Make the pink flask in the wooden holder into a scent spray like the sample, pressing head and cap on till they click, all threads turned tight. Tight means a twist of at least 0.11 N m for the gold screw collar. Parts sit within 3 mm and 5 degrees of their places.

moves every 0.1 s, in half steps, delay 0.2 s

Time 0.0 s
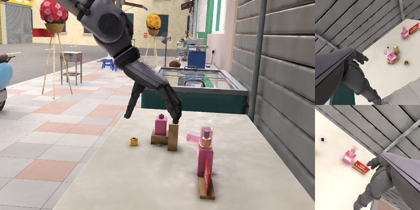C513 R500550443500600500600500492096t515488623i526605624m505606625r484606622l460602603e416449424 L460505565500600500400500508096t515512623i526395624m505394625r484394622l460398603e355464576

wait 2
Lr501511501l500502501
Lr504542494l505524507
Lr505563467l511553495
Lr504552447l512561467
Lr501524456l507540453
Lr500505478l502512465
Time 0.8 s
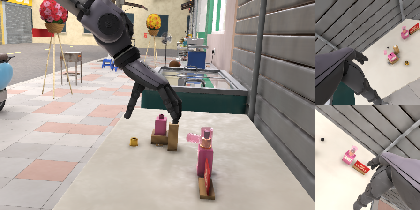C513 R500550443500600500600500492096t515488623i526605624m505606625r484606622l460602603e416449424 L460505565500600500400500508096t515512623i526395624m505394625r488436615l466424610e355464576

Lr500501493l499499484
Lr500500495l500499494
R507494498498500496500 L506508502500498500500t500497501i500503501m500504500r500499496
R518486496498500489500 L515518503500496500500t500493501i499507501m500507500l500500498
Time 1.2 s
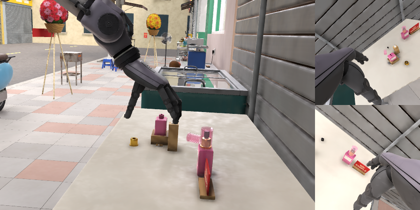C513 R500550443500600500600500492096t515488623i526605624m505606625r484606622l460602603e416449424 L460505565500600500400500508096t515512623i526395624m505394625r489461570l473463563e355464576

R528476493497500483500 L525540506500492500500t500490501i499510501m500510500
R536466489495500479500 L537564507500486500500t500489501i499510500m500511500
R533458485493500475500 L540580507500484500500t500489500i499510500m500511500
R532450484493500472500 L538586509500482500500t500489500i499510500m500511500
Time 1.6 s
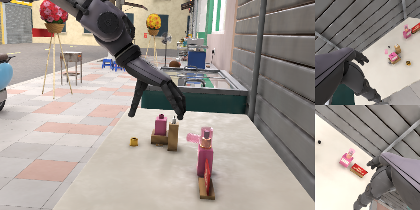C513 R504548442507600499599493492096t515488623i526605624m505606625r484606622l460602603e413453424 L463509566500600500400500505089t515506624i525402626m505400625r489460566l473462560e358466572

R525444483493500472500 L531574508501484498500t500489500i499511500m500511500
R523438482493502472500 L522556504501490498500t500489500i499510500m500511500
R516438482493502475500 L510534503503494500500t500489500i499510500m500511500
R510436483493502475500 L503514502t500496500i500502500m500503500
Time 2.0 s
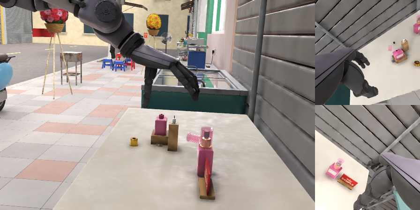C513 R511537439525597494596475493096t515488623i526605624m505606625r484606622l460602603e404460424 L471525568500600499400500493063t515492625i524415626m505414625r489460566l473462560e366471560

R505440484494502478500 Lt501480497i499510499m500510498r500500498l500500498
R501448486494502481500 Lt500501500i500503500m500502500r500499500l500500499
R500464490495502486500 Lt499500500m500502500r500500501l500500501
R498484496 Lt499506501r500500501l500500501
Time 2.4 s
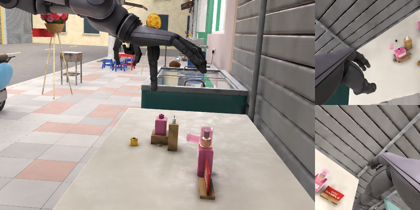C513 R514522435543590489590456493096t515488623i526605624m505606625r484606622l460602603e394466425 L472530568500600500400500490035t516476624i523426625m505426625r489460565l473462559e368472557

Lt500501500i500499500
hold
hold
B500501496
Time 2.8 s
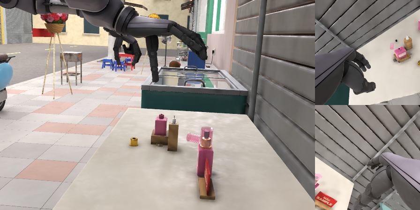C513 R514519434546588487588453493096t515488623i526605624m505606625r484606622l460602603e392467425 L472530568500600500400500490040t515481624i523426626m505426625r489460566l473462560e368472557

B500505487
B501510474
R502500501 B502515461
B503519448
B503522439
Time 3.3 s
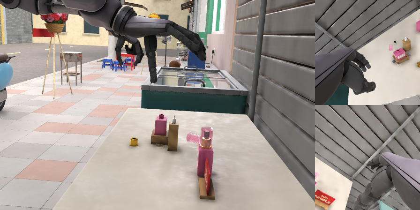C513 R512519428546588485587453489096t515488623i526605624m505606625r484606622l460602603e389467426 L477530565500600501400500495040t515481624i523426626m505426625r489460566l473462560e374472559

B503525430
B504527425
B504528423
B504529422
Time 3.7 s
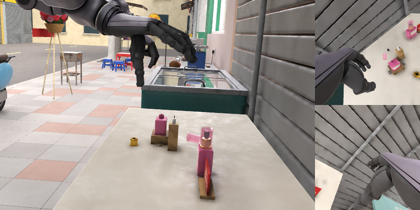C513 R503519408542588477584453473096t515488623i526605624m505606625r484606622l460602603e381467429 L494530549500600501401500514040t515481624i523426626m505426625r489460566l473462560e392472563

L500500500 B504528424
B504526429
B504524434
R500500500 B503520445
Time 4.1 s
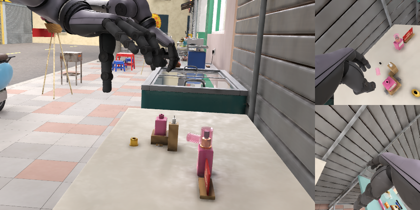C513 R487519387536588468576453455096t515488623i526605624m505606625r484606622l460602603e373467434 L509530526500600501407500536040t515481624i523426626m505426625r489460566l473462560e414472562

B502516456
B501512467
B500507481
B500502492
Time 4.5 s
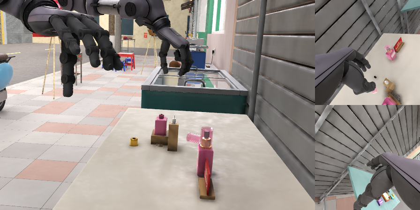C513 R474519375531588463568453444096t515488623i526605624m505606625r484606622l460602603e369467437 L516530509500600501413500549040t515481624i523426626m505426625r489460566l473462560e424472560

hold
hold
hold
hold
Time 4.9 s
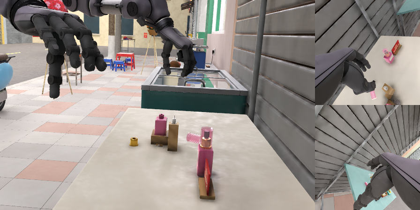C513 R470519372530588462566453442096t515488623i526605624m505606625r484606622l460602603e368467439 L517530505500600501414500552040t515481624i523426626m505426625r489460566l473462560e427472559

hold
R500502500 L500502500
R500510500e500510500 L500510500e500510500
R500524500e500526500 L500524500e500526500
R500540500e500540500 L500540500e500540500
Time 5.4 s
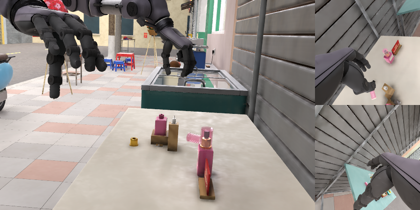C513 R471519372529588462566453442096t515488623i526605624m505606625r484606622l460602603e368467439 L518530505500600500414500552040t515481624i523426626m505426625r489460566l473462560e427472559

R500550500e502542498 L500550500e500544498
R500552500e502542498 L500552500e500544496
R500546500e500542500 L500546500e500542498
R500546500e500542500 L500544500e500542498
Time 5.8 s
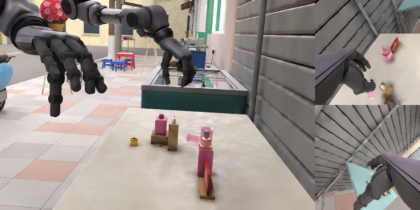C513 R471530372529588462566453442096t515488623i526605624m505606625r484606622l460602603e368476438 L518541505500600500414500552040t515481624i523426626m505426625r489460566l473462560e427481558

R500542500e500542500 L500542500e500542500
R500544500e500544500 L500544500e500544500
R500540500e500544500 L500540500e500542500
R500544500e500544500 L500542500e500544500
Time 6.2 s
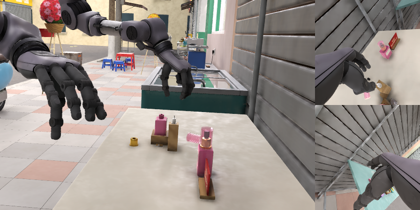C513 R471539372530588462566453442096t515488623i526605624m505606625r484606622l460602603e368485438 L518550505500600500414500552040t515481624i523426626m505426625r489460566l473462560e427490558

R500540500e500544500 L500540500e500542500
R500532500e498544502 L500532500e500542504
R500518500e496532504 L500518500e500530504
hold
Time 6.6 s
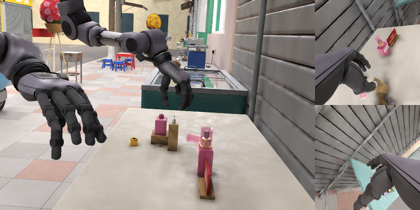C513 R470546372529588462566453442096t515488623i526605624m505606625r484606622l460602603e368492438 L517557505500600500414500552040t515481624i523426626m505426625r489460566l473462560e427497558

hold
hold
hold
L500502502i500501500
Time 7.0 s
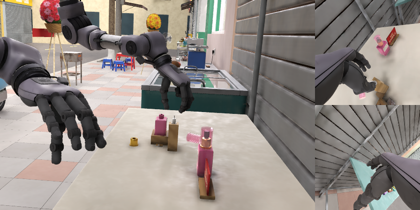C513 R471548372530588462566453442096t515488623i526605624m505606625r484606622l460602603e368496439 L518559505500600500414500552040t515481624i523426626m505426625r489460566l473462560e427501559

L500512508t500496500i500505500m500503500
L502526514t500495500i499506500m500504500
L502536514500498500500i499506500m500504500
L502540512t500496500i499506500m500504500
L500536508t500496500i499506499m500504500
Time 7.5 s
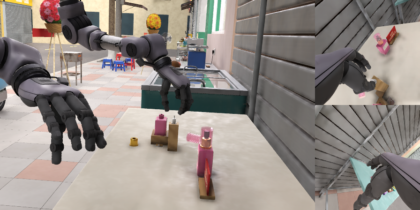C513 R471548372530588462566453442096t515488623i526605624m505606625r484606622l460602603e368496438 L518561507500600500414500552034t515478624i523429626m505428625r489460566l473462560e427501559

L500524504i499506499m500504500
L500512500t500496500i499506500m500504500
Lt500496500m500504500
Lt500496500i500504500m500504500
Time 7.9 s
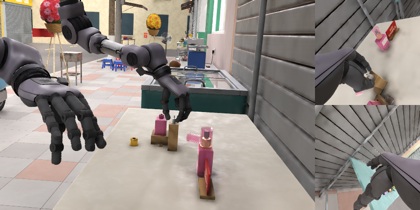C513 R471548372529588462566453442096t515488623i526605624m505606625r484606622l460602603e368496438 L518568509500600500414500551023t515473624i522437625m505433625r489460566l473462560e428501558

Lt500496500i499506500m500505500
Lt500496500m500505500
Lt500496500i500505500m500505500
Lt500496500i500505500m500505500
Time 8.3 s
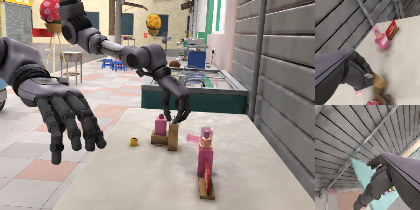C513 R471548372529588462566453442096t515488623i526605624m505606625r484606622l460602603e368496438 L518569508500600500414500551014t515469624i521442625m505438625r489460566l473462560e427501558

Lt499500500i500503500m500505500
Lt500501500i500501499m500505500
L500500500m500505500
L500494500t501490497i499506498m500502498r500500499l500500499
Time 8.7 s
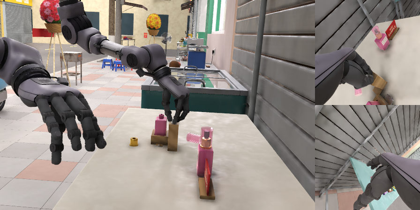C513 R471548372529588462566453442096t515488623i526605624m505606625r484606622l460602603e368496438 L518569508500600500414500551006t515466625i521446626m505444625r489460566l473462560e427501558

L500482500t502483495i499509498m500504497r500500497l500500497
L500460500t502481494i499510497
L500440502t501484495i499510496m500506497r500500497
L500424502r500500497l500500498
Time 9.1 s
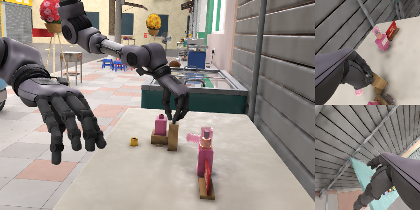C513 R471548372529588462566453442096t515488623i526605624m505606625r484606622l460602603e368496438 L518567508500600500414500551004t515465624i521448626m505445625r489460565l473462558e427501559

L498418502l500500498
L494422514t503483494i499511496m500508496r500500497l500500498
L486432532t503481493i499512495r500500497l500500498
L476456554t503479492i499513495m500509495l500499498
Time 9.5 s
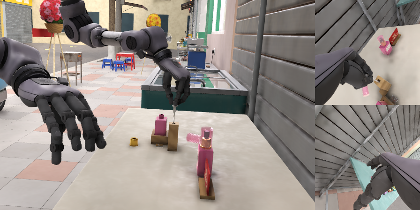C513 R471548372530588462566453442096t515488623i526605624m505606625r484606622l460602603e368496438 L518552509501600500414500551003t514464624i521448626m505445625r489460561l473462556e428499565

L468480566r500499497l500499498
L466496568l500499498
L472502558t502486495i499509496m500506497l500499498
L480506542r500499499
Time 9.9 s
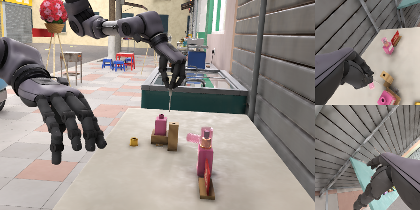C513 R471548372530588462566453442096t515488623i526605624m505606625r484606622l460602603e368496438 L512542520500600501414500551002t514464624i521449626m505446625r488459557l473462553e428490587

L488506524t503485495l500499499
L494504510r500498499
L498502504
hold
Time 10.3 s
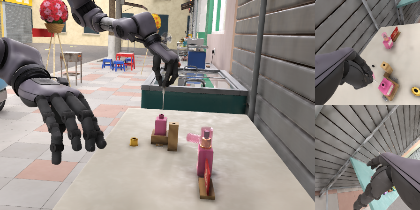C513 R471548372529588462566453442096t515488623i526605624m505606625r484606622l460602603e368496438 L509543528500600500414500551002t515465624i521449626m505445625r488458556l472461551e427484595

hold
L500502500496500500500
L498506500492500500500
L498506502492500500500
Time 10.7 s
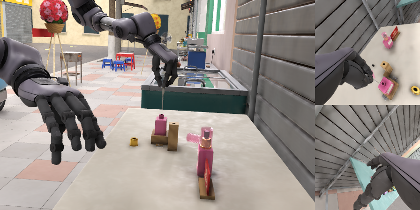C513 R471548372529588462566453442096t515488623i526605624m505606625r484606622l460602603e368496438 L508543528500600500414500551002t515465624i521448626m505446625r488457556l472460551e427484595

L498504500494500500500
hold
hold
hold
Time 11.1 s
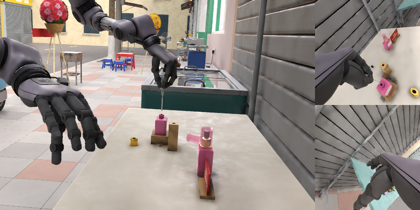C513 R471548372529588462566453442096t515488623i526605624m505606625r484606622l460602603e368496438 L508544528500600495414503551002t515465624i521448626m505446625r488457556l472460551e427482597

L500506500
L500510500
L500512500
L500512500
L498516500
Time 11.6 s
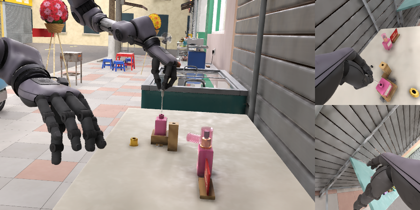C513 R470548372529588462566453442096t515488623i526605624m505606625r484606622l460602603e368496438 L508545528500600495414503551002t515465624i521448626m505446625r488457556l472460551e426483596

L498522500
L500522500
L500520500
Lt502486496i499511496m500505498
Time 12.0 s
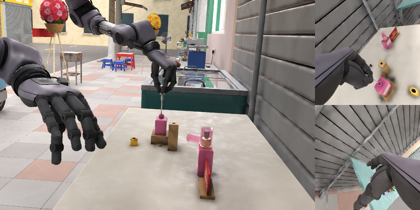C513 R470548372529588462566453442096t515488623i526605624m505606625r484606622l460602603e368496438 L508549528500600495414502551002t515465624i521448626m505446625r488457556l472460551e425485594

L500504500
hold
hold
L500528500
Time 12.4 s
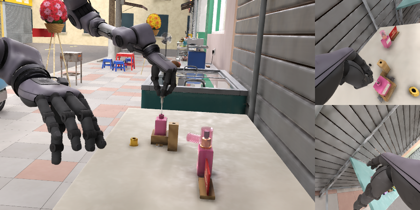C513 R471548372529588462566453442096t515488623i526605624m505606625r484606622l460602603e368496438 L508551528500600495414503551003t515465624i521449626m505445625r488457556l472460551e424487592

L500552500
L498562500
L500556500t503484494m500506497
L500546500
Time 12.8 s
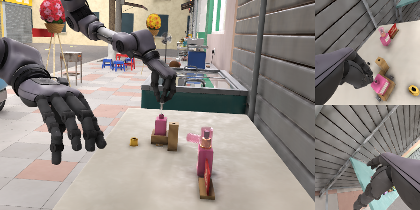C513 R470548372529588462566453442096t515488623i526605624m505606625r484606622l460602603e368496439 L508558528500600495414503551003t515465624i521449626m505445625r488457556l472460551e422490589

L500532500t502485495m500505497
L500516500
hold
Li499511495m500506497
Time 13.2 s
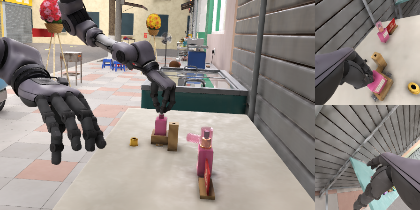C513 R471548372529588462566453442096t515488623i526605624m505606625r484606622l460602603e368496439 L508567528500600495414503551002t515464624i521449626m505445625r488457556l472460551e421494583

Lm500505498
Lt502489497i499508497m500504499
L500500500500498500500t501496499i500503499m500501499
Lt500501500i500499500m500500499
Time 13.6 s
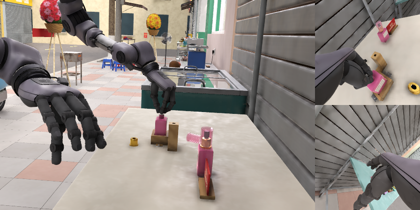C513 R471548372529588462566453442096t515488623i526605624m505606625r484606622l460602603e368496438 L508567528500600495414503551002t514465624i521449625m505445625r488457556l472460551e421494582

Lm500499500
L500498500500498500500t500501500i500499500m500499500
L500486500i500499500m500499500
L494474498500502500500t500503500i500497500m500497500
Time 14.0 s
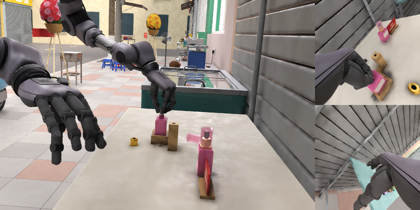C513 R471548372529588462566453442096t515488623i526605624m505606625r484606622l460602603e368496438 L508567528500600495413503550006t514467625i521447626m505444625r488457556l472460551e420494582

L470476486502520500500t501507500i501491500m500492500r500501503l500501502
L442490470502542500500t501509500i502484500m500489500r500503506l500501504
L424524460504560500500t501510500i501485500m500488500r500503506l500501505
L420556458504568500500t500510499i501487499m500489500r500502506l500501505
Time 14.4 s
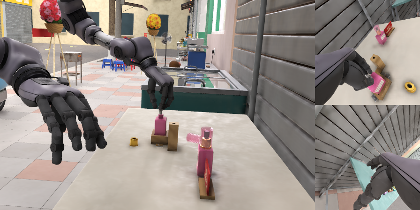C513 R471548372530588462566453442096t515488623i526605624m505606625r484606622l460602603e368496438 L504562526500600496418502558016t515471625i521442626m505438625r488457557l472461552e420493585

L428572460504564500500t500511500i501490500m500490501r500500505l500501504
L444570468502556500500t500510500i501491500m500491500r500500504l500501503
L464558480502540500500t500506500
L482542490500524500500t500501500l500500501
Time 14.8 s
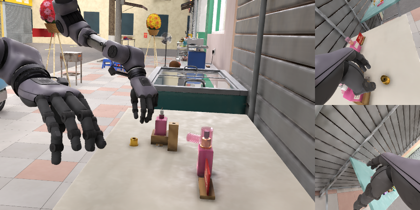C513 R470548372529588462566453442096t515488623i526605624m505606625r484606622l460602603e368496439 L488574518500600499452500588043t515483624i523425625m505425625r489460565l473462558e415495581

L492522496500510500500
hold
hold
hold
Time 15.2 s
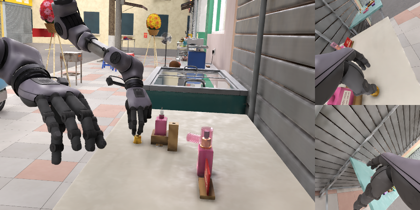C513 R471548372529588462566453442096t515488623i526605624m505606625r484606622l460602603e368496439 L484581516500600500466500594051t515486624i523421626m505420625r489460566l473462559e415498576

hold
L500486502500478500500
L500470502500454500500
L498462502500436500500
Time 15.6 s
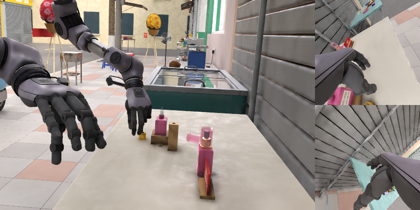C513 R471548372529588462566453442096t515488623i526605624m505606625r484606622l460602603e368496438 L485581516500600500465500594050t515486624i523421626m505420625r489460566l473462559e415498576

L500460500500428500500
L502458500500424500500
L502462502500424498500
L504464506500424498500
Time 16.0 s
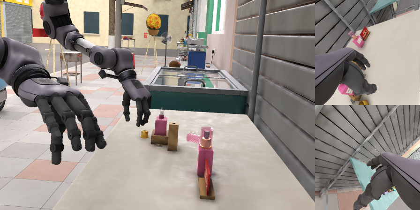C513 R471548372529588462566453442096t515488623i526605624m505606625r484606622l460602603e368496438 L485573517499600500426500567050t515486624i523421626m505420625r489460566l473462559e405498575

L504468508500422500500
L506474514500422500500
L510482520502422498500
L510498524502424498500
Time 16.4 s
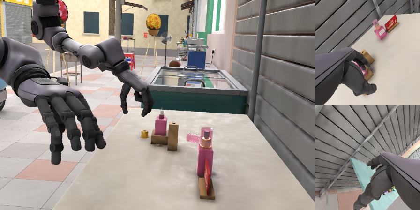C513 R470548372529588462566453442096t515488623i526605624m505606625r484606622l460602603e368496438 L486566518499600499402499519050t515486624i523421626m505420625r489460566l473462559e396500568

L510512524502424500500
L510524522502424500500
L510528520502424500500
L508530518500424500500
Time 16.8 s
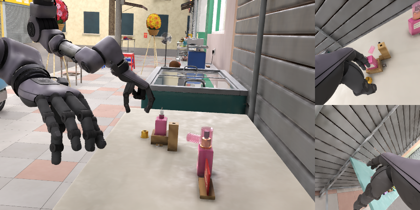C513 R470548372529588462566453442096t515488623i526605624m505606625r484606622l460602603e368496439 L488566523500600499407500464050t515486624i523421626m505420625r489460566l473462559e396503560

L508530518500422500500
L506532516502422500500
L506534514502424502500
L506534514500432502500
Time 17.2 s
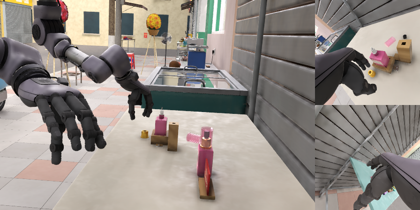C513 R470548372529588462566453442096t515488623i526605624m505606625r484606622l460602603e368496439 L489572527501600499440500420050t515486624i523421626m505420625r489460566l473462559e404505550

L506532514500440500500
L504526510502454500500
L502520504502468502500
hold
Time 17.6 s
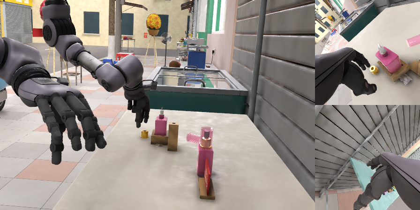C513 R471548372530588462566453442096t515488623i526605624m505606625r484606622l460602603e368496439 L490579530501600500483500402050t515486624i523421626m505420625r489460566l473462559e416505542

L500502502500496500500
hold
L500500500
L502500500
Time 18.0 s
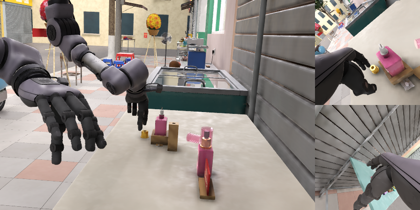C513 R471548372529588462566453442096t515488623i526605624m505606625r484606622l460602603e368496439 L491581530500600500492500400050t515486624i523421626m505420625r489460566l473462559e420504539

L504492510500506500500
L508486522500512500500
L514490536500520500500
L518500542500522500500
L512508534500518500500
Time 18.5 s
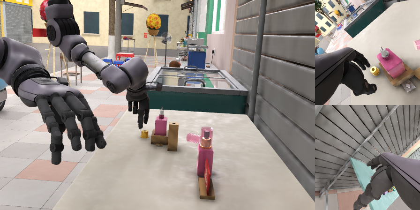C513 R470548372529588462566453442096t515488623i526605624m505606625r484606622l460602603e368496438 L492579533500600500487500401050t515486624i523421626m505420625r489460566l473462559e419504544

L508512520500512500500
L502510506
hold
hold
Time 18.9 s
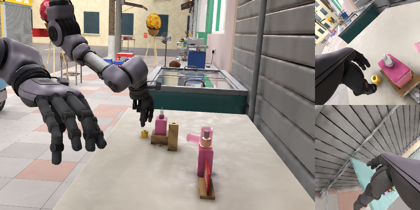C513 R471548372529588462566453442096t515488623i526605624m505606625r484606622l460602603e368496438 L494581539500600500476500403050t515486624i523421626m505420625r489460566l473462559e419504548

hold
L500512500t500496500i500504500m500503500
L500526500t500494500i500505500m500505500
L500538498i499505500
L500540498t500495500i499506500m500505500
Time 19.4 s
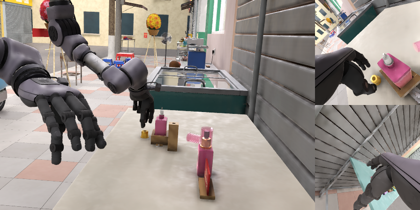C513 R471548372529588462566453442096t515488623i526605624m505606625r484606622l460602603e368496438 L494582539500600500475500403049t515485624i523421626m505421625r489460566l473462559e419504548

L500534500t500496500i499506500m500505500
L500522500t500496500i499506500m500505500
Lt500496500i499506500m500505500
Lt500496500i499506500m500505500
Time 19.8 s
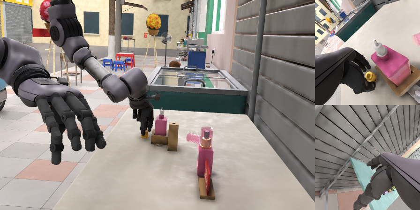C513 R471548372529588462566453442096t515488623i526605624m505606625r484606622l460602603e368496439 L494590539500600500475500403036t515479624i523429626m505427625r489460566l473462559e421504544

L500500500t500496500i499506500m500505500
Lt500495500i499506500m500505500
Lt500495500i499507500m500505500
Lt499500500i500502499m500505500
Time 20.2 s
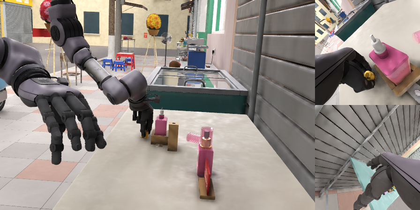C513 R471548372529588462566453442096t515488623i526605624m505606625r484606622l460602603e368496439 L494591539500600500475500403025t515474625i522436626m505433625r489460566l473462559e422504544

Li500501499m500505500
Lt501494499i500505499m500501500
Lt502485496i499509498m500503498r500500498l500500498
Lt502484496r500500497
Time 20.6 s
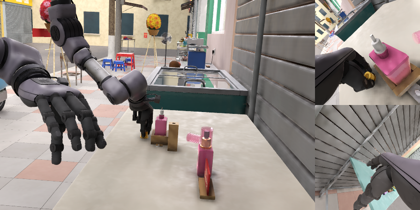C513 R471548372529588462566453442096t515488623i526605624m505606625r484606622l460602603e368496438 L494591539500600500475500403021t514475625i522439626m505438626r489460566l473462559e422504544

L500492500t502484496i499509497m500505497l500500497
L500478500500498500500t501484496i499510497m500506498r500500497
L502444498500494500500r500500497l500500498
L506410496500488500500m500506498l500500498
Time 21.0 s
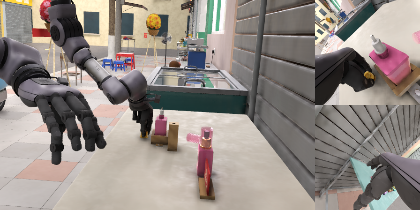C513 R471548372529588462566453442096t515488623i526605624m505606625r484606622l460602603e368496438 L494590539500600500475500403018t515472624i522440626m505438625r489460563l473462557e421504544

L512394494500482500500t502483495i499511496m500507497r500500497l500500498
L518392490500476500500t503481494i499512495m500508496l500499498
L528396480500474502500t503479493i499513495m500509496r500499497l500499498
L538398472500474502500l500499498
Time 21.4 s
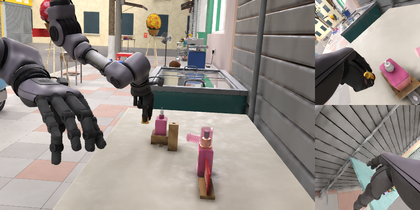C513 R470548372529588462566453442096t515488623i526605624m505606625r484606622l460602603e368496438 L495574538501600500483500401017t514472624i522441626m505438625r489460560l473462555e420504549

L546422468500478500500i499512496r500499498l500499498
L548444466500482500500
L540472472500488502500
L528494482502492502500t503480494r500499499l500499499
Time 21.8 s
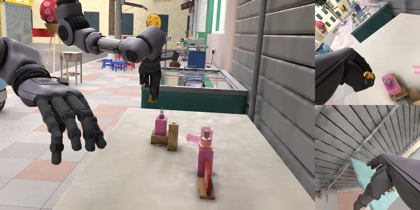C513 R471548372530588462566453442096t515488623i526605624m505606625r484606622l460602603e368496439 L503553532501600499502499400017t515471624i521441626m505438625r488459557l472461552e432502543

L512504492
hold
hold
hold
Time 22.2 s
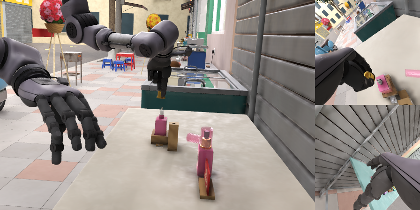C513 R471548372529588462566453442096t515488623i526605624m505606625r484606622l460602603e368496439 L508551529500600500507500400017t515471624i521441626m505438625r488458556l472460551e437500539

L500516502500500496500
L502534502500500494500
L502550502500500492500
L502554500500500492500
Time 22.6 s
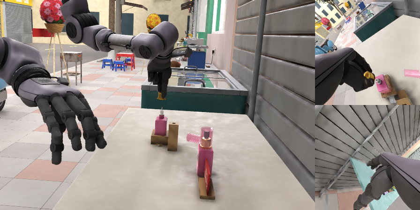C513 R471548372530588462566453442096t515488623i526605624m505606625r484606622l460602603e368496438 L509553529501600500507500400017t515471624i521441626m505438625r488458556l472460551e436500539

L500548502
L500538502
L502524500
L500516498
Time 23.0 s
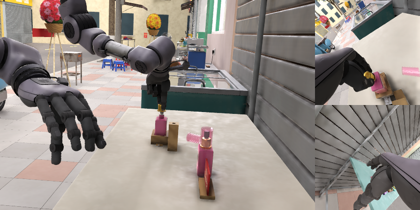C513 R470548372529588462566453442096t515488623i526605624m505606625r484606622l460602603e368496438 L509564530505600501507500400017t515471624i521441626m505438625r488458556l472460551e435500537

L500508500
L500504500
hold
hold
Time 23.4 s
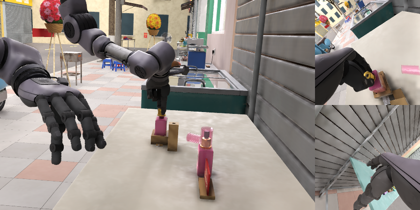C513 R470548372529588462566453442096t515488623i526605624m505606625r484606622l460602603e368496438 L509567530505600501507500400017t515471624i521441626m505438625r488458556l472460551e436500536

L500502500
L500504500
L500504500
L500504500
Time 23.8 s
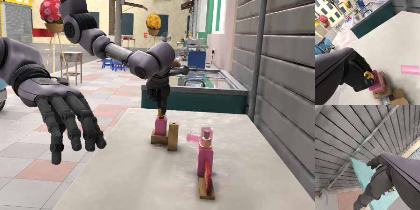C513 R471548372529588462566453442096t515488623i526605624m505606625r484606622l460602603e368496438 L509567530505600501507500400017t515471624i521441626m505438625r488458556l472460551e436500536

hold
L500504500500504500500
L500502500500524500500
L500502498500548500500
L498504498500576500500
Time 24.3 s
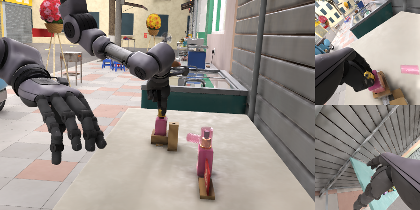C513 R471548372530588462566453442096t515488623i526605624m505606625r484606622l460602603e368496438 L509567529506600500504500400016t515471624i521441626m505438625r488458556l472460551e436500536

L498504498500598500500t502480494i499513495m500507497r500499500
L498504498500608500500
L498502498500610500500
L498502498500612500500
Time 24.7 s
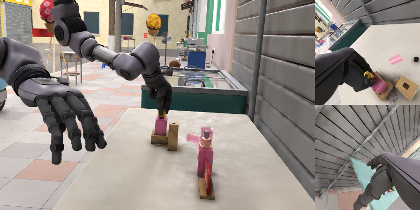C513 R471548372529588462566453442096t515488623i526605624m505606625r484606622l460602603e368496438 L509567529504600498449500414016t515471624i521442626m505438625r488457556l472460551e425503544

L498504498498612500500
L498502498498614500500
L496502500498612498500
L496502500498606498500
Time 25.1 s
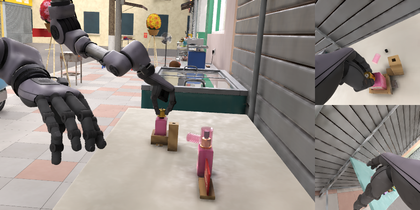C513 R471548372529588462566453442096t515488623i526605624m505606625r484606622l460602603e368496438 L509568528501600495403500477016t515472624i521442626m505439624r488457556l472460551e416502563

L498502500498602500500
L498502500500596500500
L498502502500592500500
L498504502500594502500
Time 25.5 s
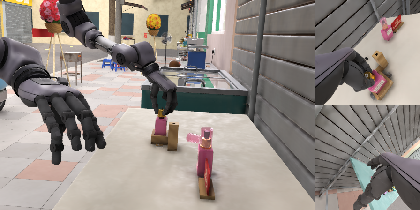C513 R471548372529588462566453442096t515488623i526605624m505606625r484606622l460602603e368496438 L508568528497600496413500550016t515472624i521442626m505439624r488457556l472460551e420495580

L498504504500598502500
L498502504498598502500
L498502504498606502500
L498502504498608502500
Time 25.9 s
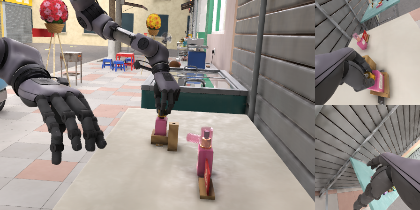C513 R471548372529588462566453442096t515488623i526605624m505606625r484606622l460602603e368496438 L508568528495600499464499593016t516472624i521442626m505439624r488457556l472460551e434488585

L498502502500612502500
L498502504500614502500
L500502504500614502500t500480494i499513495m500506499
L500502502502614502500
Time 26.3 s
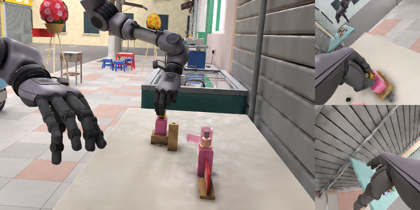C513 R471548372529588462566453442096t515488623i526605624m505606625r484606622l460602603e368496439 L507568529496600502539500592016t516472624i521442626m505439624r488457556l472460551e450488572

L500502502502612502500
L498502502502612502500
L500502500502614500500
L500502500502604500500t503480494m500508497
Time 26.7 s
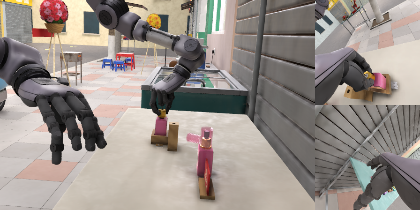C513 R471548372529588462566452442096t515488623i526605624m505606625r484606622l460602603e368496439 L508568530498600504594500535016t514471624i521442626m505438625r488457556l472460551e462486547

L500502498502568502500
hold
L498502498502506500500
hold
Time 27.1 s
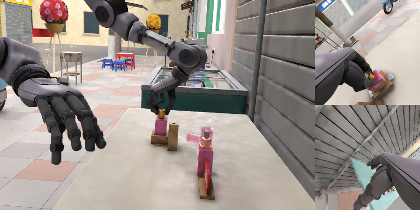C513 R471548372529588462566453442096t515488623i526605624m505606625r484606622l460602603e368496439 L508568530500600504597501476016t515471624i521442626m505438625r488457556l472460551e462485532

hold
L500500498494500500500t501485496i499510496m500505498
L500500496490498502500t500495499i500503499m500502499
Lt500501500i500499500m500499500
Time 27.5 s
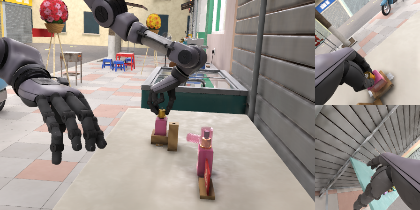C513 R471548372530588462566453442096t515488623i526605624m505606625r484606622l460602603e368496438 L508568530501600505597500476016t515471624i521442626m505438625r488457556l472460551e461485531

L502500498496494500500
L500502498498476500500t500501500m500499500
L498502500500452500500i500500499
L500502500500422500500t500503500i500498500m500497500
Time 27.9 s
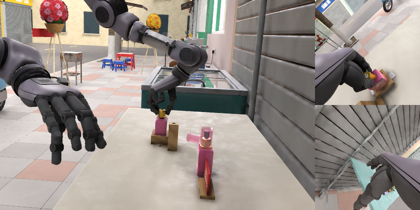C513 R470548372529588462566453442096t515488623i526605624m505606625r484606622l460602603e368496438 L508568529500600500598500479020t515473625i522439626m505437625r488457556l472460551e462486533

L500500500500402498500t500505500i501492500m500494500r500501503l500501502
L500500502500388500500i501489500r500502506l500501504
L498500502498386500500t501501500i501490499m500497500r500503507l500501504
L498500500498386500500t501498500i500497500r500502506l500501505
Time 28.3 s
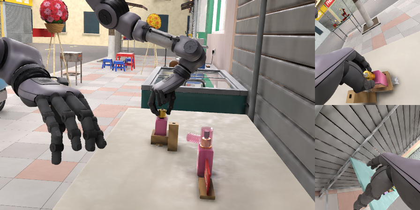C513 R471548372530588462566453442096t515488623i526605624m505606625r484606622l460602603e368496438 L508568529501600501593499537028t514477625i522435626m505432625r488457557l472460552e462486543

L498498500498386500500i500501500m500501500r500501504l500501504
L498498498496386498500t500498500i500503500r500500503l500501504
L500500498496390498500
L498500498498392498500
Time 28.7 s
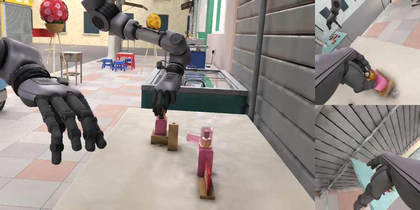C513 R471548372530588462566453442096t515488623i526605624m505606625r484606622l460602603e368496438 L508568529499600502536498593031t515476625i523430625m505431625r489460565l473462557e452488569

L500500500498396498500
L500500498498402498500
L500500498498404496500
L500498496500406496500
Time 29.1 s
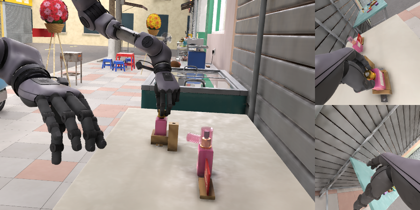C513 R471548372530588462566453442096t515488623i526605624m505606625r484606622l460602603e368496438 L508568529498600501461499592029t515475625i522431625m505431625r489460566l473462559e437487585

L500500496500406496500
L502500496502402498500
L502500498502396498500
L502500500502392498500
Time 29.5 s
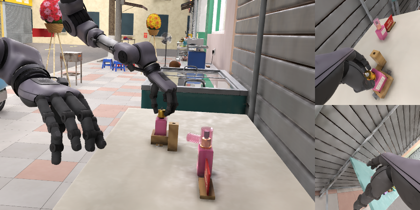C513 R471548372529588462566453442096t515488623i526605624m505606625r484606622l460602603e368496438 L508568529498600499411499546029t515475625i522431625m505431625r489460566l473462559e422494581

L502500500502388498500
L502500500504388498500
L502498500504386498500
L502498500504386500500
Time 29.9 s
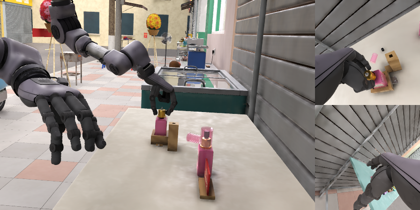C513 R470548372529588462566453442096t515488623i526605624m505606625r484606622l460602603e368496439 L508568529499600498405498470029t515475625i522431625m505431625r489460566l473462559e416502565

L502498500504388500500
L502498500504388500500
L500498502502390502500
L500498502502388502500
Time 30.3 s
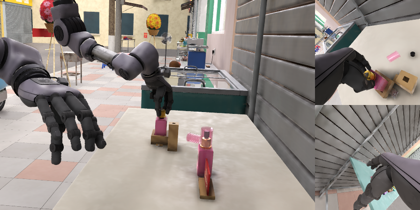C513 R471548372529588462566453442096t515488623i526605624m505606625r484606622l460602603e368496439 L509568529501600498457499410029t515475625i522431625m505431625r489460566l473462559e424503546

L500496502502388502500
L500496502502392502500
L500496502502412502500
L498496502502436502500
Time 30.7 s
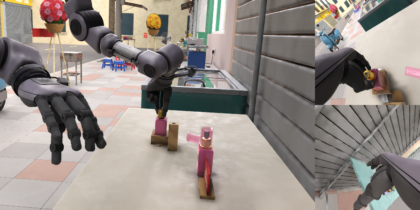C513 R471548372530588462566452442096t515488623i526605624m505606625r484606622l460602603e368496439 L509568529501600499535499406029t515475625i522431625m505431625r489460566l473462559e442498533

L498498500500468502500
L500500500500490502500
L500500500
hold
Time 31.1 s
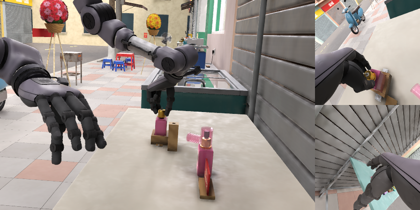C513 R471548372530588462566453442096t515488623i526605624m505606625r484606622l460602603e368496439 L509568529501600500568499427029t515475625i522431625m505431625r489460566l473462559e452492530

Lt500497500i500501500m500502500
Lt500494500i500504500m500505500
Lm500505500
Lt500497500i500504500m500505500
L500500500500502500500t500500499i500504500
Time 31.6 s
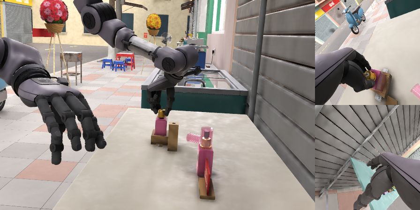C513 R471548372529588462566453442096t515488623i526605624m505606625r484606622l460602603e368496438 L509568529500600500568500426025t515473625i522432625m505433625r489460566l473462559e453492530

Li500504500m500500499
Li500505500
L500500500500502500500t501492499i500501500m500503499
Lt501485496i500504498m500507498r500500497l500500498
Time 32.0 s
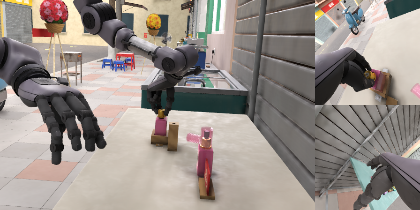C513 R470548372529588462566453442096t515488623i526605624m505606625r484606622l460602603e368496438 L508568529500600500567500426022t515473624i522437625m505436625r489460566l473462559e452492530

Lt501486497i500503498
L500500500500506500500t501486497i500506498m500507498r500500497l500500497
L500500500500526500500t501486496m500508497r500500497
L500500500500550500500l500500498
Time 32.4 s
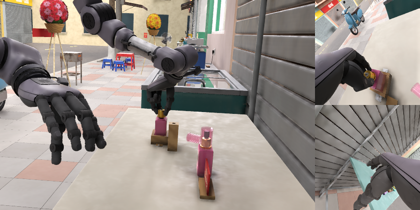C513 R471548372529588462566453442096t515488623i526605624m505606625r484606622l460602603e368496438 L509568529500600500566500425019t515470624i522437625m505437625r489460563l473462557e452492530

L500502500500578500500t501486496i499507498r500500497l500500498
L500502498500600500500r500500497l500500498
L500500500500610500500t501484495i499508497m500509496l500499498
L500500498500614498500t501482494i499509497m500510496r500499497l500499498
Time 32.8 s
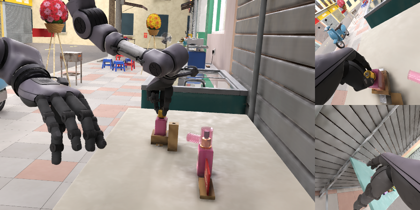C513 R471548372529588462566453442096t515488623i526605624m505606625r484606622l460602603e368496438 L509568529500600500529500404018t515470624i522437625m505437625r489460560l473462555e445496532

L502500498500612498500t501481494l500499498
L500502498500610498500l500499498
L500500500500612498500r500499499
L498500500498614500500l500499499
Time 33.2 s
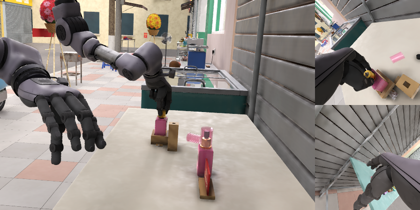C513 R470548372529588462566453442096t515488623i526605624m505606625r484606622l460602603e368496438 L509568529499600500451500413017t515470624i522437625m505437625r488459557l473461552e427503542

L500500500498612500500
L500500498498612500500
L500500498498612500500
L500500500496612500500
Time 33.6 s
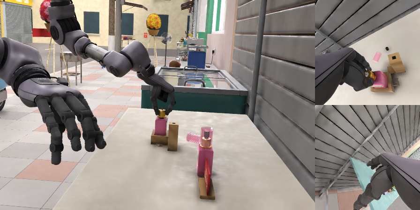C513 R470548372529588462566453442096t515488623i526605624m505606625r484606622l460602603e368496438 L508568529499600501401499486017t515470624i522437625m505438625r488458556l472460551e415501565

L500500500496606500500
L500500500496598500500
L500500500498596502500
L502500502498594502500
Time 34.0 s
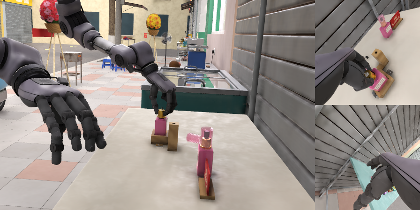C513 R471548373529588462566453442096t515488623i526605624m505606625r484606622l460602603e368496438 L508568529500600501414499552017t515470624i522437625m505438625r488458556l472460551e419496578

L502500500498596502500
L500500500498598502500
L500500500498602504500
L500500500498608504500
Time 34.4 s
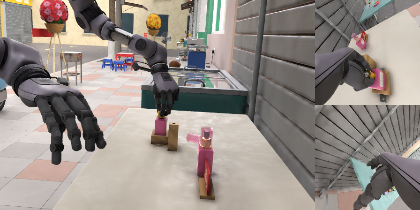C513 R471548372529588462566453442096t515488623i526605624m505606625r484606622l460602603e368496438 L508568529501600502467499594017t515470624i522437625m505438625r488458556l472460551e433489586

L502500500498612504500
L500500500500612504500
L500500500500612504500
L500500500502612502500
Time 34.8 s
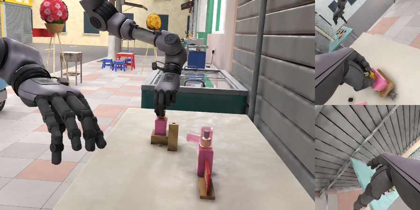C513 R470548372529588462566453442096t515488623i526605624m505606625r484606622l460602603e368496439 L508568529501600500543499590017t515470624i522437625m505438625r488458556l472460551e449488574

L500500500502612502500
L500500500502614502500
L500498500502604502500
L500498498504588502500
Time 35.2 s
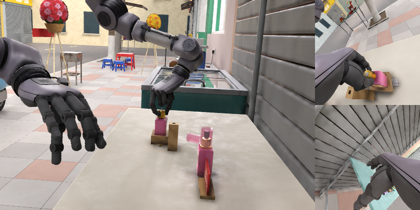C513 R471548372529588462566452442096t515488623i526605624m505606625r484606622l460602603e368496439 L508569529501600499595499532017t515469624i522437625m505438625r488458556l472460551e460487548

L500500498504560502500
L500500500502530502500
L500498500502510500500t500482494m500511495r500499500
hold
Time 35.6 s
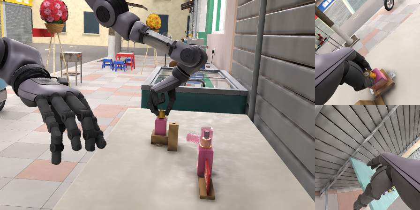C513 R471548372529588462566453442096t515488623i526605624m505606625r484606622l460602603e368496439 L508569529500600499597500477017t515470624i522437625m505438625r488458556l472460551e462485533

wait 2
L500500500t500488496i500506498m500507497
L500500500500498500500t500497500i500501500m500502500
Lt500501500i500499500m500499500
L500500500500494500500
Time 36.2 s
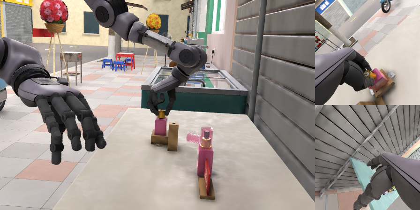C513 R471548372529588462566453442096t515488623i526605624m505606625r484606622l460602603e368496438 L508568529500600500597500475018t515470624i522437625m505438625r488457556l472460551e462485532

L500500500500474500500i500499500m500499500
L500500500500452500500t500500499i500499500m500499500
L498500500500422500500t500503500i500496500m500496500
L498500500498402500500i500496500
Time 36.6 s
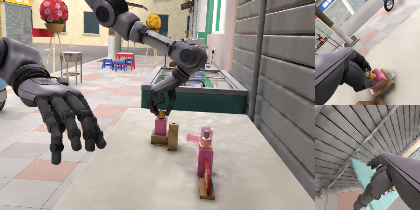C513 R470548372529588462566453442096t515488623i526605624m505606625r484606622l460602603e368496438 L508568529500600500599500483021t515472625i522435625m505436625r488457556l472460551e462485533

L498500502498390500500t500503500i500497500
L500500502498388500500r500502504l500501504
L498500500498388500500m500499500r500503506l501502505
L498500500498388500500r500503507l501502506
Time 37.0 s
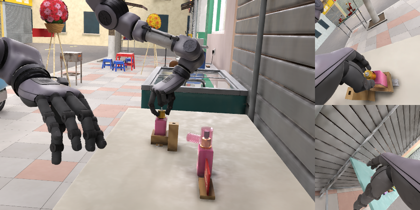C513 R471548372530588462566453442096t515488623i526605624m505606625r484606622l460602603e368496438 L508569529501600501588499547028t515475624i522431625m505432625r488457556l472460551e460487549

L498500500498388500500r500501506l500501504
L498500498496388498500l500501503
L498500498498390498500l500500502
L498500498498396498500r500500501
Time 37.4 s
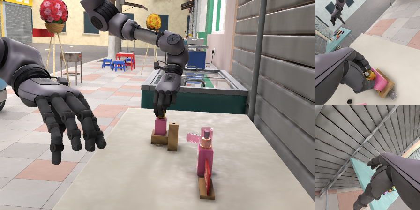C513 R471548372530588462566453442096t515488623i526605624m505606625r484606622l460602603e368496438 L508569529499600502527498596029t515475624i522431625m505431625r489460563l473462557e448488574

L500500496498402496500l500500501
L500500496498406496500
L500498496498406496500
L500498498500406496500
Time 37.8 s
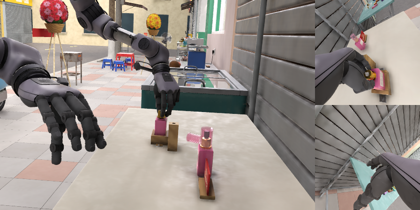C513 R471548372530588462566453442096t515488623i526605624m505606625r484606622l460602603e368496438 L508569529499600501453498588029t515475624i522431625m505431625r489460566l473462559e433489585

L500500498500400498500
L500502498502396498500
L502500498502390498500
L502500498502388498500
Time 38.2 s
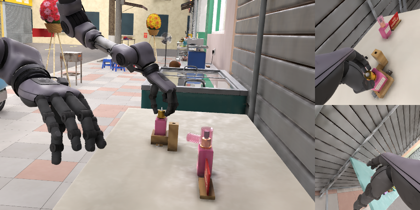C513 R470548372529588462566453442096t515488623i526605624m505606625r484606622l460602603e368496438 L508568529499600499408499538029t515475624i522431625m505431625r489460566l473462560e419496578

L502500500502388498500
L502500500504388498500
L502498500504386500500
L502498500502388500500
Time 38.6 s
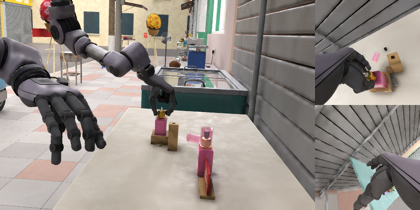C513 R470548372529588462566453442096t515488623i526605624m505606625r484606622l460602603e368496439 L508569529499600498408499461029t515475624i522431625m505431625r489460566l473462560e416503560

L502498502502388500500
L500498502502388502500
L500498500502386502500
L500498500502388502500
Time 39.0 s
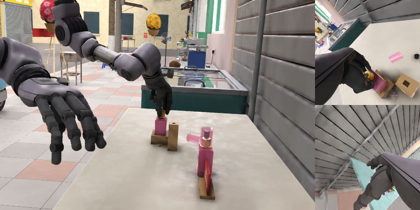C513 R470548372529588462566453442096t515488623i526605624m505606625r484606622l460602603e368496439 L509569529501600498466499406029t515475624i522431625m505431625r489460566l473462560e428503542

L498498502502392504500
L498496502502414504500
L498496502502436502500
L498498500500466502500
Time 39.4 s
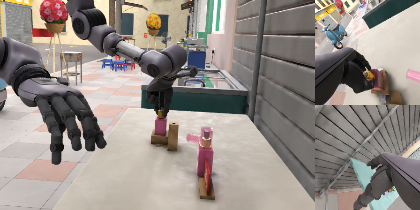C513 R471548372530588462566452442096t515488623i526605624m505606625r484606622l460602603e368496439 L509569529501600499543499410029t515475624i522431625m505431625r489460566l473462560e446495531

L498500500
hold
hold
L500500500500502500500t500499500i500501500m500502500
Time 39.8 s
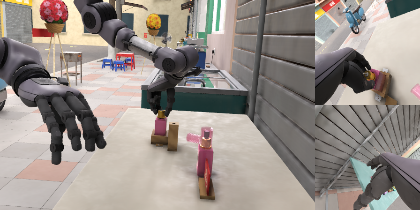C513 R471548372530588462566453442096t515488623i526605624m505606625r484606622l460602603e368496438 L509568529500600500568500427029t515475624i522431625m505431625r489460566l473462560e453491530

Lt500496500i500504500m500505500
L500500500500502500500
Lt500496500i500504500m500505500
L500500500500502500500t500497500i500504500m500505500
Lt500501500i500504500m500500499
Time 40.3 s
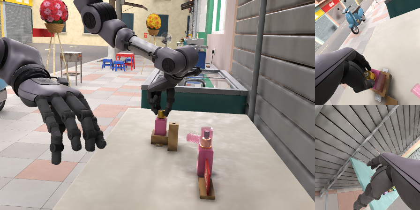C513 R471548372529588462566453442096t515488623i526605624m505606625r484606622l460602603e368496438 L508568529500600500567500426022t515472624i522435625m505435625r489460566l473462560e453491530

Li500504500m500499499
L500500500500502500500t500496499i500501500m500503499
Lt501488497i500504498m500507498r500499498l500500498
L500500500500506500500t501488497r500500497
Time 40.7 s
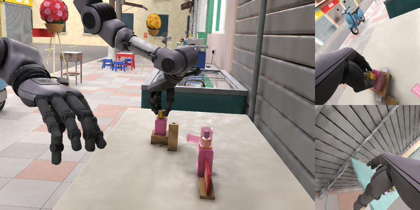C513 R471548372529588462566453442096t515488623i526605624m505606625r484606622l460602603e368496438 L508568529500600500567500426021t515473624i522438625m505436625r489460566l473462560e453492530

L502500500500524500500t501487497i500506498m500507498l500500497
L502500500500546500500m500508497r500500497
L500500498500576500500t501487497r500500497l500500498
L500502498500600500500l500500498
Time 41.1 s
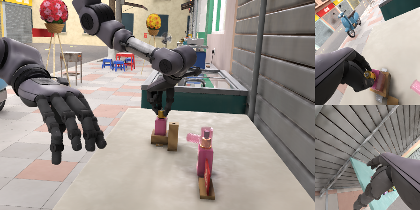C513 R471548372529588462566453442096t515488623i526605624m505606625r484606622l460602603e368496438 L509568529500600500557500418018t515471624i522438625m505437625r489460563l473462557e451492530

L498502498500612498500t501486496i499507498r500500497l500500498
L500502498500614498500t501484496i499508498m500509497l500500498
L500502498500612498500t501482494i499509497m500510496r500499497l500499498
L500500498500614500500l500499498
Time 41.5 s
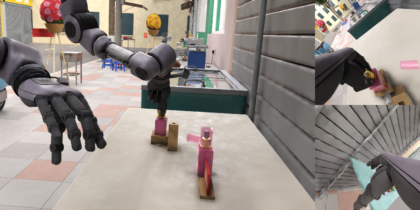C513 R471548372529588462566453442096t515488623i526605624m505606625r484606622l460602603e368496438 L509568529500600500491500400018t515471624i522438625m505438625r489460559l473462555e436500535

L498500498500614500500t502481494r500499498l500499498
L500500500498612498500r500499499
L500500500498612498500
L498502500498614500500r500498499l500499499
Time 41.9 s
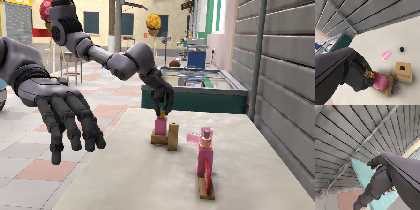C513 R470548372529588462566453442096t515488623i526605624m505606625r484606622l460602603e368496438 L508569529499600501421500438017t515470624i522438625m505438625r488459557l473461552e420504550

L498500500498612500500
L500500500496612500500
L500500502496608500500
L500500502498600500500
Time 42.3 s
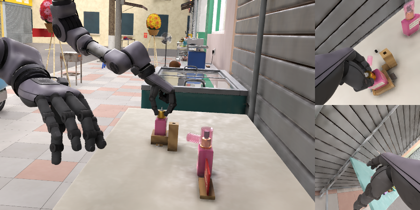C513 R471548372529588462566453442096t515488623i526605624m505606625r484606622l460602603e368496438 L508569528499600501401499515017t515470624i522438625m505438625r488457556l472460551e416500569

L500500502498596500500
L500502502498594502500
L502502502498594502500
L500500502500598502500
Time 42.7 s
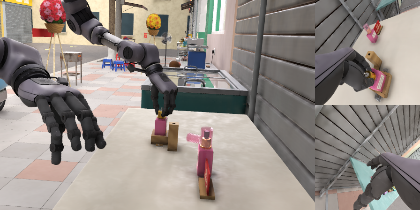C513 R471548372530588462566453442096t515488623i526605624m505606625r484606622l460602603e368496438 L508569529500600501436499577017t516470624i522438625m505438625r488457556l472460551e425492583

L500500502498602502500
L502500502498606504500t500482494m500510496l500499500
L502500502498610504500
L502500500500610502500
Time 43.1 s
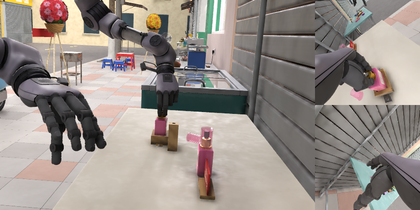C513 R470548372529588462566453442096t515488623i526605624m505606625r484606622l460602603e368496439 L508569529501600501502499600017t516470624i522438625m505438625r488457556l472460551e441487582

L500500502500614502500
L500500502502614502500
L500500500502612502500
L500500500502612502500
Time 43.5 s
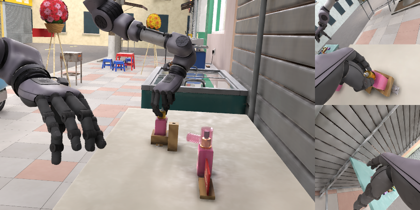C513 R471548372529588462566452442096t515488623i526605624m505606625r484606622l460602603e368496439 L508569529501600499574499567017t515470624i522438625m505438625r488457556l472460551e455488562

L500500500504606502500
L500500498504590502500
L500500498502564502500
L500500498502532500500
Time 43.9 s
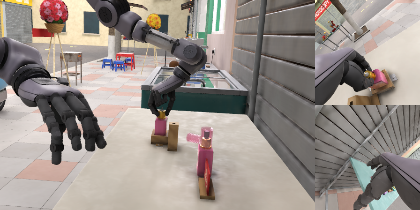C513 R471548372529588462566452442096t515488623i526605624m505606625r484606622l460602603e368496439 L508569529500600499600499496017t515470624i522438625m505438625r488457556l472460551e463485538

L500500498502510500500
Lt500485495i500507498m500510496
Lt500488497i500505499m500508497
hold
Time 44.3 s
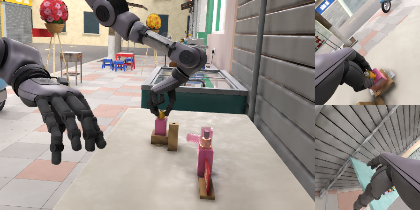C513 R471548372529588462566453442096t515488623i526605624m505606625r484606622l460602603e368496439 L508569529500600500597500476017t515470624i522438625m505438625r488457556l472460551e463484531

Lt500491498i500504499m500506498
L500500500t500497499i500501499m500502499
Lt500500499i500500499m500499500
L500500500500498500500t500501500i500499500
L500500500500492500500i500499500m500499500
L500500500500472500500t500501500i500499500
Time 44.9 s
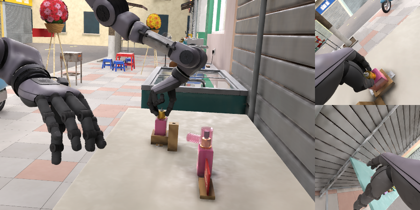C513 R470548372529588462566453442096t515488623i526605624m505606625r484606622l460602603e368496438 L508569529500600500597500476020t515472624i522437625m505437625r488457556l472460551e463485532

L500500500500448500500t500503500i500497500m500497500
L500500500500422500500i500496500
L500500500500400498500
L498500502500390500500m500497500r500502504l500501503
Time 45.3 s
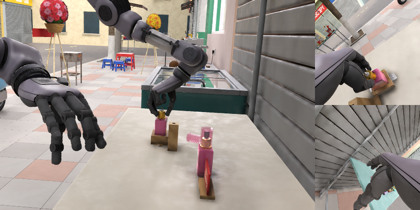C513 R471548372530588462566453442096t515488623i526605624m505606625r484606622l460602603e368496438 L508569529500600500600500503024t515474624i522434625m505435625r488457556l472460551e464484534

L498500502498384500500r500503506l501502505
L498500500496384500500r500503506l501502506
L498498498496388498500r500501506l500502505
L498500498498388498500
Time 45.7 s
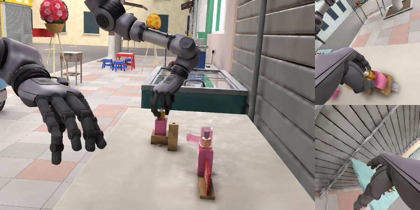C513 R471548372530588462566453442096t515488623i526605624m505606625r484606622l460602603e368496438 L508569529500600502568499573029t515475624i522432625m505431625r488459560l473461555e458488556

L498500498498388498500r500500503l500500502
L500500498496390498500r500500502l500500501
L500500498496396498500l500500501
L500500496498402498500
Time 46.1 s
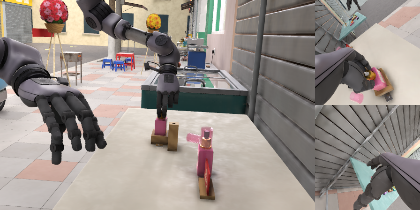C513 R471548372530588462566453442096t515488623i526605624m505606625r484606622l460602603e368496438 L508569529499600502494498600029t515475624i522432625m505431625r489460565l473462559e444488579

L500498496498404498500i500499501
L500498496500406496500
L500498496500406496500
L500500496500404496500
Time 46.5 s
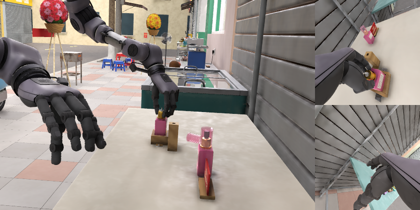C513 R470548372529588462566453442096t515488623i526605624m505606625r484606622l460602603e368496438 L508569529498600500430499572029t515476624i522431625m505431625r489460566l473462559e428491584

L502500498502398498500
L502498498502392498500
L502498498502388498500
L502500500502386498500
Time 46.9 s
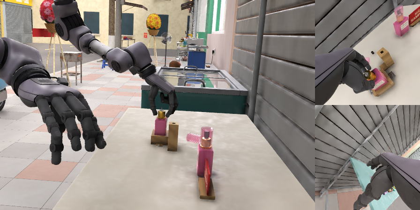C513 R470548372529588462566453442096t515488623i526605624m505606625r484606622l460602603e368496439 L508569529499600499400499497030t515476624i522431626m505431625r489460566l473462559e416500569

L504500500504384498500
L502498498504392500500
L502496498504412500500
L500498500502436500500
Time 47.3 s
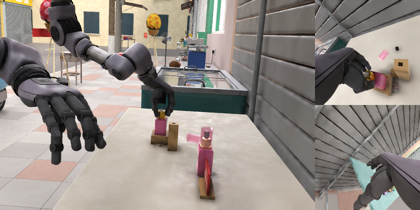C513 R470548372529588462566453442096t515488623i526605624m505606625r484606622l460602603e368496439 L509569529500600499426499432030t515476624i522431626m505431625r489460566l473462559e418504554

L500500502502466500500
hold
hold
Li500502500m500501500
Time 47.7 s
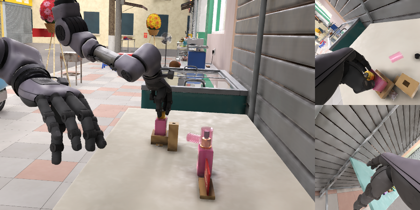C513 R471548372529588462566453442096t515488623i526605624m505606625r484606622l460602603e368496439 L509569529500600500457500409030t515476624i522431626m505431625r489460566l473462559e426503543

Lt500497501i499506500m500504500
Lt500493501i499507500m500508500
Lt500490500i499507499m500505500
Lt500494500i499506500m500506500
Lt501491497i500506498m500504498
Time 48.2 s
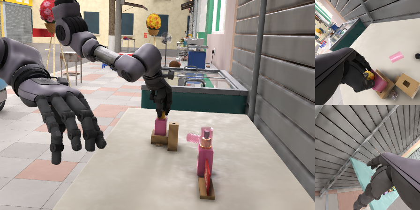C513 R471548372529588462566453442096t515488623i526605624m505606625r484606622l460602603e368496438 L509569529500600500457500410023t515473625i522436626m505435626r489460566l473462559e427503543

Lt502477492i499512496m500511495r500500497l500500498
L498500500t504465484i499517492m500516491
Lt504463484i499518493m500517492r500500497l500500497
L500500500500514500500t505464483m500518491r500500497
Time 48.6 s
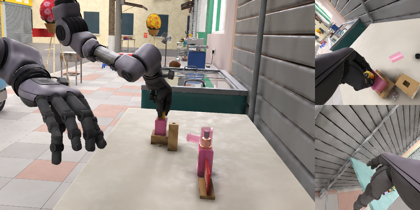C513 R471548372529588462566453442096t515488623i526605624m505606625r484606622l460602603e368496438 L509569529500600500457500410018t515471625i522439626m505437625r489460565l473462559e427503543

L500500500500536500500m500519491l500500498
L500500500500566500500i499518493r500500497l500500498
L498500500500594500500t504465484r500500497l500500498
L498500500500610500500
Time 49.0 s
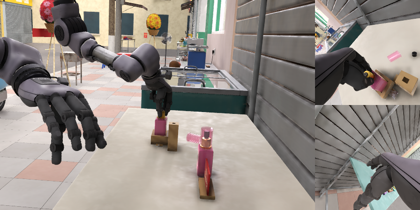C513 R471548372530588462566453442096t515488623i526605624m505606625r484606622l460602603e368496438 L509569529500600500447500415015t515469624i522439625m505437625r489460561l473462556e424503545

L498500500500614500500r500499497l500499498
L498500500498612500500
L498500502498614500500
L500498504498610500500t503466484r500499499l500499498
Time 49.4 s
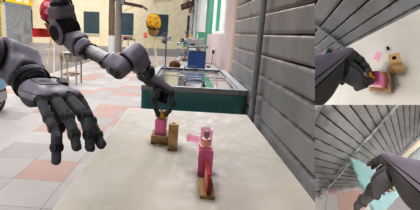C513 R470548372529588462566453442096t515488623i526605624m505606625r484606622l460602603e368496438 L508569528499600501404500473015t515469624i522440625m505437625r488459558l473462554e416502562

L500498502498600500500
L500500502498596500500
L500500502498596500500
L502500504500598500500
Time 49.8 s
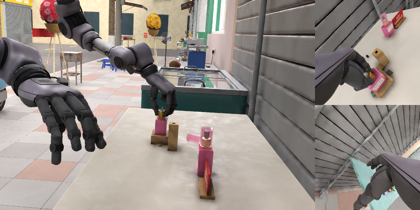C513 R470548372529588462566453442096t515488623i526605624m505606625r484606622l460602603e368496438 L508569528500600501412499548015t515469624i522440625m505437625r488458556l472461552e420496579

L502500504500598502500
L502500502500602502500
L502500502498606502500
L502500502498610502500
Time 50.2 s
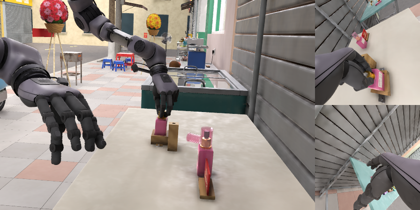C513 R470548372529588462566453442096t515488623i526605624m505606625r484606622l460602603e368496438 L508569529500600501464499593015t515469624i522440625m505437625r488458556l472461551e434489585

L502498500498600502500
L500498498500580502500
L498498498500550502500
L500498498500522502500
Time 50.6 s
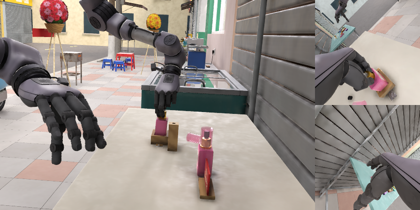C513 R471548372529588462566452442096t515488623i526605624m505606625r484606622l460602603e368496439 L508569529501600500536500593015t516469624i522440625m505437625r488458556l472461551e450488572

Lt499466485m500517492r500499499l500499499
hold
Lt499468486i499517493m500516492
R494490500498500498500 Lt498484495i499508498m500508497
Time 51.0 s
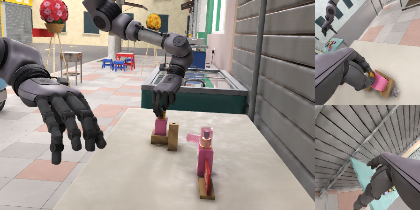C513 R471548372529588462566453442096t515488623i526605624m505606625r484606622l460602603e368496439 L508569529500600499556500583015t518469624i522439625m505438625r488457555l472460551e454488565

R486474502494502492500 Lt501500500i500500501m500501500r500501501l500501501
R476458506492504488500 L500498500502500500500t500501500i500499500m500499500
R470448508490504486500 L500500500502498500500
R468444510488502486500 L500500500500498500500t499500499i500500499m500499499
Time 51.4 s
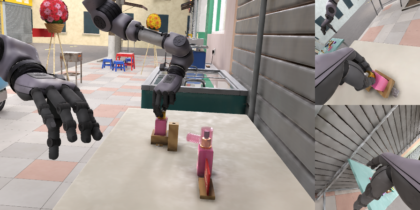C513 R469544373532586459564449443096t515488623i526605624m505606625r484606622l460602603e366497440 L508569529500600500556500583018t520471625i522438626m505438626r488457556l472460551e454488565

R468450510488502488500 Lt499500499i500499499m500498499
R478466506492502492500 L500490500t499504500i501494500m500494500r500500501l500500501
R492484502 L500476500t497507500i501491500m500491500r500501505l500501504
R500496500 L508462498500490500500t496510500i501490500m500490500r500502506l500502505
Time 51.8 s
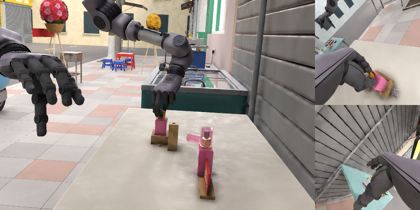C513 R462533374539579452558439446096t515488623i526605624m505606625r484606622l460602603e357501447 L508569529500600500555500584021t519472624i522437625m505436625r488458556l472461551e453488565

L518454492500478500500t497506500m500494500r500502506l500502505
L530460486500460500500r500501505l500501504
L542472480500442500500l500500503
L546482478498430500500r500500502
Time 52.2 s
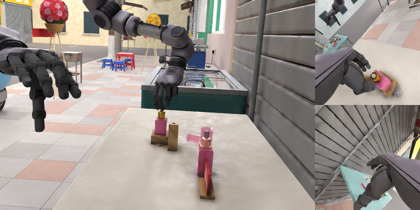C513 R462532375539578452557438446096t515488623i526605624m505606625r484606622l460602603e356502448 L510561528500600500546500589040t515481624i523426625m505426625r489460563l473463557e453486571

L546486476498428500500r500500501
L544490478500426500500
L544492478500426498500
L542492480500426498500
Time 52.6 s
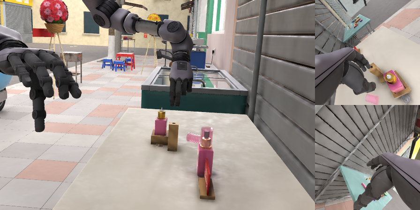C513 R462532375539578452557438446096t515488623i526605624m505606625r484606622l460602603e356502448 L520557523499600500498500600040t515481624i523426625m505425625r489460566l473463559e451485576

L542492480500428498500
L542492478500428498500
L542492476500426498500
L542492476500426498500
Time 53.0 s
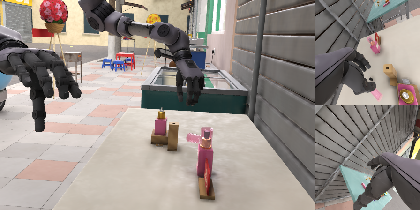C513 R462532375539578452557438446096t515488623i526605624m505606625r484606622l460602603e356502448 L529555519499600500448499585040t515481624i523426625m505425625r489460566l473463559e447488575

L544494478502426498500
L548496476502426498500
L550496474502428498500
L548498476502434498500
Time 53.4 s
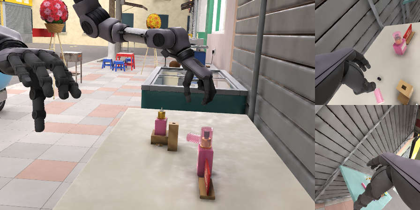C513 R462532374539578452557438446096t515488623i526605624m505606625r484606622l460602603e356502448 L538553514499600499412500547040t515481624i523426625m505425625r489460566l473463559e444494563

L540502480502448498500
L524504486502466500500
L510504492
hold
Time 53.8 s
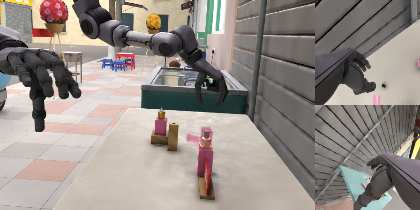C513 R462532374539578452557438446096t515488623i526605624m505606625r484606622l460602603e356502449 L547553510500600499400500506040t515481624i523426625m505425625r489460566l473463559e447495546

hold
hold
R500504500 L498506500
R500518500e500518500 L498518500e498518500
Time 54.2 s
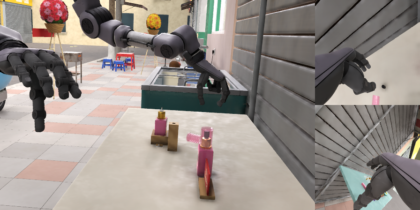C513 R462532375539578452557438446096t515488623i526605624m505606625r484606622l460602603e356502448 L547554509500600500400500502040t515481624i523426625m505425625r489460566l473463559e449495542

R500534500e500536500 L500534500e498536500
R498548500e500546500 L500548500e500546500
R500554500e500544500 L500556500e500544496
R500548500e500542500 L500548500e500542498
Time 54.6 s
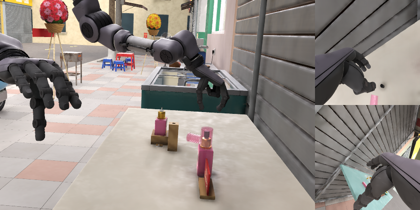C513 R462539374539578452557438446096t515488623i526605624m505606625r484606622l460602603e356508448 L547560509500600500400500502040t515481624i523426625m505425625r489460566l473463559e448501542

R500544500e500542500 L500544500e500542500
R500542500e500542500 L502540500e500542500
R500538500e500542500 L500538500e498544502
R500526500e500540502 L500526500e498542506
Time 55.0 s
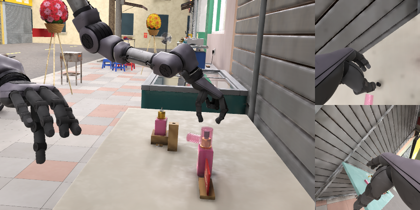C513 R462548374539578452557438446096t515488623i526605624m505606625r484606622l460602603e356514448 L547569509500600500400500502040t515481624i523426625m505425625r489460566l473463559e448507542

hold
hold
hold
hold
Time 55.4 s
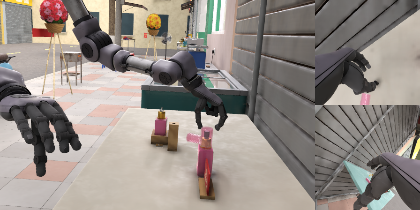C513 R462552375539578452557438446096t515488623i526605624m505606625r484606622l460602603e356522449 L547573510500600500400500502040t515481624i523426625m505425625r489460566l473463559e448515542

hold
L500520510500498500500
L500536518
L500542518
L502532512500498498500
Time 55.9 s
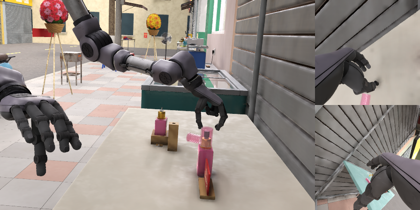C513 R462552374539578452557438446096t515488623i526605624m505606625r484606622l460602603e356522448 L548575510500600500400500502040t515481624i523426625m505425625r489460566l473463559e448515542

L502520506
hold
hold
hold
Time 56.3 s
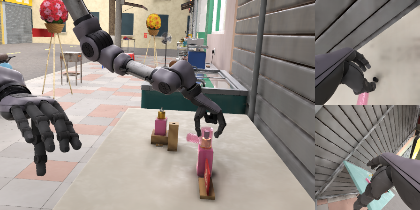C513 R462552374539578452557438446096t515488623i526605624m505606625r484606622l460602603e356522448 L548582513500600500400500501040t515481624i523426625m505425625r489460566l473463559e449515542

L498512498t500496500i500503500m500503500
L498526500t500493500i499507500m500507500
L500538500t500490500i499510500m500510500
L500540500t500489500i499511500m500511500
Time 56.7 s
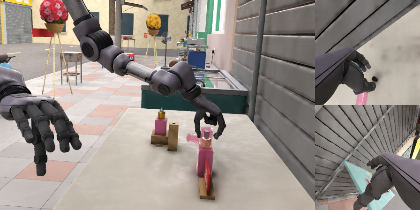C513 R462552375539578452557438446096t515488623i526605624m505606625r484606622l460602603e356522448 L547583513500600500400500501037t515479624i523427625m505427625r489460566l473463559e449515541

L500532500t500489500i499511500m500511500
L500524500t500491500i499505500m500505500
Lt500497500i500505500m500505500
Li500502500m500501500
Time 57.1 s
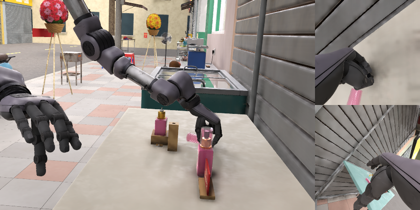C513 R462552374539578452557438446096t515488623i526605624m505606625r484606622l460602603e356522448 L548591513500600500400500501012t515467624i522440626m505440625r489460566l473463559e450514538

Lt501487495i499509497m500507497r500500499l500500499
Lt503473488i499514494m500512493r500500497l500500497
Lt503472487i499514494m500513493
Lt503475489m500513494r500500497
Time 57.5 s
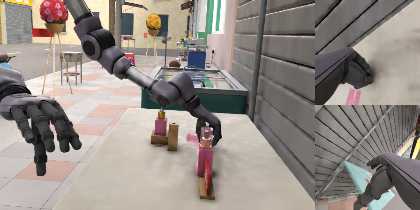C513 R462552375539578452557438446096t515488623i526605624m505606625r484606622l460602603e356522448 L548591513500600500400501501007t515464624i521443625m505442625r489460565l473463559e451513537

Lr500500497l500500498
Ll500500498
Lt502478491i499512495m500512494r500500497l500500498
Lt502480492i499511496m500511495r500499497l500499498
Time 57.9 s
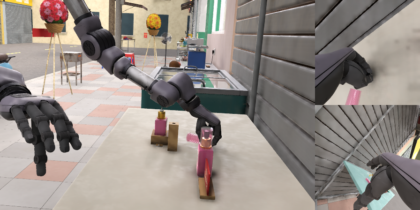C513 R462552374539578452557438446096t515488623i526605624m505606625r484606622l460602603e356522448 L548591513501600500400501501005t516463623i521444625m505442625r489460561l473463555e451513537

L498494500t502481492l500499498
L496482502t501482493i499510496m500510495r500499498l500499498
L476456512t501483493i499510496r500499498l500499498
L452434520t501484494
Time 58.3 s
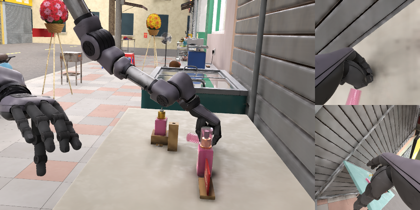C513 R462552374539578452557438446096t515488623i526605624m505606625r484606622l460602603e356522448 L547591513500600500400500501005t516463624i521443625m505442625r488459558l473462553e451513537

L432428528502502502500r500499499l500499499
L426428528m500510496r500498499l500499499
L426426528t502483494
L424428530
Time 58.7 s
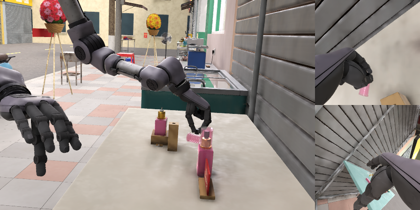C513 R462552375539578452557438446096t515488623i526605624m505606625r484606622l460602603e356522448 L537577517500600501400500501005t515463624i521444625m505442625r488458556l472461551e441518550

L422430532
L422432530
L432442526
L440450522500502500500t501484494i499508497m500509496
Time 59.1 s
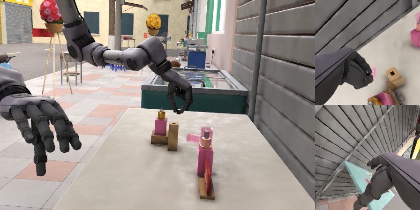C513 R462552375539578452557438446096t515488623i526605624m505606625r484606622l460602603e356522448 L521562524500600501400500501006t516464624i521444625m505443625r488457555l472460551e429518569

L456468516
L470484512
L486494506498500502500
hold
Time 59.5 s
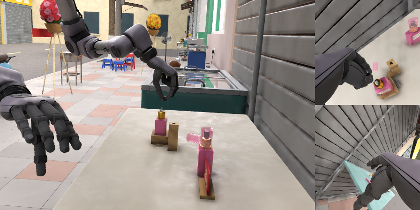C513 R462552375539578452557438446096t515488623i526605624m505606625r484606622l460602603e356522448 L509553528501600501400501502006t515464624i521444625m505443625r488457555l472460551e423513582

hold
hold
L498510500502500498500
L496522500502500494500
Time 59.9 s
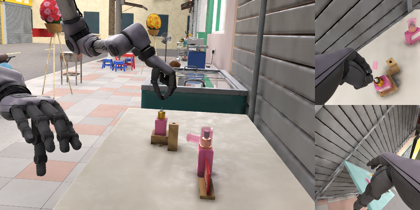C513 R462552374539578452557438446096t515488623i526605624m505606625r484606622l460602603e356522448 L508553528500600500400500502006t515464624i521444625m505443625r488457555l472460551e423512585

L494532498502500494500
L496534500502500494500
L498526500
L500516500
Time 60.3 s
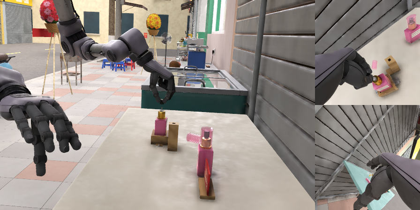C513 R462552374539578452557438446096t515488623i526605624m505606625r484606622l460602603e356522448 L508558528503600501400503502006t515464624i521444625m505443625r488457555l472460551e419514582

L500508500
hold
L498506502500500500500t501483494i499509497m500509495
hold
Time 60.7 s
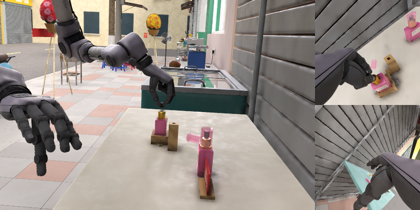C513 R462552375539578452557438446096t515488623i526605624m505606625r484606622l460602603e356522448 L508560528505600501400505502006t515464624i521444625m505443625r488457555l472460551e417515580

hold
L498510502
L496514502
L494516502
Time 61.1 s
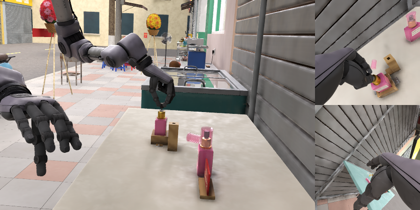C513 R462552374539578452557438446096t515488623i526605624m505606625r484606622l460602603e356522448 L508561528505600501400505502005t515464624i521444625m505443625r488457555l472460551e417515580

L494518504t501482493
Lt501481493i499510496m500510496
hold
Lt501479492i499511496
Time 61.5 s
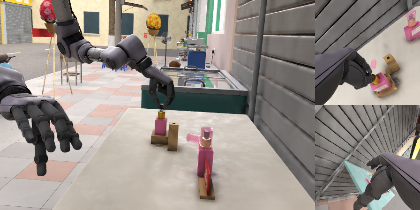C513 R462552374539578452557438446096t515488623i526605624m505606625r484606622l460602603e356522448 L508562528506600501400506502005t515464624i521444625m505443624r488457555l472460551e416516580

hold
Lt501484494i499508497m500508496
L496508502t500495499i500503499m500503499
L498506502500498502500t500501500i500500499m500500499
L500504500i500499500m500499500
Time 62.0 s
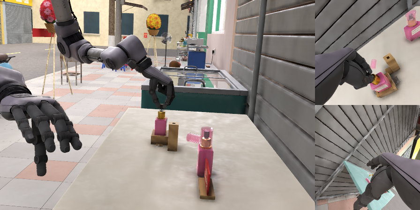C513 R462552374539578452557438446096t515488623i526605624m505606625r484606622l460602603e356522448 L508562528506600501400506502005t515463624i521444625m505443625r488457555l472460551e416516580

L500502498t500501500
L498500492500498500500i500499500m500499500
L498502484498498498500t500502500i500497500m500497500
L494504478498500496500t500507500i501491500m500493500r500501503l500501502
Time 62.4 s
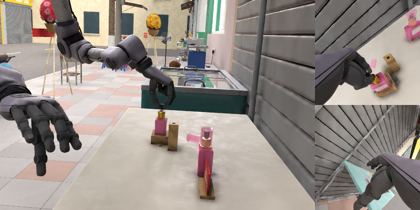C513 R462552375539578452557438446096t515488623i526605624m505606625r484606622l460602603e356522448 L508562528505600502400505502009t515466624i521442625m505441624r488457555l472460551e417516580

L492506480500500494500t500512500i501488500m500488500r500501505l501502505
L488510482500500494500t500513500i501488500m500485500r500501505l501503506
L488512484500500494500t500512500i501489500r500501505l500502505
L488516490500500492500t500511500i501489500m500491501r500501505l500500504
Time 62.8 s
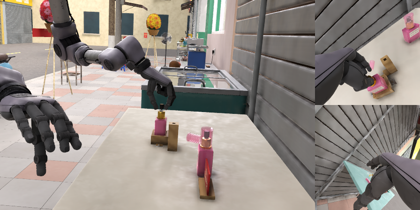C513 R462552374539578452557438446096t515488623i526605624m505606625r484606622l460602603e356522448 L507563525508600501400508501023t515472624i522434625m505434625r488457558l473461553e413518575

L490520494498500492500t500507500r500501504
L494522496498500494500r500501503
L498518498i500499500r500501502l500500501
L500516500500500498500
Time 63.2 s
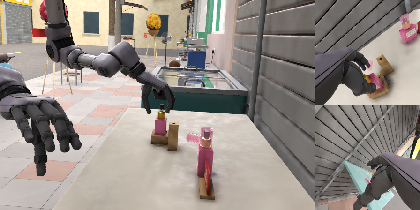C513 R462552374539578452557438446096t515488623i526605624m505606625r484606622l460602603e356522448 L505566522513599501401513501050t515485624i523421625m505421625r489459564l473462558e408520571

L500516502
L500512500
hold
hold
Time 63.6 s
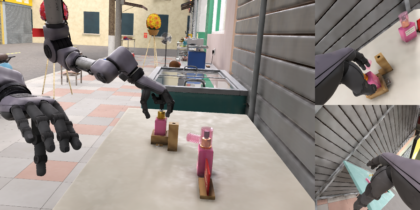C513 R462552375539578452557438446096t515488623i526605624m505606625r484606622l460602603e356522448 L505569522515599500401515501052t515487624i524420625m505420626r489460566l473462559e407520570

hold
L494516504
L492522506
L490530506r500501502
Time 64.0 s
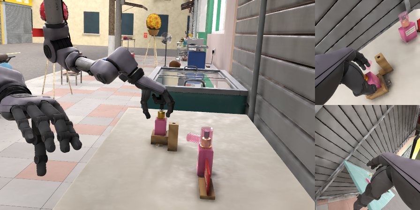C513 R462552375539578452557438446096t515488623i526605624m505606625r484606622l460602603e356522448 L505569522516599501401516501052t515487624i524420625m505420626r489460565l473462559e406521569

L486538508
L484540508
L484540510
L484542510r500500502
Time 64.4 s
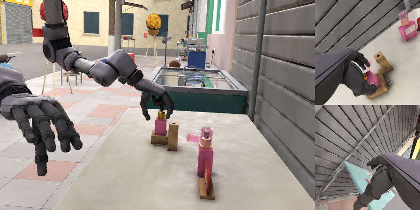C513 R462552374539578452557438446096t515488623i526605624m505606625r484606622l460602603e356522448 L505571522517598501402517501052t515487624i524420625m505420626r489460565l473462559e405521569

hold
hold
L490526504t500503500i500497500m500497500r500501503
L494506500
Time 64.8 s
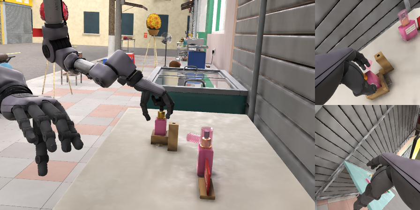C513 R463552374539578452557438446096t515488623i526605624m505606625r484606622l460602603e356522448 L505571522518598503402518502052t515487624i524420625m505420626r489460565l473462559e405521569

L498474498
L508442500492494506500
L538422516488474510500r500500499
L566428534482452518500
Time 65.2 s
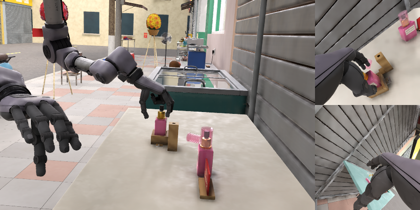C513 R462552374539578452557438446096t515488623i526605624m505606625r484606622l460602603e356522448 L504567522515599501401515500057t515489624i524417625m505417625r489461568l473462559e406521569

L588462546476438522500r500499498
L596502552474434522500
L592536548472432518500
L580558540470432514500
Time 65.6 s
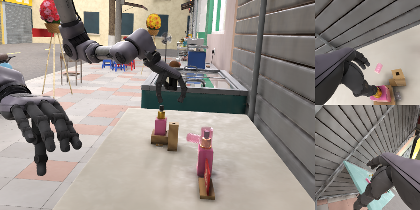C513 R462552375539578452557438446096t515488623i526605624m505606625r484606622l460602603e356522448 L518557529504599490406500465057t515490624i524417625m505417625r489460566l473462559e424517575

L560578526472438508500
L542584514476446504500
L524576502480460502500
L510554496488474500500
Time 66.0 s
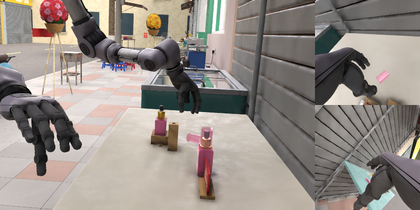C513 R462552375539578452557438446096t515488623i526605624m505606625r484606622l460602603e356522448 L534569536503595471432480429057t515490624i524417625m505417625r489460566l473462559e440514570

L502528498496488500500
L498510498
hold
hold
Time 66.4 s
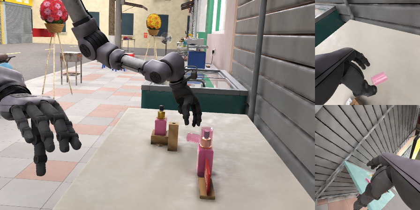C513 R462552374539578452557438446096t515488623i526605624m505606625r484606622l460602603e356522448 L536579535508593464445474421058t515490624i524417625m505417625r489460566l473462559e442515563

L502516492t500497500i500502500m500502500
L502532486500498500500t500494500i500505500m500505500
L504544480m500505500
L504546480500498498500t500495500i500505500m500505500
L504538486t500496500i500505500m500505500
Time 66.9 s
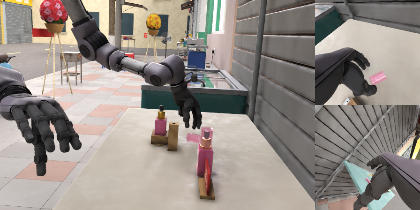C513 R462552375539578452557438446096t515488623i526605624m505606625r484606622l460602603e356522448 L536582534508593464445474420053t515487624i524419625m505419626r489460566l473462559e442516560

L500526490t500496500i500505500m500505500
L500514496i500505500m500505500
Lt500497500i500505500m500505500
Lt500497500i500505500m500505500
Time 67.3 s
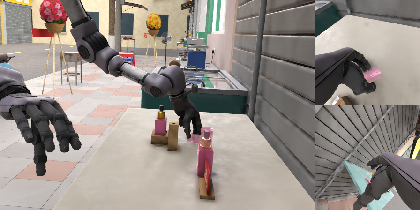C513 R462552374539578452557438446096t515488623i526605624m505606625r484606622l460602603e356522448 L537590531509593464446474420041t515482624i523425625m505425626r489460566l473462559e443517553

Lt500496500i500505500m500505500
Lt500496500i500505500m500505500
Lt500496500i500505500m500505500
Lt500501500i500502500m500500499
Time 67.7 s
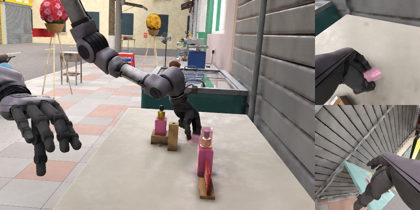C513 R462552374539578452557438446096t515488623i526605624m505606625r484606622l460602603e356522448 L537590530509593464446474420032t515478624i522431625m505432625r489460566l473462559e443517552

Lt501494499i500502499m500503498
Lt501486497i500504498m500506497r500500497l500500498
L500498500t502481496i499507498m500508498
L500490500m500508498r500500497l500500497
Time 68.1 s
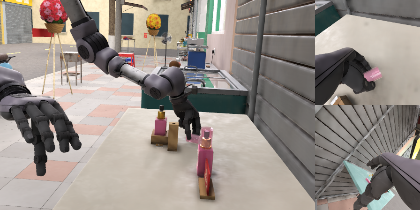C513 R462552374539578452557438446096t515488623i526605624m505606625r484606622l460602603e356522448 L537590530509593464446474420030t515478624i522434625m505433625r489460566l473462559e443517552

L500478500500502502500i499508498m500509497r500500497
L500456500506516508500t501484496i499509498l500500498
L500440498514532514500r500500497l500500498
L500440496522548518500
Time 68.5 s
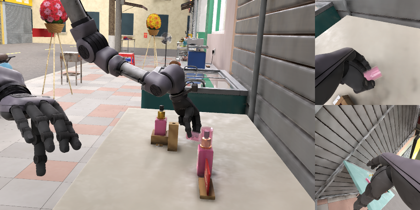C513 R462552374539578452557438446096t515488623i526605624m505606625r484606622l460602603e356522448 L537587530507593464445474421027t515476624i522433625m505433625r489460562l473462556e443517553

L496450492528558520500r500499497l500500498
L492458492532562518500
L490462492534562516500r500499498l500499498
L486466492536562514500
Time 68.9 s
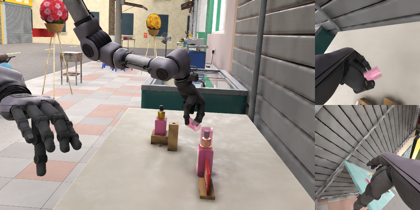C513 R462552374539578452557438446096t515488623i526605624m505606625r484606622l460602603e356522448 L535576530486597482423478441027t515476624i522434625m505433625r488459558l473462554e446515555

L484468490536564510500r500499498l500499498
L480470490538564504500
L478472492538564500500
L476474490538564496500r500499500l500499499
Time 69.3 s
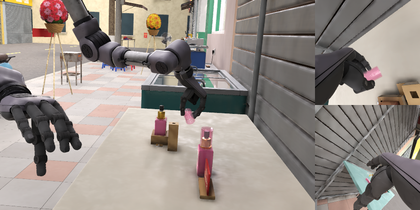C513 R462552374539578452557438446096t515488623i526605624m505606625r484606622l460602603e356522448 L532568530478596517405482476027t515476624i522434625m505433625r488458556l473461552e446515552

L474476492538564494500
L472476494536564490500
L470478496534564484500
L468478498532562480500
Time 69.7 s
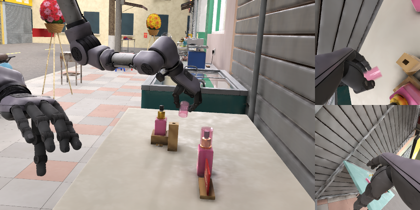C513 R462552374539578452557438446096t515488623i526605624m505606625r484606622l460602603e356522448 L528562529497587549402487517027t515476624i522434625m505433625r488457556l472460551e437519551

L466480496530562478500
L466480498528562476500
L466482502524562472500
L464482504520562470500
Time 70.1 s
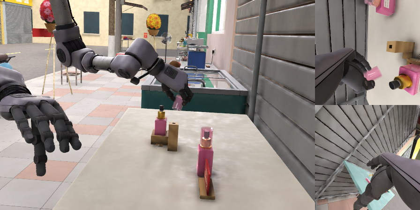C513 R462552374539578452557438446096t515488623i526605624m505606625r484606622l460602603e356522448 L522557529535571561418492557027t515476624i522434625m505433625r488457556l472460551e422522558

L462482506518564468500
L464484506514558468500
L466486506508554468500
L468490506506550472500
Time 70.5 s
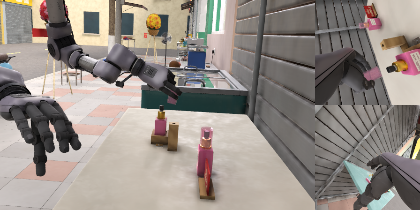C513 R462552374539578452557438446096t515488623i526605624m505606625r484606622l460602603e356522448 L516552529573550546449496586027t515476624i522434625m505433625r488457556l472460551e409518575

L468496506504544478500
L470502504502540480500
L476510502498528486500
L482518502498516494500
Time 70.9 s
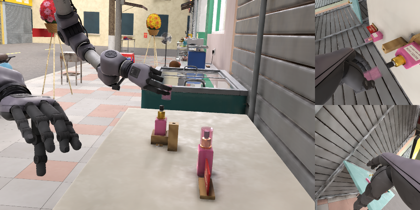C513 R462552375539578452557438446096t515488623i526605624m505606625r484606622l460602603e356522448 L510549528593532519480498598027t515476624i522434625m505433625r488457556l472460551e411504598

L490514500
hold
hold
hold
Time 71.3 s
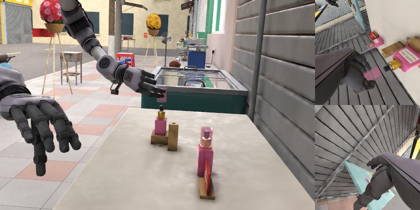C513 R462552374539578452557438446096t515488623i526605624m505606625r484606622l460602603e356522448 L506551528596527510490500600027t515476624i522434625m505433625r488457556l472460551e417498604

hold
L500512502t501481495i499510497m500510497l500499500
L500524502t502474492i499513496m500513495
L500538502502500502500t502473491i499514496m500514495
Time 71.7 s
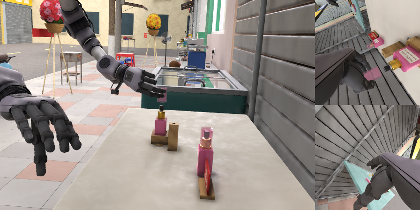C513 R462552374539578452557438446096t515488623i526605624m505606625r484606622l460602603e356522448 L506551528596527510490500600027t515476624i522434625m505433625r488457556l472460551e417497604

L500544500t503472491i499515496m500515495
L500542500
L500534500i499515495m500515494
L500526500
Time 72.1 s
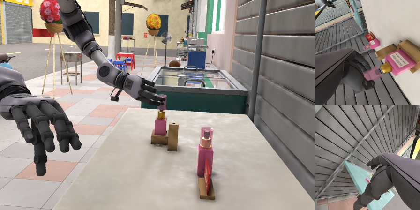C513 R462552374539578452557438446096t515488623i526605624m505606625r484606622l460602603e356522448 L506559528596528510490499599026t514475624i522434625m505434626r488457556l472460551e416500602

L500522502
L498516502
L496512504
L498508504
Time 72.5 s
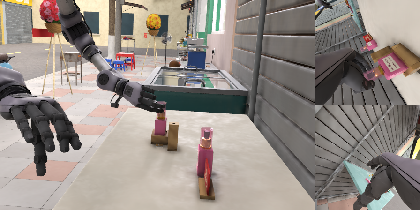C513 R462552374539578452557438446096t515488623i526605624m505606625r484606622l460602603e356522448 L506564529596528510490499600026t514476624i522435625m505434626r488457556l472460551e416503599

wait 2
Lt503478494i499511497m500511496
L498504502t501492499i500504499m500504499
Lt500501500i500499500m500499500
L500502502500498500500
L500500500i500499500
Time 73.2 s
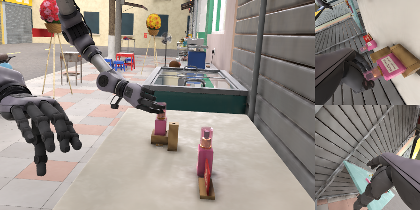C513 R462552374539578452557438446096t515488623i526605624m505606625r484606622l460602603e356522448 L506565528596528510490499600027t513476624i522434625m505434626r488457556l472460551e416504598

L500496498502498500500t500501500m500500499
L500480500t500503500i500498500m500498500
L500462500500498502500t501506500i501493500m500492500r500501503l500501502
L502450502498498506500t501508500i501490500m500490500r500501505l501502505
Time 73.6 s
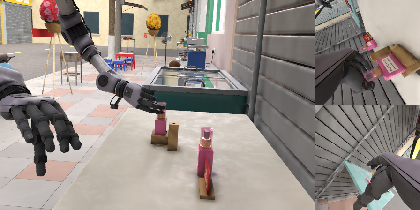C513 R462552374539578452557438446096t515488623i526605624m505606625r484606622l460602603e356522448 L506565528595528511489499599031t513478624i522432625m505432626r488457556l472460551e415504598

L502450500498496510500t501504500r500501505l501503505
L502466502498492518500t501501500i500496500m500497500r500501505l500502506
L500482504496490524500r500501505
L500490506494488526500m500501500r500501504l500500503
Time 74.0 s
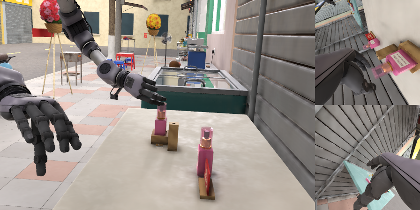C513 R462552375539578452557438446096t515488623i526605624m505606625r484606622l460602603e356522448 L506556529594532512487499599047t514485624i523423626m505423626r488458560l473462555e415500602

L504490508494488526500r500501503
L504492508494488528500
L504494508492486532500
L502496510490484538500
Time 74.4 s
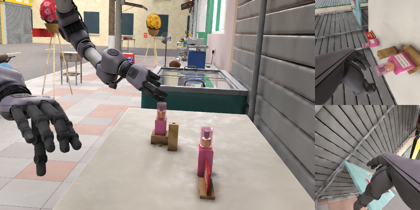C513 R462552375539578452557438446096t515488623i526605624m505606625r484606622l460602603e356522448 L507554530585550518480500598046t515484624i523422626m505423626r489459565l473463559e411502601

L504496510488484542500
L504498516484482550500
L506498518478478558500
L508502520478478556500
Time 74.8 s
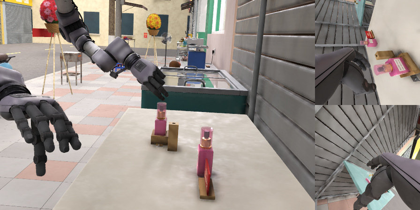C513 R462552374539578452557438446096t515488623i526605624m505606625r484606622l460602603e356522448 L506553532563575520469500595046t515484624i523422626m505423626r489460566l473463559e418497604

L506508518482480544500
L502514512488488528500
L498518506
L498520506
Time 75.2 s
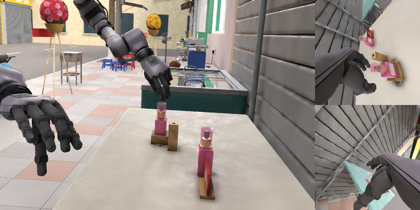C513 R462552375539578452557438446096t515488623i526605624m505606625r484606622l460602603e356522448 L506555536533593516457500590046t515484624i523422626m505423626r489460566l473463559e433484611

L494526510
L492534516
L490542520504498502500
L488542522
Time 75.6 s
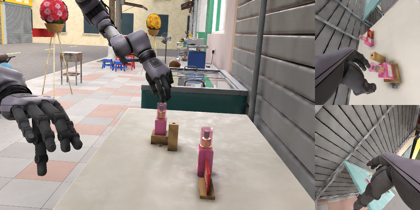C513 R462552375539578452557438446096t515488623i526605624m505606625r484606622l460602603e356522448 L507557536529595512456502590045t515484624i523424625m505423626r489460566l473463559e434484611

Li500495502
Li500494503
hold
Li501493504m500499500
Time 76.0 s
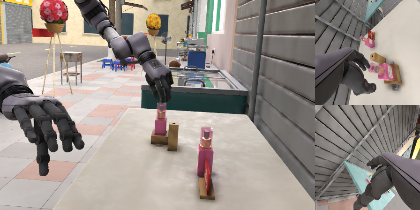C513 R463552375540578452557438446096t515488623i526605624m505606625r484606622l460602603e356522448 L507558536530595509456505590045t515484624i523426623m505423626r489460566l473463559e432484611

L490526516t500504500i501488504m500496500
L496508508t500507500i502482503m500492499
L502484502t500510500i502476501m500490500
L510458496t500511500i503471498m500489500
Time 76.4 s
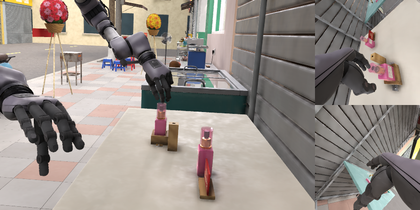C513 R463552375540578452557438446096t515488623i526605624m505606625r484606622l460602603e356522448 L507557536529595509456505590046t515485624i523426625m505422626r489460566l473463559e433484611

L528448480t500512500m500489500
L546456464t500512500i500495499m500489500
L546476456t500512500i500500501m500489500
L542486456t500511498i500498500m500489499
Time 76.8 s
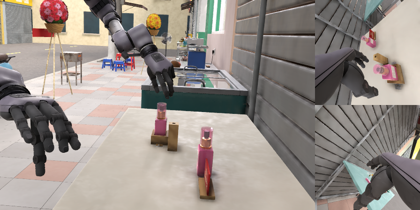C513 R462552375539578452557438446096t515488623i526605624m505606625r484606622l460602603e356522448 L509550535528595513455501589079t515497625i526397624m505409626r489460566l473463559e442475612

L534492468m500492500
L524496480m500495500
L512498490
hold
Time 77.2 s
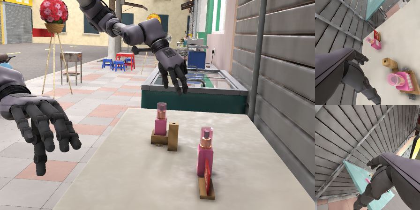C513 R462552374539578452557438446096t515488623i526605624m505606625r484606622l460602603e356522449 L518547526527595514455500589096t515511623i526397625m505395625r489460566l473463559e442490602

hold
hold
hold
hold
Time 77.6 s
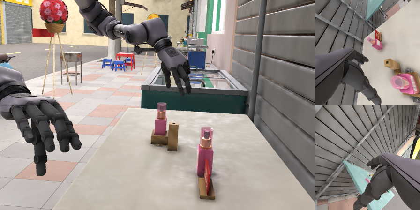C513 R462552375539578452557438446096t515488623i526605624m505606625r484606622l460602603e356522448 L519546525528595514455500589096t515512623i526398625m505393626r489460566l473463559e442493600

hold
hold
hold
hold
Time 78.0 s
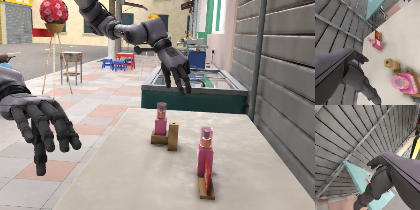C513 R462552374539578452557438446096t515488623i526605624m505606625r484606622l460602603e356522448 L519546525528595514455500589096t515512623i526398625m505393626r489460566l473463559e442493600

hold
hold
hold
hold
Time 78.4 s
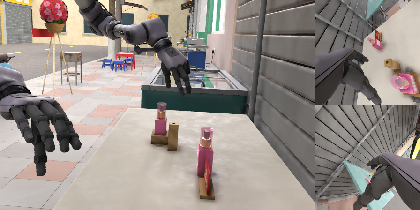C513 R462552374539578452557438446096t515488623i526605624m505606625r484606622l460602603e356522448 L519546525528595514455500589096t515512623i526398625m505393626r489460566l473463559e442493600

done
